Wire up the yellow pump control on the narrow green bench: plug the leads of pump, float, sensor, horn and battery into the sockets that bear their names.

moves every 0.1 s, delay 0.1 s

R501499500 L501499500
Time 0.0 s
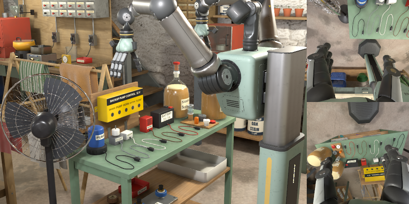C514 R558568761500600500434500425126t500425645i523574647m500574647r477574647e635500769 L470577690500600499566501575126t500576645i523426647m500426647r477426647e507507625

R501497500 L501497500
R502491499e499492500 L502491499e499492502
R502483499e499483501 L502483499e499483501
R502477499e499478500 L502476500e500478502
R502473500e498477497 L501472500e502476504
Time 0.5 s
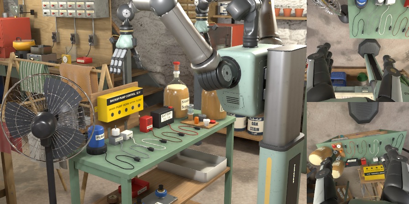C514 R558561761500600500434500425126t500425645i523574647m500574647r477574647e635494769 L470570690500600499566501575126t500576645i523426647m500426647r477426647e508500625

R501476500e498479498 L501476499e501478503
R501479500e498480500 L501479500e500480502
R501481500e499481500 L501480500e499481502
R501480500e499480500 L502479500e499480502
R502479499e499479501 L502479499e499480501
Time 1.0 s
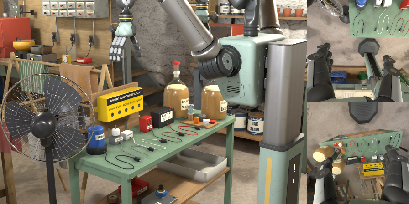C514 R557550761500600500434500425126t500425645i523574647m500574647r477574647e635482768 L470558690500600499566501575126t500576645i523426647m500426647r477426647e508489625

R502483499e499481504 L502483499e497481500
R502491499e498488505 L502491500e496488500
R501497500 L501497500
hold
hold
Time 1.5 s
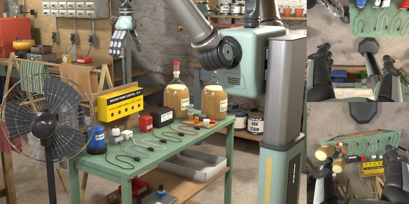C514 R558545761500600500434500425126t500425645i523574647m500574647r477574647e635477769 L470554690500600499566501575126t500576645i523426647m500426647r477426647e507483625

hold
hold
B501496499
B504486496
B507473491
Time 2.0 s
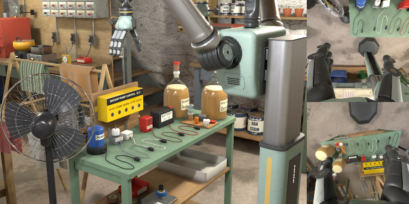C514 R558545761500600501433501425126t500425645i523574647m500574647r477574647e635477770 L471554691500600500566500575126t500576645i523426647m500426647r477426647e507483625

B510461487
B513450484
B515444483
B516441481
B515443481
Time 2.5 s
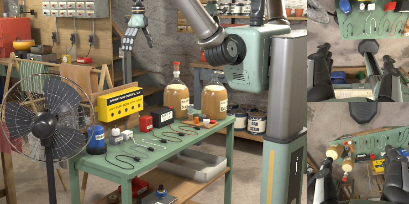C514 R578545792500600500429500430126t500425645i523574647m500574647r477574647e656477795 L487553727500600499571501570126t500576645i523426647m500426647r477426647e519483659

B514447483
B511455486
B509464489
B506476492
B503490496
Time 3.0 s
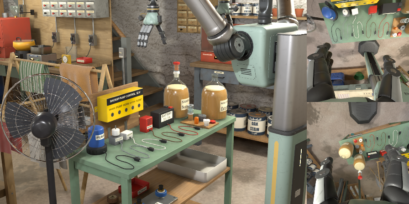C514 R596545814500600500425500433126t500425645i523574647m500574647r477574647e672477813 L501553754499600499574501567126t500576645i523426647m500426647r477426647e529483683

hold
hold
hold
hold
hold
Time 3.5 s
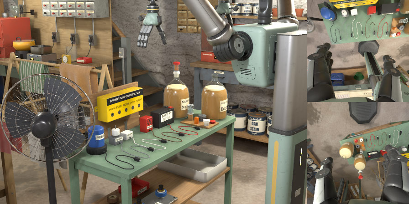C514 R594545813500600501425501434126t500425645i523574647m500574647r477574647e672477813 L499554752500600500575500567126t500576645i523426647m500426647r477426647e529483684

hold
hold
hold
hold
hold
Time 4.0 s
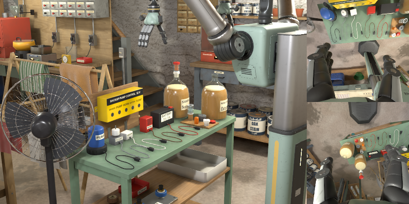C514 R595545814500600500425500434126t500425645i523574647m500574647r477574647e673477813 L500553753500600499575501567126t500576645i523426647m500426647r477426647e529483684

Li500496498r500496498
Li500487494r500487494
Li500480490r500480490
Li500477485r500477485
Li500483488r500483488
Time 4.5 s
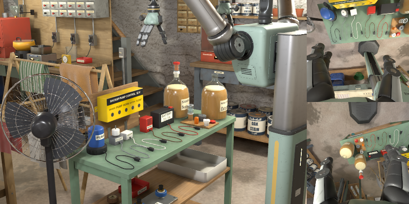C514 R595545814500600500425500434126t500425645i523574647m500574647r477574647e673477813 L500553754500600499575501567126t500576645i523406637m500426647r477406637e529483684

hold
Li500493494r500493494
Li500497497r500497497
hold
hold
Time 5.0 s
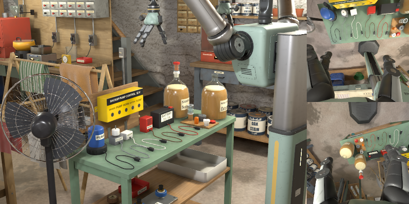C514 R595545814500600500425500434126t500425645i523574647m500574647r477574647e673477813 L500553753500600499575501567126t500576645i523398630m500426647r477398630e529483684

L499500498500499500500
L497501495500497500500
L495502493501496500500
L493503491501495500500e500501494
L491504489501493500500e502500494
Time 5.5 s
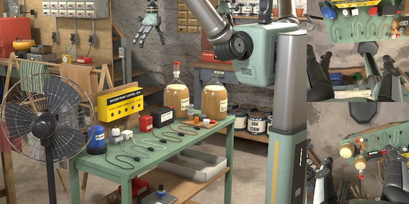C514 R595545814500600500425500434126t500425645i523574647m500574647r477574647e673477813 L497555751500600500571500571126t500576645i523398629m500426647r477398629e528484682

L490504487501491500500e501501492
L488506485501490500500e499502490
L486508482502489499500e499503488
L485510480502488499500e499505486
L484511478502487499500e499505485
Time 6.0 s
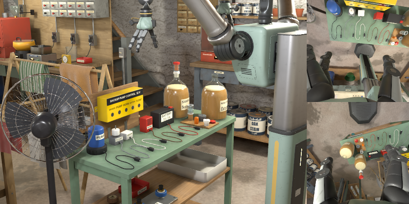C514 R595545814500600500425500434126t500425645i523574647m500574647r477574647e673477813 L490558744501600503557497582126t500576645i523398629m500426647r477398629e529485677

L484513475502485499500e498506483
L485515474503484498500e499507482
L486518473503483497500e499508481
L487521471503482497500e498509481
L488524470503481496500e498511479
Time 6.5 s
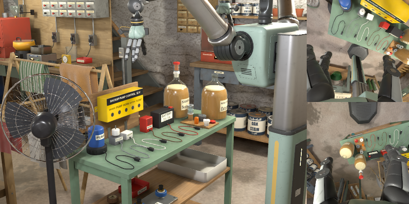C514 R595545814500600500425500434126t500425645i523574647m500574647r477574647e673477813 L480569728505599509526490596126t500576645i523398629m500426647r477398629e528490664

L490526470503481495500e498512479
L492529471503481495500e498514479
L495533471504480494500e498516478
L499536472504479492500e499517477
L503537473504479491500e498519478
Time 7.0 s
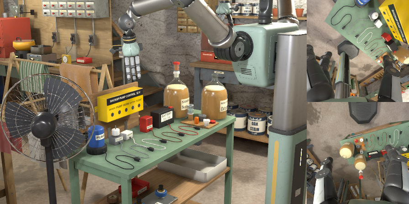C514 R595545813500600500425500434126t500425645i523574647m500574647r477574647e673477813 L476586713512597520486482597126t500576645i523398629m500426647r477398629e527498651

L506540476504479491500e498520479
L510543479503479490500e498522479
L514544482503480489500e497524480
L518545484504481489500e498527479
L520544488504483489500
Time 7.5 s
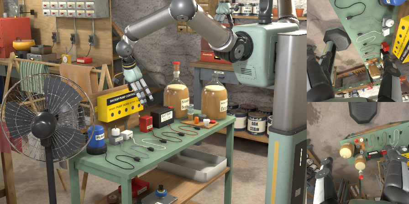C514 R595545814500600500425500434126t500425645i523574647m500574647r477574647e673477813 L481610702521592533447482583126t500576645i523398629m500426647r477398629e527511639

L521544491505487490500e498532480
L521541495505493493500e498535481
L519536499505499496500e497536484
L517531504505504499500e496535489
L516528507504508501500e494535493
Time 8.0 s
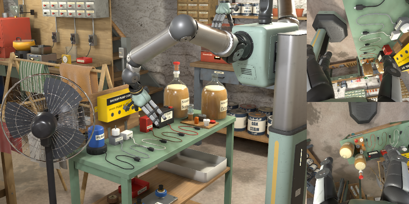C514 R595545813500600500425500434126t500425645i523574647m500574647r477574647e673477813 L491632701528585544437482575126t500576645i523398629m500426647r477398629e525530629

L514524510504511502500e493532496
L514522513504513503500e491532501
L514521515504515503500e489529503
L513518516503515504500e488525508
L514517517503516504500e487523510
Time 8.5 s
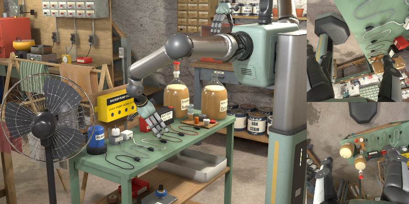C514 R595545813500600500425500434126t500425645i523574647m500574647r477574647e672477813 L498644707534583544456473586126t500576645i523398629m500426647r477398629e522543629

L513514517503517504500e486522512
L511512516502518505500e486519515
L509510516501519506500e484515518
L508508514501519506500
L505505513501519506500
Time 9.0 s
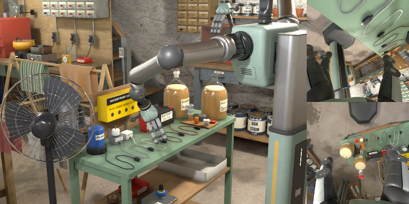C514 R595545814500600500425500434126t500425645i523574647m500574647r477574647e673477813 L503652717540585533494466594126t500576645i523398629m500426647r477398629e513555638

L503504511500519506500
Re499500500 L501502509499519507500e485502521
L498500507498518507500e486497521
L495497506498521509500e484495523
L493496504498520508500e486493521
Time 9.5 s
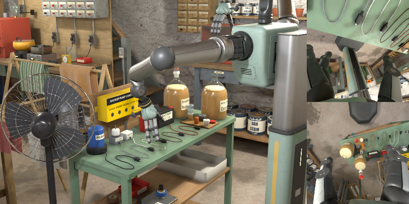C514 R595545813500600500425500434126t500425645i523574647m500574647r477574647e673477813 L503653721539590519527469591126t500576645i523398629m500426647r477398629e507557646

L492495502497517507500e489491520
L490493501497516507500e489491518
L489492499497516507500e492490517
L489492497497514507500e494489514
L487490497496513507500e494489515
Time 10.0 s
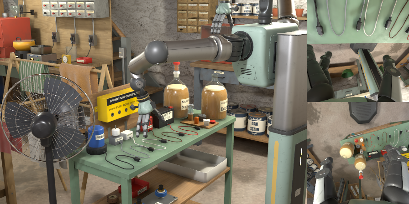C514 R595545814500600500425500434126t500425645i523574647m500574647r477574647e673477813 L496650720529596502561480577126t500576645i523398629m500426647r477398629e501551657

L488490496496512506500e495488516
L488489496496511506500e496488513
L488489496496510506500e496488512
L489489496496509505500e497487509
L490490495497507504500e498489509
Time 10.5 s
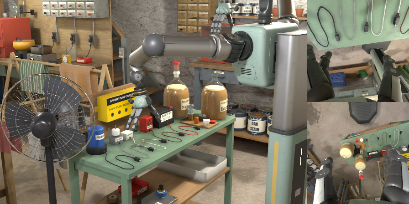C514 R595545814500600500425500434126t500425645i523574647m500574647r477574647e673477813 L489645718518598490577493564126t500576645i523398629m500426647r477398629e499544663

L491491496497506504500e499491506
L492491497497506503500e498492507
L494492496497505503500e498494508
L495494497498503502500e499493505
L498496498499502501500
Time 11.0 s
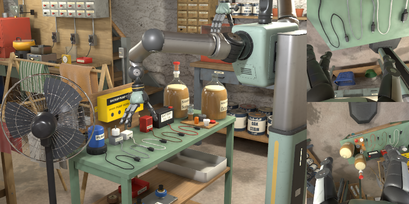C514 R595545814500600500425500434126t500425645i523574647m500574647r477574647e673477813 L484641716511598484583500556126t500576645i523398629m500426647r477398629e499541665

L499497499499502501500
hold
hold
L502498500
hold
L501499499t500497500m500503500
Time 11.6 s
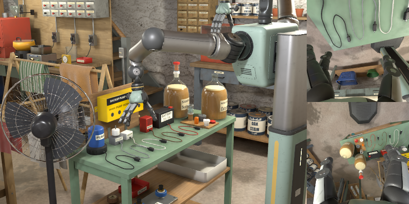C514 R595545814500600500425500434126t500425645i523574647m500574647r477574647e673477813 L483641715510598483584501554126t500576645i523398629m500426647r477398629e499540666

L500500497t500494500m500506500
L499502496t500491500m500509500
L497503494t500490500m500510500
L496504492499500500500t500490500m500511500
L495506490t500492500m500511500
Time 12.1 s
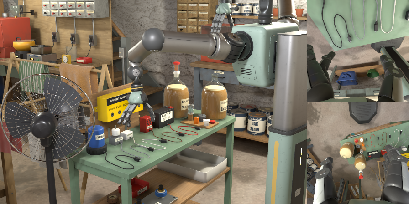C514 R595545814500600500425500434126t500425645i523574647m500574647r477574647e673477813 L482642713510598483584501554111t500565645i523398629m500437647r477398629e499541664

L495508489499500500500t500493500m500511500
L495509489498500500500t500494500m500511500
L495509490t500494499m500511500
L496510491498500501500t500493499m500511500
L497511492t500492499m500511500
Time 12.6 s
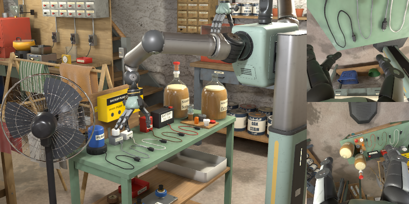C514 R595545814500600500425500434126t500425645i523574647m500574647r477574647e673477813 L478647708511598481584502555085t500556645i523398629m500453647r477398629e499543664

L497511493498501500500t500492500m500512500
L497512494t500491500m500512500
L497513495498500500500t500491500m500512500
L498514495t500491500m500512500e497508508
L499513496499500500500t500491500m500511500e498509505
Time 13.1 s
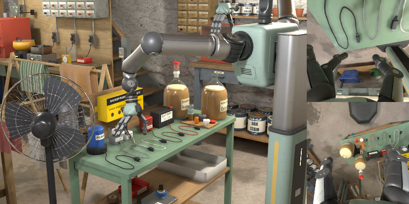C514 R595545814500600500425500434126t500425645i523574647m500574647r477574647e673477813 L476655705511597477584504554057t500545645i523398629m500470647r477398629e497546668

L500513496499500500500t500490500m500506500e497506509
L500513498498501500500t500489500m500504500e496505510
L500515499t500488500e497511510
L501515499t500488500e498511505
L501513499499500501500t500498499m500504499e498509507
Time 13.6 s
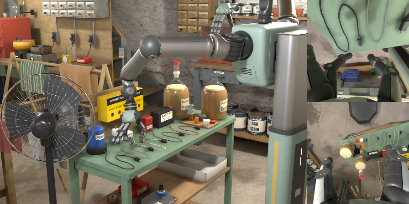C514 R595545814500600500425500434126t500425645i523574647m500574647r477574647e673477813 L475664703511596474585504553034t500531645i523398629m500479647r477398629e496551671

L501511500t500490497i500503503m500517494r500503503
L502509499t500497500i500499500m500500499r500499500
L501506500t500496500m500496501
L501503500t500498501i500499499r500499499
hold
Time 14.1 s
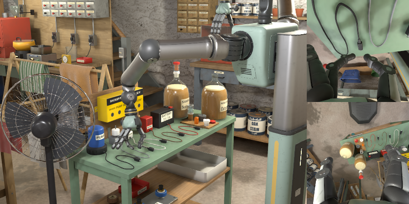C514 R595545814500600500425500434126t500425645i523574647m500574647r477574647e673477813 L475669703511596473584505553024t500524644i523398630m500482646r477398630e496553674

hold
L501499500
Li500498498r500498498
L502500500
L502502500500499500500
L501503500
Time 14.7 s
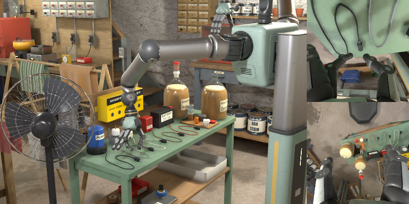C514 R595545814500600500425500434126t500425645i523574647m500574647r477574647e673477813 L475670703511596473584505554025t500522645i523399631m500480647r477399631e495553674

L501504500500498500500
L502504500500498500500
L502504500500498500500e500508501
L501504500500498500500e501508500
L501504499500498500500
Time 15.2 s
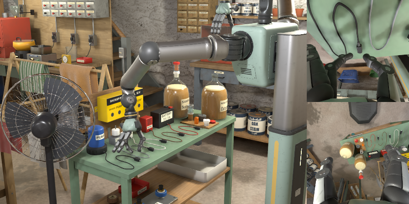C514 R595545814500600500425500434126t500425645i523574647m500574647r477574647e673477813 L475673703512596474582505557025t500522645i523399631m500480647r477399631e495556674

L501504500500498500500
L502504500500498500500
L502504500
L501504500
L501504500
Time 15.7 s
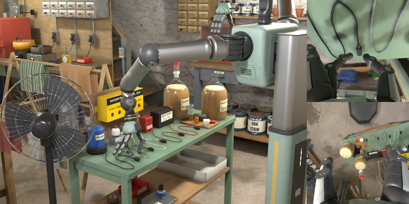C514 R595545814500600500425500434126t500425645i523574647m500574647r477574647e673477813 L475676703513596474581505559025t500522645i523399631m500480647r477399631e495558676

L502504500
L501504500
L501504500
L501504500
L501504500
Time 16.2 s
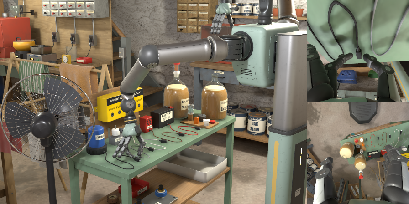C514 R595545814500600500425500434126t500425645i523574647m500574647r477574647e673477813 L475679703513596474581505559025t500522645i523399631m500480647r477399631e495559677

L502504500
L502504500
L501504499
L501504499
L501504500
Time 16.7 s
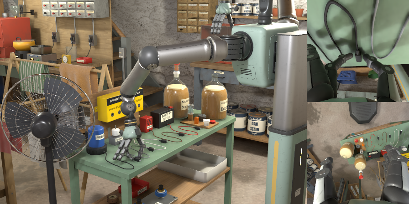C514 R595545814500600500425500434126t500425645i523574647m500574647r477574647e673477813 L475682703513596474581505559024t500522645i523399631m500480647r477399631e495560678

L501499500
hold
hold
hold
hold
hold
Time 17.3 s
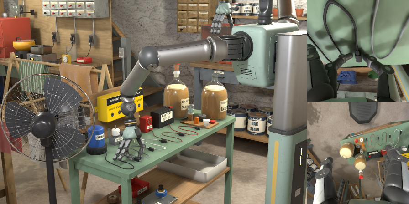C514 R595545814500600500425500434126t500425645i523574647m500574647r477574647e673477813 L475682703513596474581505559024t500522645i523399631m500480647r477399631e495560678

L501498501
Lt500499500i500498498m500502500r500498498
Lt500496500m500505500
L501498500
Lt500496500m500505500
Lt500496500m500505500
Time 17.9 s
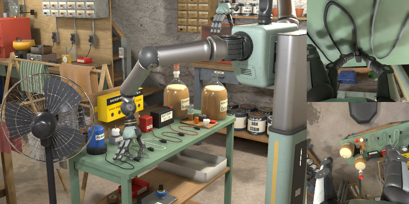C514 R595545814500600500425500434126t500425645i523574647m500574647r477574647e673477813 L475681703513596474581505559018t500519645i523400631m500484647r477400631e495560678

Lt500496500m500505500
Lt500500501m500501500
Lt500490496i500499499m500517492r500499499
Lt500479489i500502502m500532481r500502502
Lt500471484i500505504m500540472r500505504
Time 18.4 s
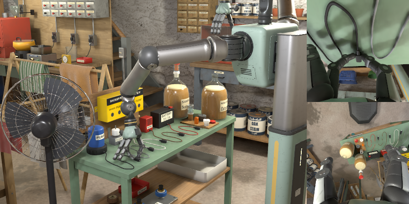C514 R595545814500600500425500434126t500425645i523574647m500574647r477574647e673477813 L475681703513596474581505559011t500516645i523401632m500488646r477401632e495560678

L502497500i500507505m500538474r500507505
L502489500i500507505m500539474r500507505
L501479500500498501500i500507505r500507505
L502470500500492503500i500507504r500507504
L502463502501484505500i500507504r500507504
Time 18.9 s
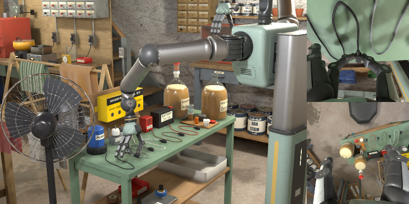C514 R595545814500600500425500434126t500425645i523574647m500574647r477574647e673477813 L475673703512596475577507563009t500515644i523411639m500488645r477411639e496557673

L502459505502471509500
L503459511502459512500i500506503r500506503
L503466517503453512500i500506503r500506503
L503472522504451511500
L503478525504450510500i500504502r500504502e503494496
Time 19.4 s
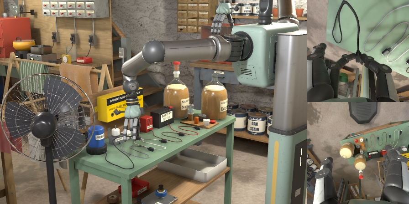C514 R595545813500600500425500434126t500425645i523574647m500574647r477574647e673477813 L476654711506599488511511599009t500515644i523419644m500488645r477419644e500552660

L503484527505450509500
L503488529506450508500
L503492528507450506500
L503493528508450504500
L503493529509449503500
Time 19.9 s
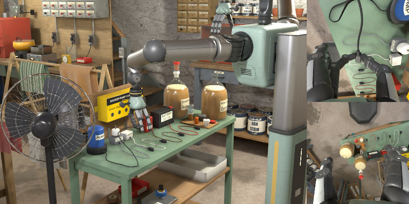C514 R595545814500600500425500434126t500425645i523574647m500574647r477574647e673477813 L477648726498600502424497565009t500515644i523422645m500488645r477422645e500552660

L503493530510450501500e498499503
L503493530511450500500e498499504
L501493532512450499500e498499508
L498495533512451497500
L493497536513451495500
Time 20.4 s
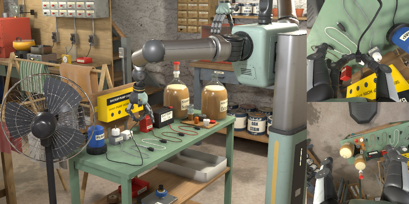C514 R595545813500600500425500434126t500425645i523574647m500574647r477574647e673477813 L476645744490598518403495475009t500515644i523422645m500488645r477422645e499552663

L487500537513454494500
L482502535510467495500
L480505530507480497500
L481506523504489499500e493501524
L485504514
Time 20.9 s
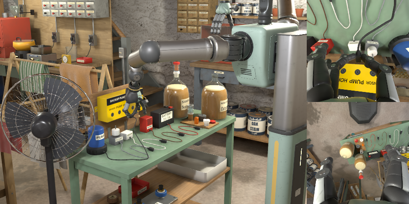C514 R595545814500600500425500434126t500425645i523574647m500574647r477574647e673477813 L466647762486595527431510428009t500515644i523422645m500488645r477422645e495554675

L492501507
hold
hold
hold
L501499500
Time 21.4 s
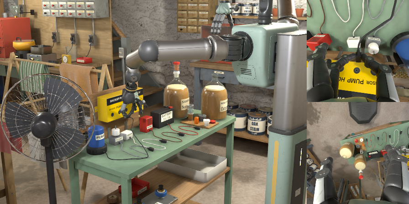C514 R595545813500600500425500434126t500425645i523574647m500574647r477574647e673477813 L464648764485595527431510428009t500515644i523422645m500488645r477422645e495554678

hold
L501498501
L500497502
L499495503
L498495503
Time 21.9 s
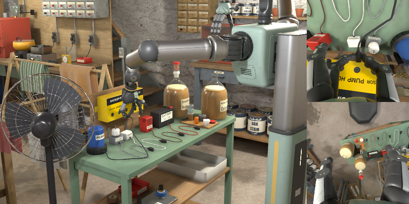C514 R595545814500600500425500434126t500425645i523574647m500574647r477574647e673477813 L464647765486595527431510428009t500515644i523422645m500488645r477422645e495554678

L498495503
L499496504
L499496504
L499496504
L498496504
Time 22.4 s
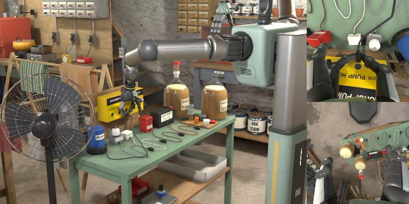C514 R595545814500600500425500434126t500425645i523574647m500574647r477574647e673477813 L462645767485595527431510428009t500515644i523422645m500488645r477422645e494553680

L498496503
L498497503
L498497503
L498498503
L497498503
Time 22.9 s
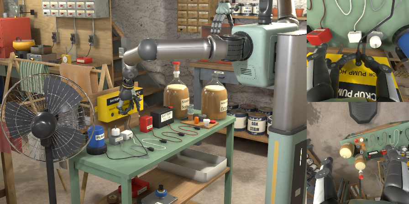C514 R595545814500600500425500434126t500425645i523574647m500574647r477574647e673477813 L460644769486595527431510428009t500515644i523422645m500488645r477422645e494553683

L497499503
L497499503500500500500
L496500504
L495500505
L494500505
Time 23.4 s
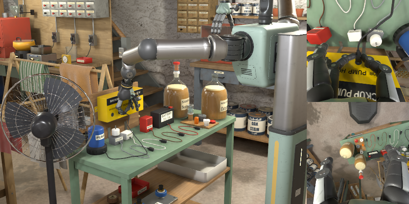C514 R595545813500600500425500434126t500425645i523574647m500574647r477574647e673477813 L459645770486595527431510428009t500515644i523422645m500488645r477422645e494553685

L493500506
L492500507
L492500507
L492500507
L490500508
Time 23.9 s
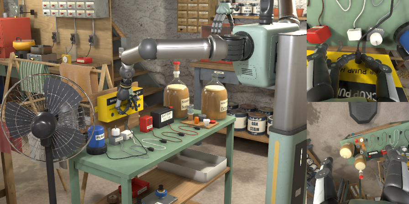C514 R596545813500600500425500434126t500425645i523574647m500574647r477574647e672477813 L457645771487596526431510428009t500514643i523422645m500488645r477422645e494553688

L489500510
L500501501501500501500
L500501501501500501500
L499501502
hold
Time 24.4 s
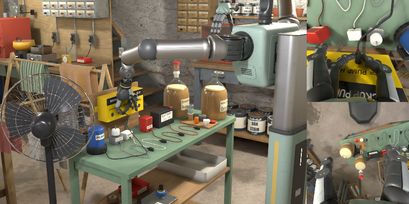C514 R595545814500600500425500434126t500425645i523574647m500574647r477574647e672477813 L457645771487596526431510428009t500514643i523422645m500488646r477422645e494553687

hold
hold
L501499502501500501500
L502499501
L502499500
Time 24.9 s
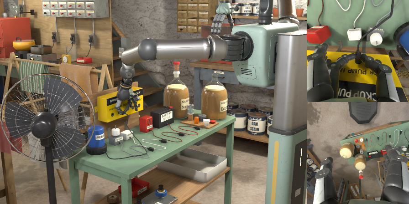C514 R595545814500600500425500434126t500425645i523574647m500574647r477574647e672477813 L458645771486595527431510428009t500514643i523422645m500488646r477422645e494553686

hold
hold
L503499500
hold
L503499500
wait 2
Lt500486494m500522489
L502499500t500499500m500501500
Lt500501500m500499500
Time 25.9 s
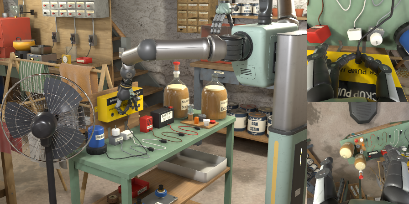C514 R595545814500600500425500434126t500425645i523574647m500574647r477574647e673477813 L458645771486595527431510428011t500515644i523422645m500487646r477422645e494553685

L501499501
Lt500500499
L501497500t500500499m500500499
L505487498t500503500m500497500
L511475493500501500500t500503500
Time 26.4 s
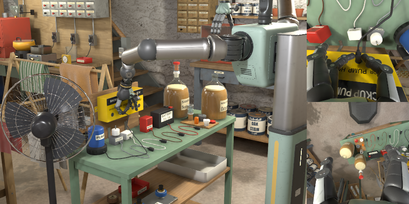C514 R595545814500600500425500434126t500425645i523574647m500574647r477574647e673477813 L458643770486595527431510428015t500518644i523422645m500485646r477422645e494553684

L522468485497510502500
L531469478493521503500i500488494m500497500r500488494
L531478477490533505500t500501501i500486492r500484491
L528490479488542505500t500501501i500483489m500497500r500482488e502488494
L525499480487546504500t500501501i500486490r500487490
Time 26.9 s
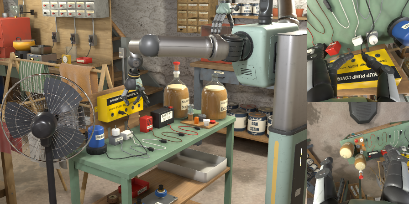C514 R595545813500600500425500434126t500425645i523574647m500574647r477574647e673477813 L471630761489597522408498460021t500520644i523411640m500481646r477410639e495548676

L521503482488547503500t500501501i500489492r500491493
L520506482488548502500r500494495
L518508482489548501500e499492507
L516510483490548499500i500498498e499489509
L514511484491548498500r500497497e499492510
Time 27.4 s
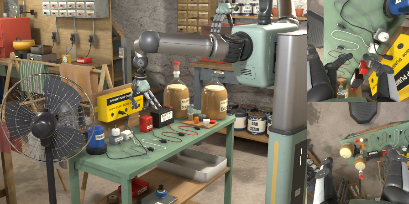C514 R595545813500600500425500434126t500425645i523574647m500574647r477574647e673477813 L482634749497600505417495556024t500522645i523399631m500480646r477400632e495543677

L513514483492549497500r500497497e499498510
L512515484493549495500r500496496e499499510
L512516485493548493500r500497497
L510517486494547493500r500497498
L510521486495548491500
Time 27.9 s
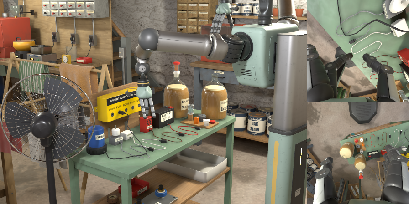C514 R595545813500600500425500434126t500425645i523574647m500574647r477574647e673477812 L488644741505599490496511599024t500522645i523399631m500480646r477400632e495542682

L509523488496547489500r500497497
L508526489496547488500
L507529490497545488500
L506531493498538489500
L504530496499528491500
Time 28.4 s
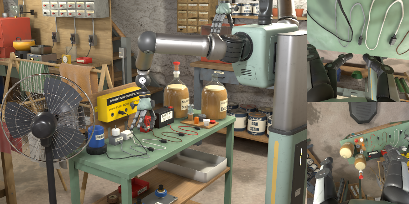C514 R595545814500600500425500434126t500425645i523574647m500574647r477574647e673477812 L492659735512596476573508568024t500522645i523399631m500480646r477397629e494548693

L502526498500515495500
L502520498
L502511499
hold
hold
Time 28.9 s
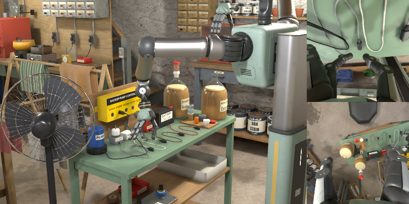C514 R595545813500600500425500434126t500425645i523574647m500574647r477574647e673477812 L492669734513596474582504557024t500522645i523399631m500480646r477397629e494552698

hold
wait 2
L501498499
L502498499
hold
hold
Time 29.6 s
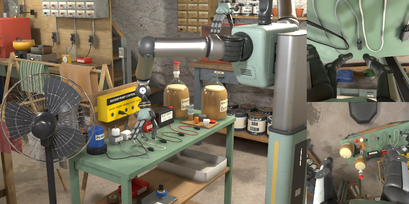C514 R595545814500600500425500434126t500425645i523574647m500574647r477574647e673477812 L493668734513596474582505557024t500522645i523399631m500480646r477397629e494552697

hold
L501504500
L501509500
L501515500500499501500
L501520499500498501500e500519505
L501519500e501520503
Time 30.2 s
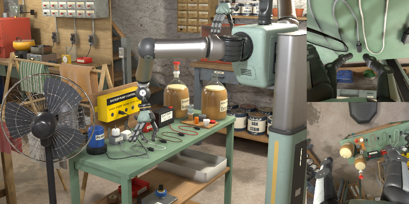C514 R595545814500600500425500434126t500425645i523574647m500574647r477574647e673477812 L492674734513596474581505558024t500522645i523399631m500480646r477397629e494557699

L501515499e501512505
L501511500e501508506
L501507500
L501503500
hold
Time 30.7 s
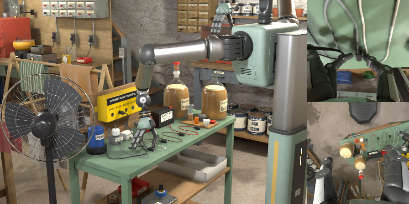C514 R595545814500600500425500434126t500425645i523574647m500574647r477574647e673477813 L492681734513596474581505559024t500522645i523399631m500480646r477397629e494561701

hold
L502501499
L502501498t500498500i500498498m500501501
L502501498t500495500m500504501
Lt500495500m500504500
Lt500495500m500506500
L501501497499500501500t500494500m500506500
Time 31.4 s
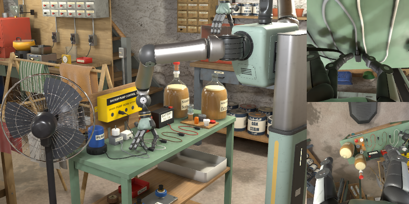C514 R595545814500600500425500434126t500425645i523574647m500574647r477574647e673477813 L493681735513596475581505559019t500519645i523400631m500483647r477397629e494561700

Lt500494500m500505500
Lt500499500m500503500
Lt500487495i500499499m500518492r500503502
Lt500476488i500502502m500533481r500506505
Lt500468482i500505504m500542470r500506505
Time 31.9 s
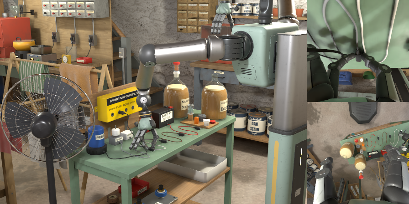C514 R595545814500600500425500434126t500425645i523574647m500574647r477574647e673477813 L493681734513596474581505559011t500517645i523400632m500488647r477399630e494561700

L501499498i500507505m500541471r500506505
L501492499t500470484i500507505m500541472r500506505
L501482499t500471484i500507505r500507505
L501471500500495502500i500507504r500507504
L502463501501488504500i500507504r500507504
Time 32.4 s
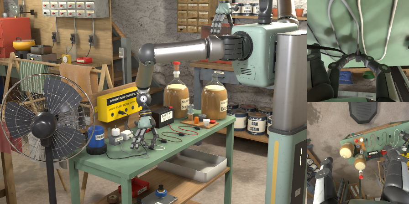C514 R595545814500600500425500434126t500425645i523574647m500574647r477574647e673477813 L493676734512596474580506560007t500513644i523409639m500489646r477408638e494557697

L503459505501476508500i500505503r500507504
L504459510502464511500i500506503r500507504
L505464516503458512500r500507504
L505471520503456511500r500507503e501491494
L506478523504455509500i500504502e501493500
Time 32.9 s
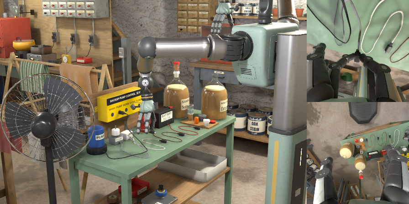C514 R595545813500600500425500434126t500425645i523574647m500574647r477574647e673477813 L493657738508598483539513591006t500512643i523418643m500489646r477418643e494551687

L506482526505454509500
L507486527505453508500
L507490527506454506500
L507492527507454505500
L507493527507454504500e499501508
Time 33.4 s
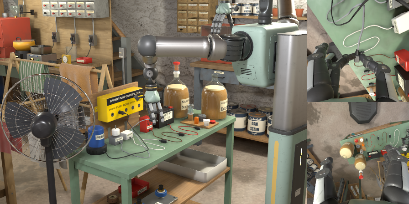C514 R595545814500600500425500434126t500425645i523574647m500574647r477574647e673477813 L496648754501600498446502584006t500512643i523422645m500489646r477423645e494550688

L507493528508453503500t500475486m500541470e499500509
L507492529509454502500e499502509
L507492529510454500500e500505510
L506493529510454499500e500504513
L504493531511454497500
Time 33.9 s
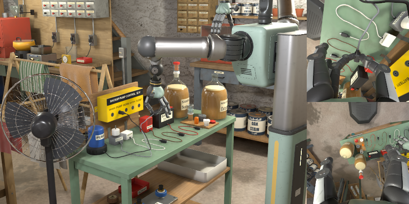C514 R595545814500600500425500434126t500425645i523574647m500574647r477574647e673477813 L499644770493599512401492511006t500512643i523422645m500489646r477423645e493552693

L502494533512455496500
L497497537512456495500
L491499538512459495500
L485502535509471496500e502506521
L481505529505484498500
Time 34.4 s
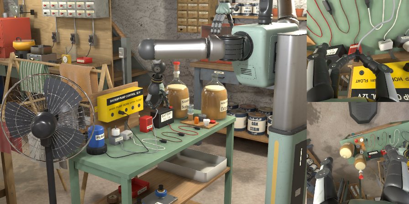C514 R595545814500600500425500434126t500425645i523574647m500574647r477574647e673477813 L497643790487596525424507436006t500512643i523422645m500489646r477422645e494556703

L481505522503493499500
L485505514
L492502506
hold
L501498499500500501500
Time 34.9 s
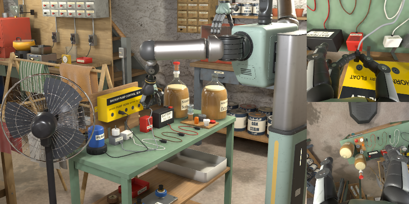C514 R595545814500600500425500434126t500425645i523574647m500574647r477574647e673477813 L489646799487595527430510429006t500512643i523422645m500488646r477422645e495557709

hold
hold
Lt500476487m500542469
hold
hold
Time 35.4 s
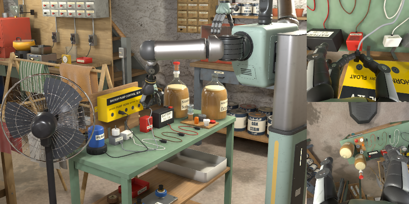C514 R595545814500600500425500434126t500425645i523574647m500574647r477574647e673477813 L489645799486595527430510429006t500512643i523422645m500489646r477422645e495557709

hold
hold
hold
hold
hold
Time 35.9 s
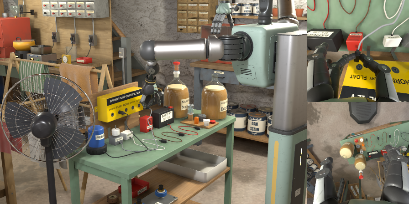C514 R595545814500600500425500434126t500425645i523574647m500574647r477574647e673477813 L489645799486595527430510429006t500512643i523422645m500489646r477422645e495557709

hold
hold
hold
hold
hold
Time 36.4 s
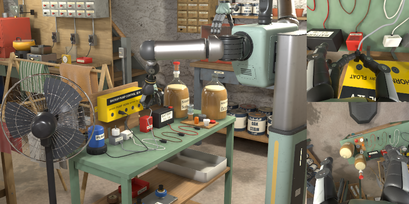C514 R595545814500600500425500434126t500425645i523574647m500574647r477574647e673477813 L489645799486595527430510429006t500512643i523422645m500489646r477422645e495557709

hold
hold
hold
hold
hold
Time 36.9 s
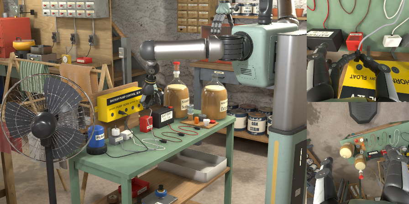C514 R595545814500600500425500434126t500425645i523574647m500574647r477574647e673477813 L489645799486595527430510429007t500512644i523422645m500488646r477422645e495557709

hold
hold
hold
hold
hold
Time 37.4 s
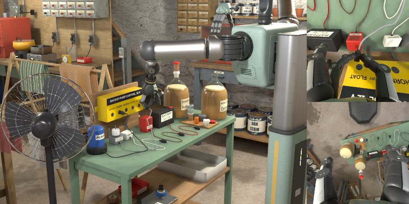C514 R595545814500600500425500434126t500425645i523574647m500574647r477574647e673477813 L489645799486595527430510429008t500513644i523422645m500488647r477422645e495557709

hold
hold
hold
hold
hold
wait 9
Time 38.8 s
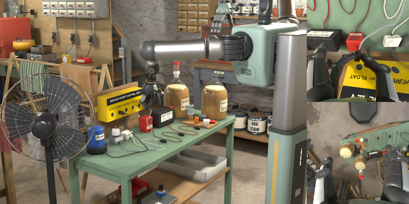C514 R595545814500600500425500434126t500425645i523574647m500574647r477574647e673477813 L489645799486595527430510429009t500514644i523422645m500488647r477422645e495557709

hold
hold
hold
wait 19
L500499500500498500500
L499498501500495500500
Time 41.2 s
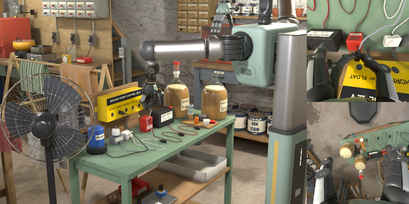C514 R595545814500600500425500434126t500425645i523574647m500574647r477574647e673477813 L489645799486595527431510428009t500514644i523422645m500488647r477422645e495557709

L498498502500494500500
L498498502500494500500
L499498502500494500500
L499498501500493500500
L498498501500493500500
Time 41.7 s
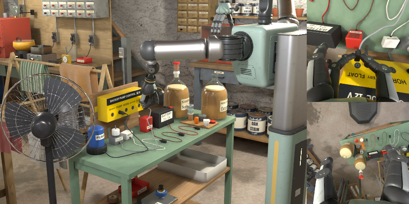C514 R595545814500600500425500434126t500425645i523574647m500574647r477574647e673477813 L487645800483595525440510420009t500514644i523422645m500488647r477422645e496558711

L497498502500494501500
L497498502500496501500
L497498502
L496498503
L496498503
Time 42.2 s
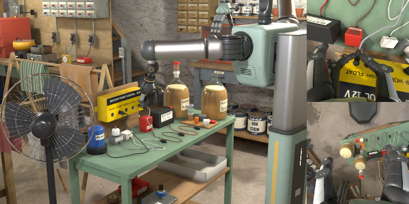C514 R595545814500600500425500434126t500425645i523574647m500574647r477574647e673477813 L485644802481595524445510417009t500514644i523422645m500488647r477422645e496558714

L497499503
L496499503
L496500503
L495500503
L494501504
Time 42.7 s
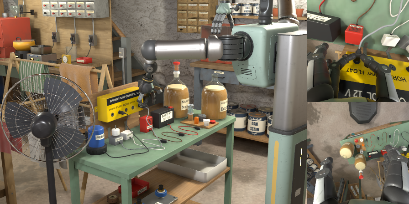C514 R595545813500600500425500434126t500425645i523574647m500574647r477574647e673477813 L483644803481595523445510417008t500515645i523422645m500489646r477422645e497558715

L493501504
L493502505
L492502505
L491501506t500471484m500541472
L489502507
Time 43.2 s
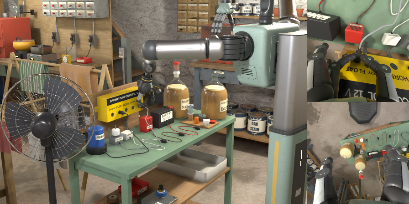C514 R596545813500600500425500434126t500425645i523574647m500574647r477574647e672477813 L482644804482596523445509417009t500515645i523422645m500488646r477422645e497558717

L487503508
L499502500500500500500
L499502500501499501500
L498503501
hold
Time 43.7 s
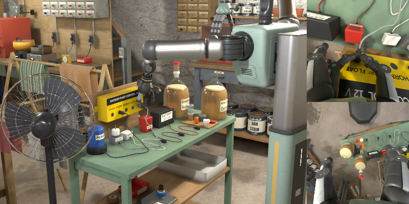C514 R595545814500600500425500434126t500425645i523574647m500574647r477574647e672477813 L482644804482596523445509417009t500515644i523422645m500488646r477422645e497558716

hold
hold
L499502500
L500501499
L501501499501500500500
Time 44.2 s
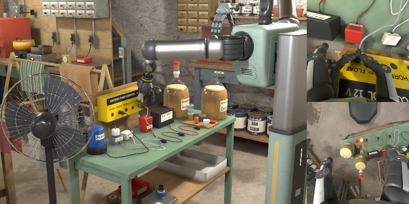C514 R595545814500600500425500434126t500425645i523574647m500574647r477574647e672477813 L482644804481595523445509417009t500515644i523422645m500488646r477422645e497558716

hold
hold
hold
L501501499
L502501498
hold
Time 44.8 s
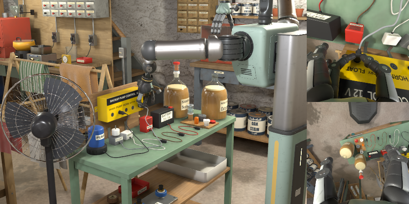C514 R595545814500600500425500434126t500425645i523574647m500574647r477574647e673477813 L482644804481595524445510417009t500515644i523422645m500488646r477422645e496558715

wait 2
L501500499t500485493m500523488
Lt500501500m500501500
L500500499m500500501
L500501500m500500499
L500501500t500501500m500500499
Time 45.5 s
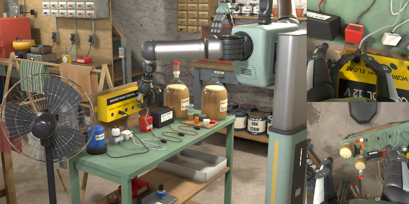C514 R595545814500600500425500434126t500425645i523574647m500574647r477574647e673477813 L482644804481595524445510417013t500516645i523422645m500485647r477422645e496558715

L501498500i500498499m500500499r500498499
L505487497t500505500i500497499m500496500r500497499
L511475492500501500500t500507500i500487493m500494500r500488494
L521468484497509501500i500484490r500486492
L530468478493520502500t500502500i500484489m500497500r500484490e498474490
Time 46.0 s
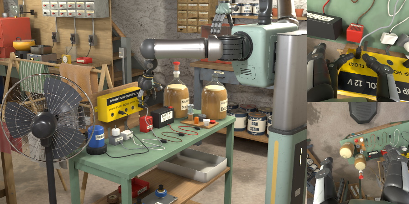C514 R595545814500600500425500434126t500425645i523574647m500574647r477574647e673477813 L487636800482595524440508420024t500522645i523412640m500480647r477413640e495554711

L531478477489533503500i500489492r500486490e500469495
L528491478487542503500i500491493r500490492e503470502
L524499478486546502500r500494495e503478502
L520502479487546501500r500496497e504479504
L516506478488548500500r500498499e503483502
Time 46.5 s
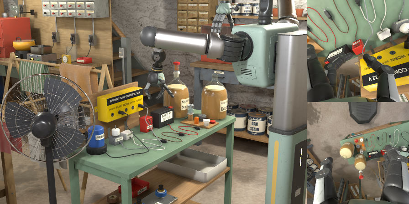C514 R595545814500600500425500434126t500425645i523574647m500574647r477574647e673477812 L501631787490599512402492484025t500522645i523398630m500480647r477398629e496539710

L513508478490548499500i500499499e502491502
L511511478490548497500e501496502
L508513479491548496500
L506514481493547495500
L505515481494549494500
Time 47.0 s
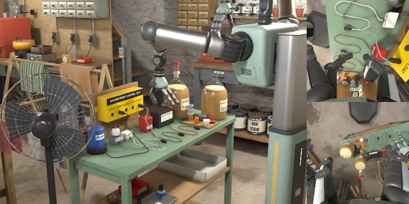C514 R595545814500600500425500434126t500425645i523574647m500574647r477574647e673477813 L506638776501600499428501570025t500522645i523398629m500480647r477398629e497537710

L504516481495548493500
L504518481496547492500
L504520483497547490500
L503523485497547489500
L502527486499546488500e501514513
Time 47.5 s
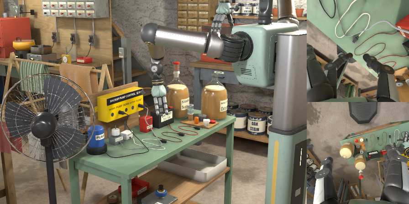C514 R595545813500600500425500434126t500425645i523574647m500574647r477574647e673477813 L508649766511598486512513598025t500522645i523398629m500480647r477398629e497540713

L502531487500545487500e501522514
L502531491500537489500e502523516
L502530494501527492500e502526512
L502526496501515495500e502523508
L501520498e501515507
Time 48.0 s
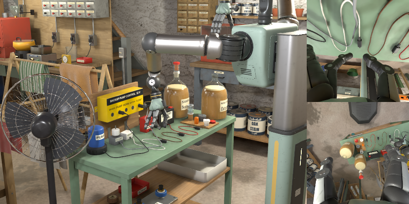C514 R595545814500600500425500434126t500425645i523574647m500574647r477574647e673477813 L509666761518596477567505574025t500522645i523397629m500480647r477398629e498552719

L501511500e502509504
L502503499500500501500
hold
hold
L501504499
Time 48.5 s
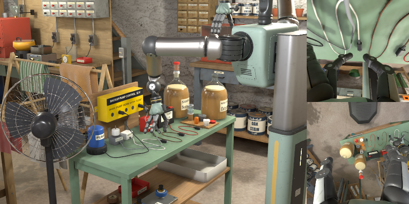C514 R595545814500600500425500434126t500425645i523574647m500574647r477574647e673477812 L509669762518596477567505574025t500522645i523397629m500480647r477398629e498554720

L501510499
L502515499500499500500e501516503
L502519499e502520501
L502518498e502518502
L501515499
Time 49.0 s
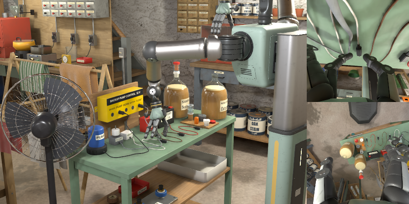C514 R595545814500600500425500434126t500425645i523574647m500574647r477574647e673477813 L509677761518596477567505574025t500522645i523397629m500480647r477398629e498562720

L501511500
L501507499
hold
L501500500
hold
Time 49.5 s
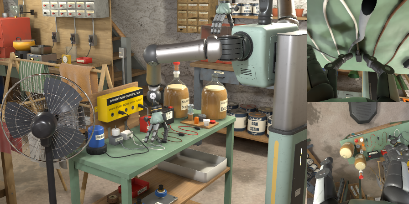C514 R595545814500600500425500434126t500425645i523574647m500574647r477574647e673477812 L509681761518596477567505574025t500522645i523397629m500480647r477398629e499564721

hold
Lt500499500m500502500
Lt500495500m500505500
Lm500505500
Lt500495500m500505500
Lt500495500m500505500
Lt500495500m500505500
Lt500499500m500502499
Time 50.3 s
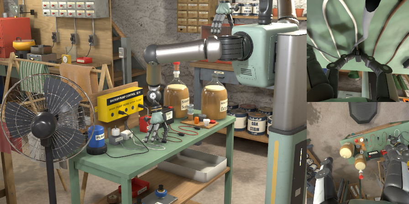C514 R595545814500600500425500434126t500425645i523574647m500574647r477574647e673477812 L509681761518596477567505574014t500517645i523397629m500485647r477398629e499564721

Lt500488495i500503502m500519491r500502501
Lt500477488i500506505m500534480r500504504
Lt500470483i500506505m500542471r500506505
L501498499i500506505m500541472r500506505
L501490499i500506505r500506505
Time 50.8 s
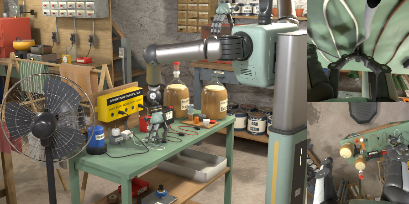C514 R595545814500600500425500434126t500425645i523574647m500574647r477574647e673477812 L509681761518596477567505574009t500514644i523404634m500488646r477403634e499564721

L501481500500498501500i500507505r500506505
L501471500500493502500i500507504r500507505
L500465498500485504500i500507504r500505503
L497461498500473508500i500507504r500503502
L494461496500461511500i500507504r500503502
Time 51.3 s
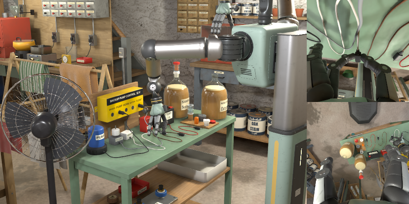C514 R595545814500600500425500434126t500425645i523574647m500574647r477574647e673477813 L508665761516597482546509588009t500514644i523414641m500488646r477411640e496556712

L490466493501456511500i500507504r500504503
L486472491501454511500i500506503r500503502e495488468
L482476491502453510500r500501500
L480481491503454508500r500498499
L479485489504453506500
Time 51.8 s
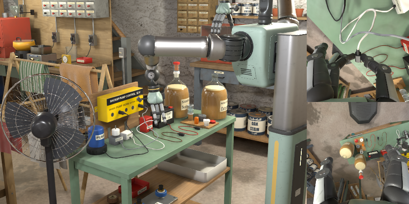C514 R595545814500600500425500434126t500425645i523574647m500574647r477574647e673477813 L499650757506600496460506591009t500514644i523421645m500488646r477416643e493551693

L479488489505453505500
L477490489506453504500
L476490489507453503500e504500470
L476491488508453502500e505500470
L475491489509453501500e506502471
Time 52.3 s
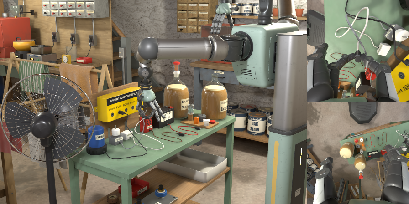C514 R595545814500600500425500434126t500425645i523574647m500574647r477574647e673477813 L485645751497599511403495525009t500514644i523421645m500488646r477413641e495551675

L474493490509454499500
L471494493510454497500
L466495497512454497500
L464498501511458496500
L465501507509469496500
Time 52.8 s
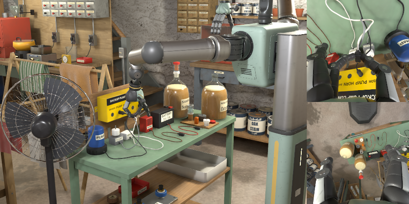C514 R595545813500600500425500434126t500425645i523574647m500574647r477574647e673477813 L467643749488596524419505442009t500514644i523421645m500488646r477413641e498554664

L468504512506480498500
L475505514503490500500e494501519
L483504512e495500518
L492501506e498500510
hold
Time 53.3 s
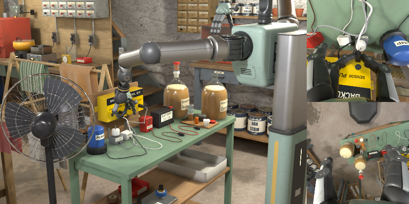C514 R595545814500600500425500434126t500425645i523574647m500574647r477574647e673477813 L455645755486595527431510428009t500514644i523421645m500488646r477413641e496555672

hold
hold
hold
hold
L501499501
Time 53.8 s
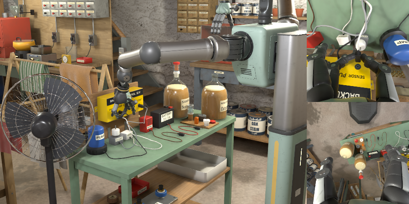C514 R595545814500600500425500434126t500425645i523574647m500574647r477574647e673477813 L455645755486595527431510428009t500514644i523421645m500488646r477413641e496555671

L499498502
L498497503500500499500
L498497504
L498498505
L498498504
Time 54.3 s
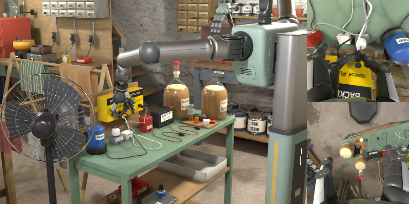C514 R595545814500600500425500434126t500425645i523574647m500574647r477574647e673477813 L453645757487595527431511428009t500514644i523421645m500488646r477413641e495555674

L497498503
L497498503
L498498503
L497498503
L497499503
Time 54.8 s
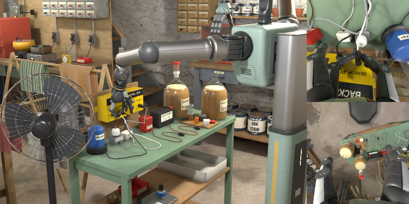C514 R595545813500600500425500434126t500425645i523574647m500574647r477574647e673477813 L451645758487595527431511428009t500514644i523421645m500488646r477413641e495555676

L498499503
L497499504
L496500505
L495500505
L494500506
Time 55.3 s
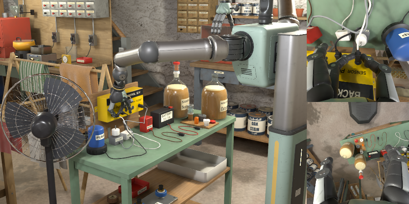C514 R595545813500600500425500434126t500425645i523574647m500574647r477574647e673477813 L449645759487595527431511428009t500514644i523421645m500487646r477413641e495555679

L493500507
L492499508
L492499507
L492499508
L490500509
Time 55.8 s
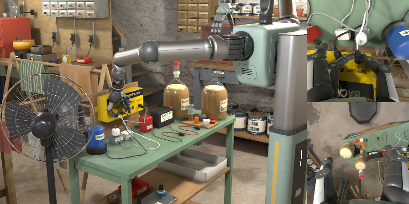C514 R596545813500600500425500434126t500425645i523574647m500574647r477574647e672477813 L448645760488596526431511428009t500513643i523421645m500487646r477413641e494555682

L499501501500500500500
L500500501501499501500
hold
hold
hold
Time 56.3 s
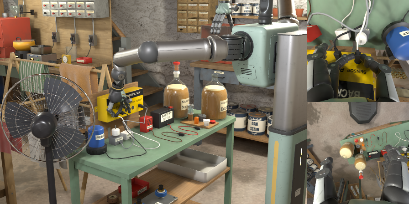C514 R595545814500600500425500434126t500425645i523574647m500574647r477574647e672477813 L448645760487596527432511428009t500513643i523421645m500487646r477413641e494555680

hold
L501500502
L502499501
L502499500500500501500
hold
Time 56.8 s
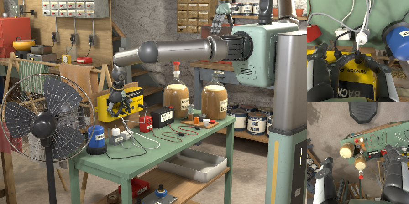C514 R595545814500600500425500434126t500425645i523574647m500574647r477574647e672477813 L449645760487595527432511428009t500514643i523421645m500487646r477413641e494555679

hold
L503499500
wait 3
Lt500486494m500523489
L502499500t500499500m500501500r500499500
Lt500501500m500499500
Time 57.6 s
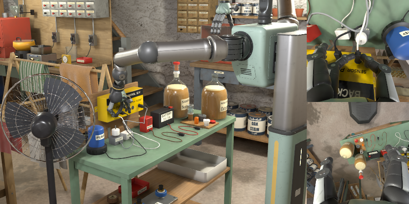C514 R595545814500600500425500434126t500425645i523574647m500574647r477574647e673477813 L449645760486595527432510428010t500514644i523421645m500487646r477413641e494555679

L501499501
Lt500500499
L501497500t500500499m500500499r500501501
L505487497t500503500m500497500r500502501
L511475493t500504500m500496500r500501501
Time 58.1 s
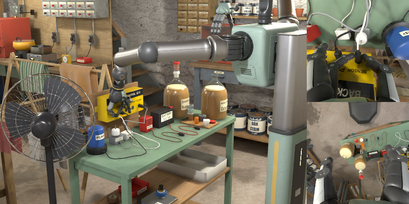C514 R595545814500600500425500434126t500425645i523574647m500574647r477574647e673477813 L449644760486595527431510428015t500517644i523421645m500485646r477413641e495555678

L525467482500501500500i500498499r500499499
L539467473499505500500i500488493m500497500r500491494
L547479473495518502500i500484491r500493495
L551493481491532504500t500501501i500482488r500487490
L549502497489540505500t500501501i500487491r500491493e499495504
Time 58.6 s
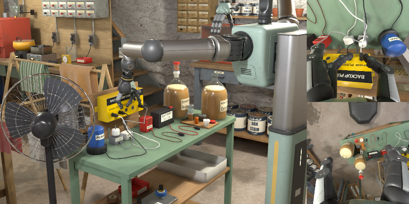C514 R595545813500600500425500434126t500425645i523574647m500574647r477574647e673477813 L467630749488596525419505442023t500520644i523409638m500480646r477408638e499551662

L545507512488543504500t500501501i500492493r500493494e492495523
L541509521488546503500i500495496r500495496e489496536
L537510523489546502500e490493542
L535510523490546501500i500496497r500496496e492483546
L533508522491546500500i500498498r500497497e495480548
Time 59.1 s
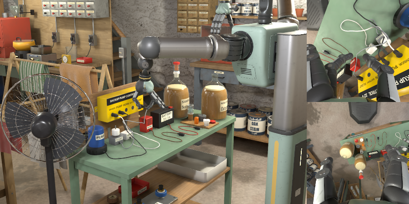C514 R595545814500600500425500434126t500425645i523574647m500574647r477574647e673477813 L489635756496599511403493523024t500522645i523399631m500480646r477399631e495546681

L532508522492548498500e498485549
L532509522493547497500i500499499r500497497e501493549
L532509523493547496500i500498498e503497550
L531509523494546494500i500497497e506499550
L533510524495547492500e509499550
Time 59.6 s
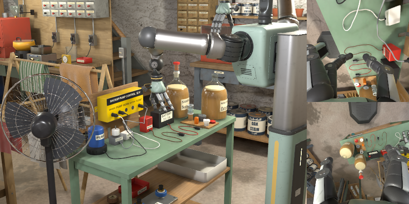C514 R595545814500600500425500434126t500425645i523574647m500574647r477574647e673477813 L506641768504600495458506591024t500522645i523399631m500480646r477400631e495542707

L534510524496547492500
L535511524497546491500
L535513524498544489500
L534522524498543488500
L532531522499540488500
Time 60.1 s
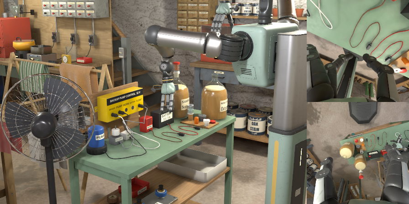C514 R595545814500600500425500434126t500425645i523574647m500574647r477574647e673477813 L523647780511598483537512592024t500522645i523399631m500480646r477400631e502543729

L523536515500528491500
L513537508501517495500
L505531503501507498500
L502523500
L500511499501500500500
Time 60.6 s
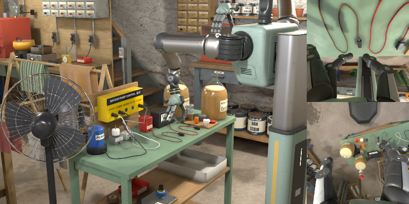C514 R595545814500600500425500434126t500425645i523574647m500574647r477574647e673477813 L534667788515596475576505565024t500522645i523399631m500480646r477400631e512556746

L500503499
hold
hold
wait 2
L500499498
hold
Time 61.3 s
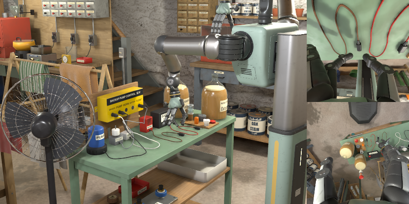C514 R595545814500600500425500434126t500425645i523574647m500574647r477574647e673477813 L534669788515596476576505565024t500522645i523399631m500480646r477400631e512556746

hold
hold
L501504498
L501510498500499500500
L502516497499498500500
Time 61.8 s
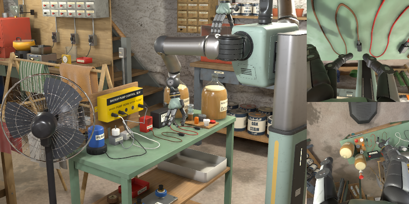C514 R595545814500600500425500434126t500425645i523574647m500574647r477574647e673477813 L534671787515596476575505566024t500522645i523399631m500480646r477400631e512558746

L502520497499498500500
L502518498
L501515499501499501500
L500511499
L501508498500500500500
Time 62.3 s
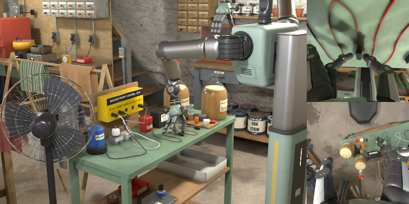C514 R595545814500600500425500434126t500425645i523574647m500574647r477574647e673477813 L535680787515596475573506568024t500522645i523399631m500480646r477400631e514564747

hold
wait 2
Lt500498500i500498498m500501500r500498498
Lt500495500m500504500
Lt500495500
Lt500495500m500504500
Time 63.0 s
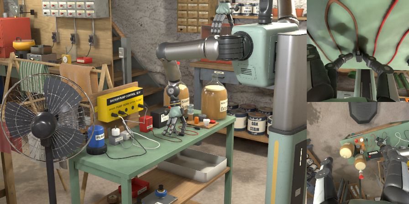C514 R595545814500600500425500434126t500425645i523574647m500574647r477574647e673477813 L535681787516596475574505568020t500519645i523400632m500482646r477400632e514565748

Lt500495500m500504500r500497497
Lt500495500m500504500
Lt500499500m500501500
Lt500489495i500499499m500517493r500498498
Lt500479489i500502501m500532482r500501501
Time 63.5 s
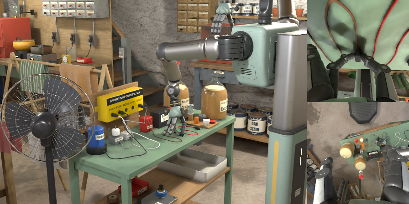C514 R595545814500600500425500434126t500425645i523574647m500574647r477574647e673477813 L535681787516596475574505568014t500516646i523400632m500484647r477401632e514565748

Lt500472483i500505504m500541473r500504503
L501498499t500473484i500506505m500539474r500506504
L501490500t500473485i500504503m500540474r500506505
L500480500500499500500i500503502r500507504
L500470499500494502500i500503502r500507504
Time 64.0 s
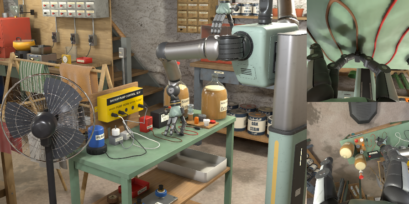C514 R595545814500600500425500434126t500425645i523574647m500574647r477574647e673477813 L535678787516596475573506568009t500513644i523408638m500486646r477408637e513562747

L499462497500486505500r500507504
L495458496501473508500i500503502r500507504
L490458494502460511500r500507504
L484464491502454512500
L480471489502453511500e485483470
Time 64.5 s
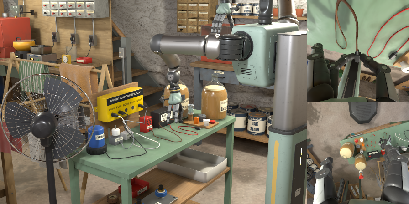C514 R595545814500600500425500434126t500425645i523574647m500574647r477574647e673477813 L532660786512598483540511591009t500513644i523412641m500486646r477417643e505553736

L476477488503451510500e486482468
L475483487504450509500e488490468
L474489486505451507500e488498465
L473490487506451506500
L474492487507451504500
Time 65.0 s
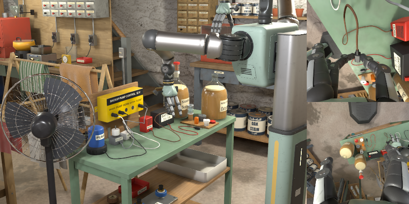C514 R595545814500600500425500434126t500425645i523574647m500574647r477574647e673477813 L517648779502600499442502581009t500513644i523412641m500486646r477420644e496547713

L473492486508450503500
L472492486509451501500
L472492487510452500500e497504463
L469493487511451498500e499503463
L468493490511453497500e500508465
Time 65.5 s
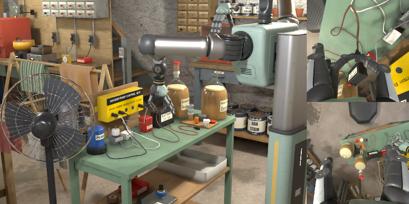C514 R595545814500600500425500434126t500425645i523574647m500574647r477574647e673477813 L502644773495599513401493509009t500513644i523412641m500486646r477420644e494549696

L463495494512454496500
L459499499512457495500
L461502506509468496500
L464505512506481497500
L473505514503491499500
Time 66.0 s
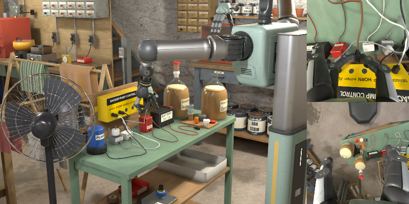C514 R595545813500600500425500434126t500425645i523574647m500574647r477574647e673477813 L479643772487595527427509432009t500513644i523413641m500486646r477420644e494555683

L482505512
L492502507
hold
hold
hold
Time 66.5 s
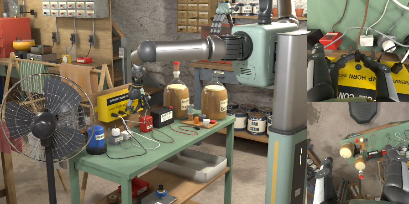C514 R595545814500600500425500434126t500425645i523574647m500574647r477574647e673477813 L472645777486595527431510429009t500513644i523413641m500486646r477420644e494556687

hold
Lm500541473r500502500
L502499501
hold
hold
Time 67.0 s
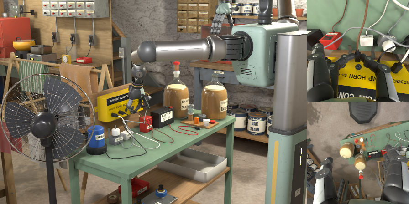C514 R595545814500600500425500434126t500425645i523574647m500574647r477574647e673477813 L472645777486595527430510429009t500513644i523413641m500486646r477422645e494556687

hold
hold
L500498500
L499498501
L498497503500499500500
L497497503
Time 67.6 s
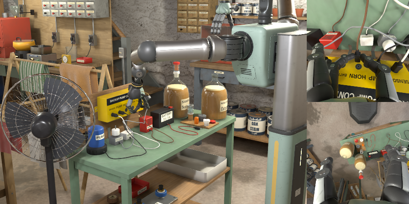C514 R595545814500600500425500434126t500425645i523574647m500574647r477574647e673477813 L471645777486595527431510429009t500513644i523413641m500486646r477422645e494556687

L496497503500499500500
L497497503
L497498503
L497498503
L497498503
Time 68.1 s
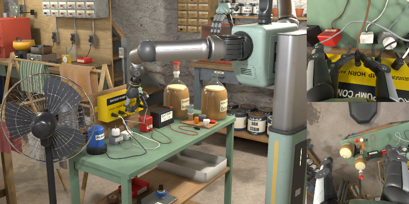C514 R595545814500600500425500434126t500425645i523574647m500574647r477574647e673477813 L468644779486595527431510428009t500513644i523413641m500486646r477422645e493555690

L497499502
L497499503
L498499503
L497499503
L496500504
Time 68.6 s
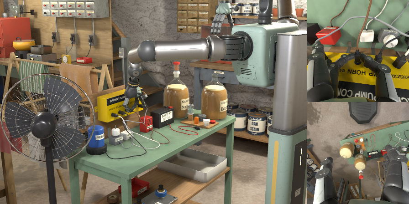C514 R595545813500600500425500434126t500425645i523574647m500574647r477574647e673477813 L467644780486595527432510428009t500513644i523413641m500486646r477422645e493556692

L495500505
L494500505
L493500506
L492500507501499501500
L492500507e500498508
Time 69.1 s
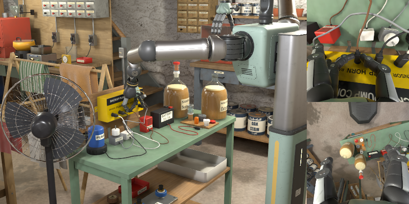C514 R595545813500600500425500434126t500425645i523574647m500574647r477574647e672477813 L465645782486595527432510428009t500513644i523413641m500486646r477422645e494556694

L492500507m500540474r500500501e501497507
L490500508
L488500509
L499500501501500501500
L500500501501499501500
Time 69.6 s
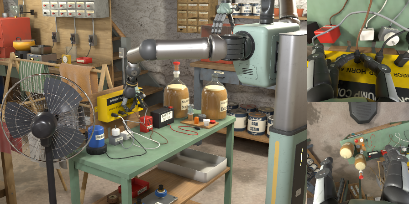C514 R596545813500600500425500434126t500425645i523574647m500574647r477574647e672477813 L465645781486595527431510428009t500513643i523413641m500486646r477422645e494555695

hold
hold
hold
hold
L500499501501500501500
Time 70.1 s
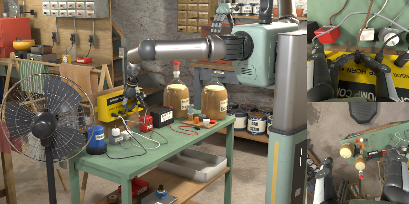C514 R595545813500600500425500434126t500425645i523574647m500574647r477574647e672477813 L465645781486595527432510428009t500513643i523413641m500486646r477422645e493555694

L501499500
L502499500
hold
hold
hold
R502499500 L503499499
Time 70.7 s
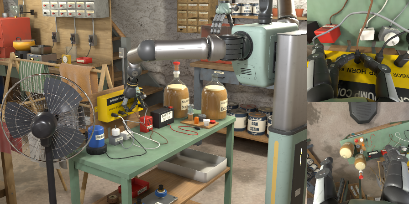C514 R595545814500600500425500434126t500425645i523574647m500574647r477574647e673477813 L465645781486595528432511428009t500513644i523413641m500486646r477422645e493555693

hold
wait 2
L502499499t500479489m500532482
L502499500t500493497m500512496
L501499500t500501500m500500501
Lm500499500
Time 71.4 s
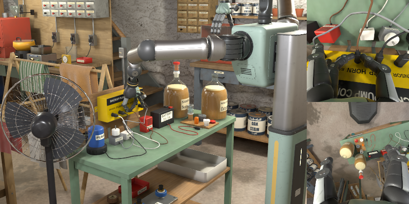C514 R595545814500600500425500434126t500425645i523574647m500574647r477574647e673477813 L465645781486595528432511428012t500514644i523413641m500485646r477422645e493555693

L500499500
L501497500t500500499m500500499
L505487498t500503500m500498499
L511475493t500504499m500497499
L525468482t500504500i500499499r500498499
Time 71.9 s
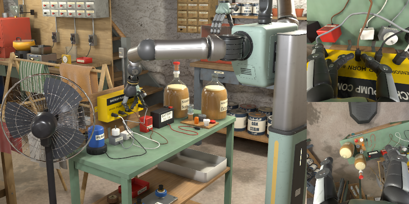C514 R595545814500600500425500434126t500425645i523574647m500574647r477574647e673477813 L466641781486595528432511428016t500516644i523413641m500483646r477422645e493554692

L538467474500501500500t500504501i500492494m500498501r500487493
L548478474497509500500t500503501i500491494r500486492
L555492480495518500500i500490492r500486492e502494487
L556503496494525500500i500491493r500489492e500495509
L556508513493530500500t500502501r500490492
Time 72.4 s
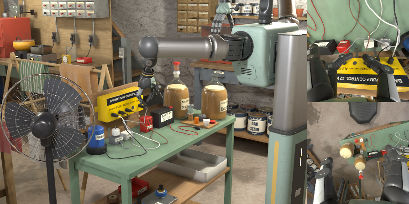C514 R595545813500600500425500434126t500425645i523574647m500574647r477574647e672477812 L493631769490596525416506446023t500520644i523402633m500480647r477406636e494549680

L553511523493534501500i500495496r500492493
L551512527494536500500
L548512527495537499500r500497497
L548511527497539499500e504500548
L547511527498539498500
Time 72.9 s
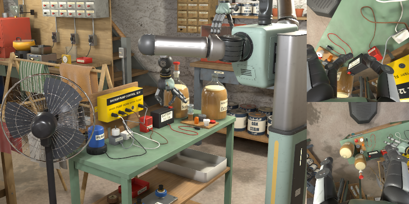C514 R595545814500600500425500434126t500425645i523574647m500574647r477574647e673477812 L520638783505598517401503512024t500522645i523398630m500480647r477398629e494549704

L546511527499538498500m500499500
L547512527500538497500
L547512527501537496500
L548512528503536496500e518504545
L547514528504534496500
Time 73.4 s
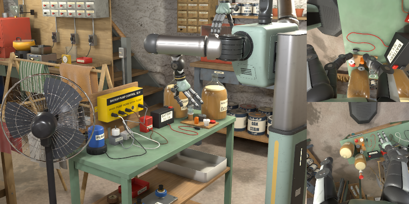C514 R595545814500600500425500434126t500425645i523574647m500574647r477574647e673476813 L546645799519598508434507575025t500522645i523398629m500479647r477398629e502552730

L545523526504531496500
L540533522504526496500
L528537515503518497500
L515537508502510498500
L505530502
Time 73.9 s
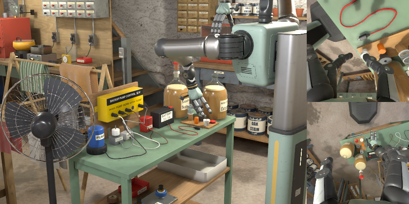C514 R595545814500600500425500434126t500425645i523574647m500574647r477574647e673476813 L564662809528596502470506595025t500522645i523398629m500479647r477398629e513562747

L502522499
L500511498
hold
hold
hold
hold
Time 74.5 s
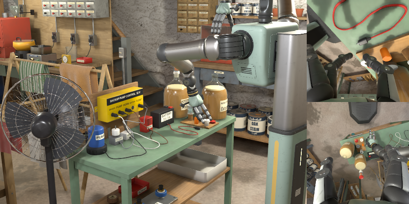C514 R595545814500600500425500434126t500425645i523574647m500574647r477574647e673476813 L565668809528596503471506595025t500522645i523398629m500479647r477398629e514566748

hold
L499499498
hold
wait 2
L499501501500508501500
L498503502501517502500
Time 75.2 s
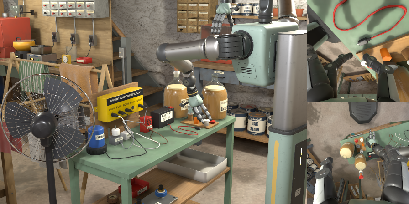C514 R595545814500600500425500434126t500425645i523574647m500574647r477574647e673476813 L564668809528596503472506596025t500522645i523398629m500479647r477398629e515566749

L498504503501526503500
L497505503500532503500
L497504504500535503500
L497504503500536501500
L497504503499536500500
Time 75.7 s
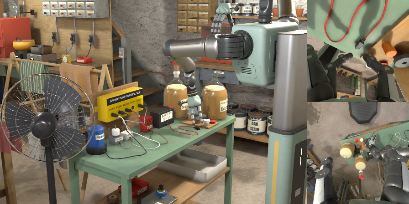C514 R595545814500600500425500434126t500425645i523574647m500574647r477574647e673476813 L563671811522597491520505598025t500522645i523398629m500479647r477398629e524562758

L497505503498535499500
L496507503498533498500e532505520
L496510503498527498500e528518514
L498513502499516499500e520523507
L499515500e512521502
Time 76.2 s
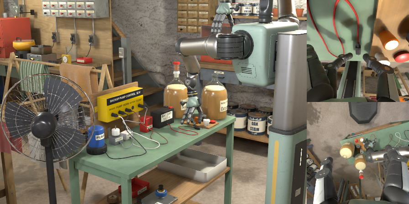C514 R595545814500600500425500434126t500425645i523574647m500574647r477574647e673476813 L561676813514596475576506565025t500522645i523398629m500479647r477398629e541566769

L498512499e508515501
L500508499
L500504499
L500501498
hold
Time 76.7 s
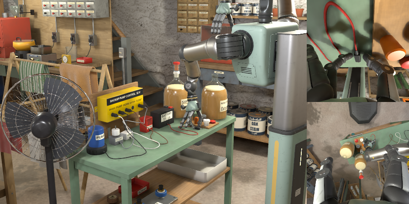C514 R595545814500600500425500434126t500425645i523574647m500574647r477574647e673476814 L560681813514596475577506564025t500522645i523398629m500479647r477398629e543570769

hold
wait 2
L500499497
L500499496t500497500m500502500
Lt500494500m500505500
Lm500505500
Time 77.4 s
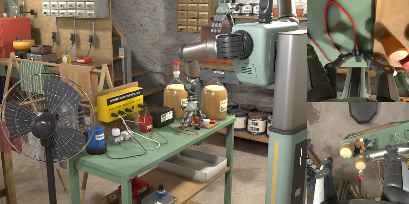C514 R595545814500600500425500434126t500425645i523574647m500574647r477574647e673476814 L560681812514596475577506564023t500521645i523398629m500480647r477398629e542570769

Lt500494500m500505500
Lt500494500m500505500
Lt500497500m500506500
L500499498t500489495i500501501m500516493r500501501
Lt500479489i500504503m500532482r500503503
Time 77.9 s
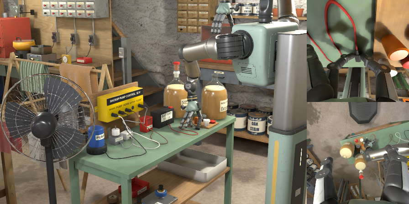C514 R595545814500600500425500434126t500425645i523574647m500574647r477574647e673476814 L560681812514596475577506564013t500515646i523398629m500484648r477398629e542570769

L500498498t500471483i500507506m500541471r500506505
L500490498i500507505r500506505
L500480499t500471484i500506505m500541472r500506505
L499469498500497501500t500472484i500506505r500506505
L498461497500492502500i500507504r500507505
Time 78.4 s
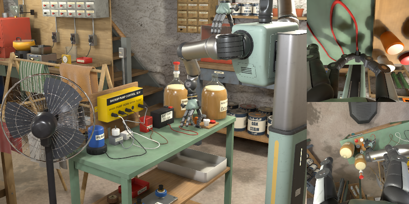C514 R595545814500600500425500434126t500425645i523574647m500574647r477574647e673476814 L560675812513596475577506564009t500513644i523406636m500487646r477405635e538564768

L492455494501479506500i500505504r500507504
L485454490501466510500i500505503r500507504e467471480
L477461485502459511500i500506503r500507504e464473474
L471471481502456511500i500504502r500507504e466475471
L468481480503454509500i500504502r500507504e471484469
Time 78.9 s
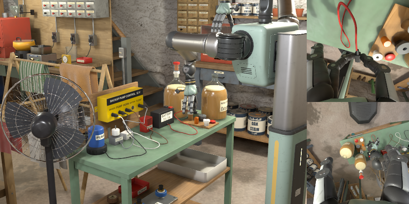C514 R595545814500600500425500434126t500425645i523574647m500574647r477574647e673476814 L552653808509598485530512595009t500513644i523415642m500487646r477415641e520548755

L468488481504454508500i500504502r500506503e470494466
L468492481504453507500e473501466
L468493480505452507500
L469494480506453505500i500503501
L469494481506453504500
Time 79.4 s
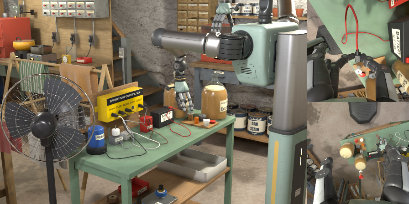C514 R595545814500600500425500434126t500425645i523574647m500574647r477574647e673476813 L535648799503600497451504587009t500513644i523419644m500487646r477421645e507547739

L469494481507453502500
L469493481508454501500e483503459
L468493480509453500500e485502457
L468493481510453499500e489505458
L464494480510454497500e491507457
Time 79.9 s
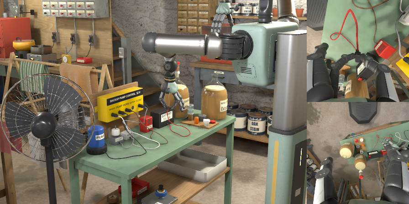C514 R595545814500600500425500434126t500425645i523574647m500574647r477574647e673476814 L515644788495599513400494506009t500513644i523422645m500487646r477421645e495550711

L461494481511455496500e493506457
L457496486511457495500
L452500492510461494500
L454503503507475496500
L462506510504488499500
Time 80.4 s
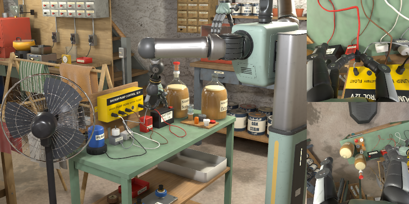C514 R595545813500600500425500434126t500425645i523574647m500574647r477574647e673476814 L491643782489596525426509433009t500513644i523422645m500487646r477421645e493554694

L474506513
L483505512
L492502507
hold
hold
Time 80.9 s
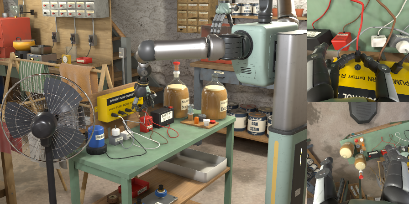C514 R595545814500600500425500434126t500425645i523574647m500574647r477574647e673476814 L479646788488596527430511429009t500513644i523422645m500487646r477421645e494556698

hold
hold
hold
L502499500500499500500
hold
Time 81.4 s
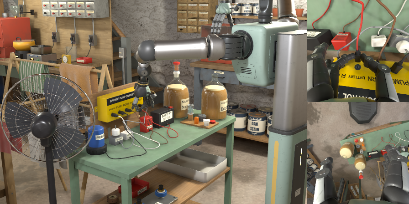C514 R595545814500600500425500434126t500425645i523574647m500574647r477574647e673476814 L479646787487595527430511429009t500513644i523422645m500487646r477421645e494556697

L502499500
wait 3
L501498501
L499497502
L498496503500501500500
L497497503
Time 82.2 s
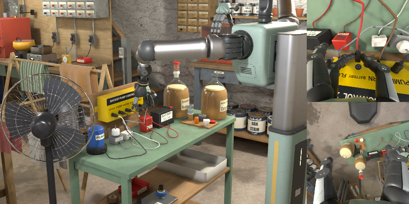C514 R595545814500600500425500434126t500425645i523574647m500574647r477574647e673476814 L479645788487595527431511429009t500513644i523422645m500487646r477421645e494556698

L497497502
L497497502
L497498503
L498498503
L498499503
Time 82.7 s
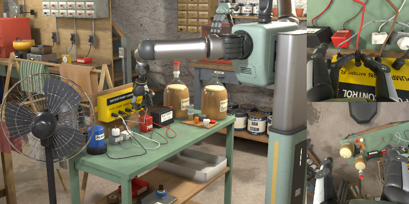C514 R595545814500600500425500434126t500425645i523574647m500574647r477574647e673476814 L477644790488596527430511429009t500513644i523422645m500487646r477421645e494555700

L497499503
L497499503
L497499503
L496500504
L495500505
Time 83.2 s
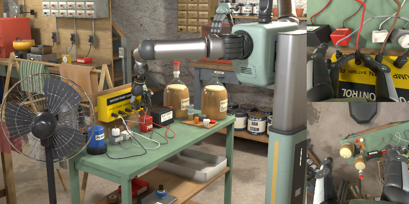C514 R595545813500600500425500434126t500425645i523574647m500574647r477574647e673476814 L475644791488596527430511429009t500513644i523422645m500487646r477421645e494556702

L494500505
L493500506501500501500
L492500507
L492500507
L492500507
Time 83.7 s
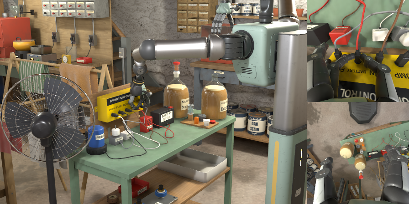C514 R595545813500600500425500434126t500425645i523574647m500574647r477574647e672476814 L474645792488596527430511430009t500513644i523422645m500486646r477421645e494556704

L491500508
L489500509
L500501501500500501500
hold
L499501502
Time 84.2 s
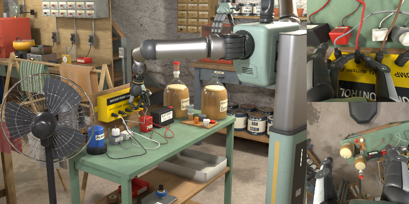C514 R595545814500600500425500434126t500425645i523574647m500574647r477574647e672476814 L474645792488596526430510430009t500513644i523422645m500486646r477421645e494556704

hold
hold
hold
L500499501501500501500
L502498500
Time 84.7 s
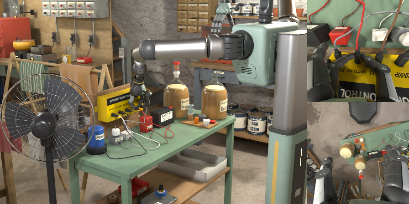C514 R595545813500600500425500434126t500425645i523574647m500574647r477574647e672476814 L474645792488596526430510430009t500513644i523422645m500486646r477421645e494556703

hold
hold
hold
hold
L502499500
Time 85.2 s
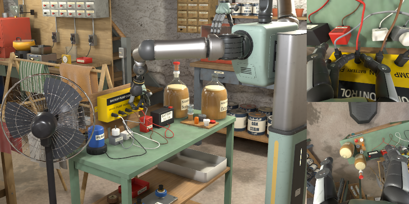C514 R595545814500600500425500434126t500425645i523574647m500574647r477574647e673476814 L474645792487596527430510430009t500513644i523422645m500486646r477421645e494556703

hold
hold
L503499499
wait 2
L502499500t500485493m500524489
Lt500501500m500501500
Lm500499500
L501499501
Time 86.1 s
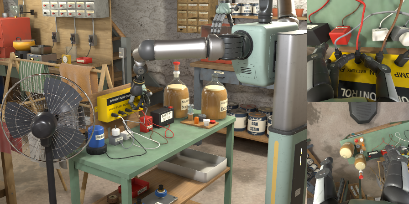C514 R595545814500600500425500434126t500425645i523574647m500574647r477574647e673476814 L474644792487595527430510430013t500515644i523422645m500485647r477421645e494556703

L500499501t500500499
L500497500m500500499
L504487497t500504500i500498499m500496500r500498499
L511475493t500506500i500488494m500495499r500488493
L523466484t500506501i500483490m500496500r500484491
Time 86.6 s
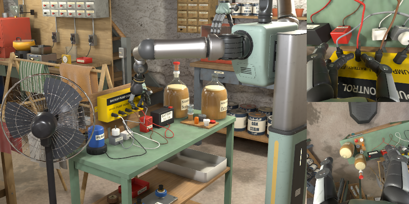C514 R595545814500600500425500434126t500425645i523574647m500574647r477574647e673476814 L476639791487595527429510430019t500518644i523419644m500481646r477419644e494554700

L534462475500499499500i500484490m500498500r500484490
L541467469i500487491r500487491e500486471
L544475467i500491493r500491493e501490473
L539482470i500494495r500494495e502490478
L533486476e502487483
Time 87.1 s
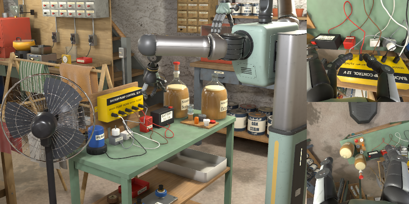C514 R595545813500600500425500434126t500425645i523574647m500574647r477574647e673476813 L494624776487595527430510429025t500522645i523399631m500479646r477400631e494548687

L526490482i500497497r500498498e502488489
L519493487e501490491
L510496492
hold
Li500496497
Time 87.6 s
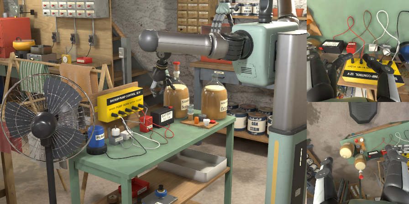C514 R595545814500600500425500434126t500425645i523574647m500574647r477574647e673476814 L504621769487595527430510429025t500522645i523400631m500479646r477397629e495543680

hold
Li500498498
hold
hold
hold
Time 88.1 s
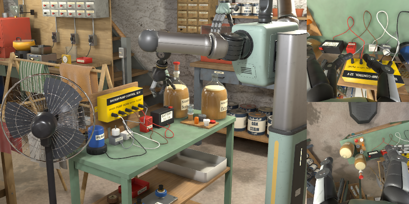C514 R595545814500600500425500434126t500425645i523574647m500574647r477574647e673476814 L504621769487596527430510429025t500522645i523397629m500479646r477397629e495543680

hold
hold
hold
hold
hold
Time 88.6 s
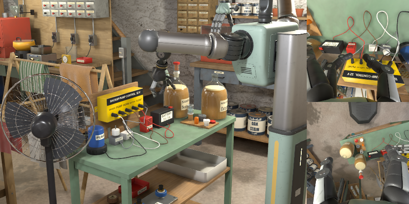C514 R595545814500600500425500434126t500425645i523574647m500574647r477574647e673476814 L504621769487596527430510429025t500522645i523397629m500479646r477397629e495543681

done
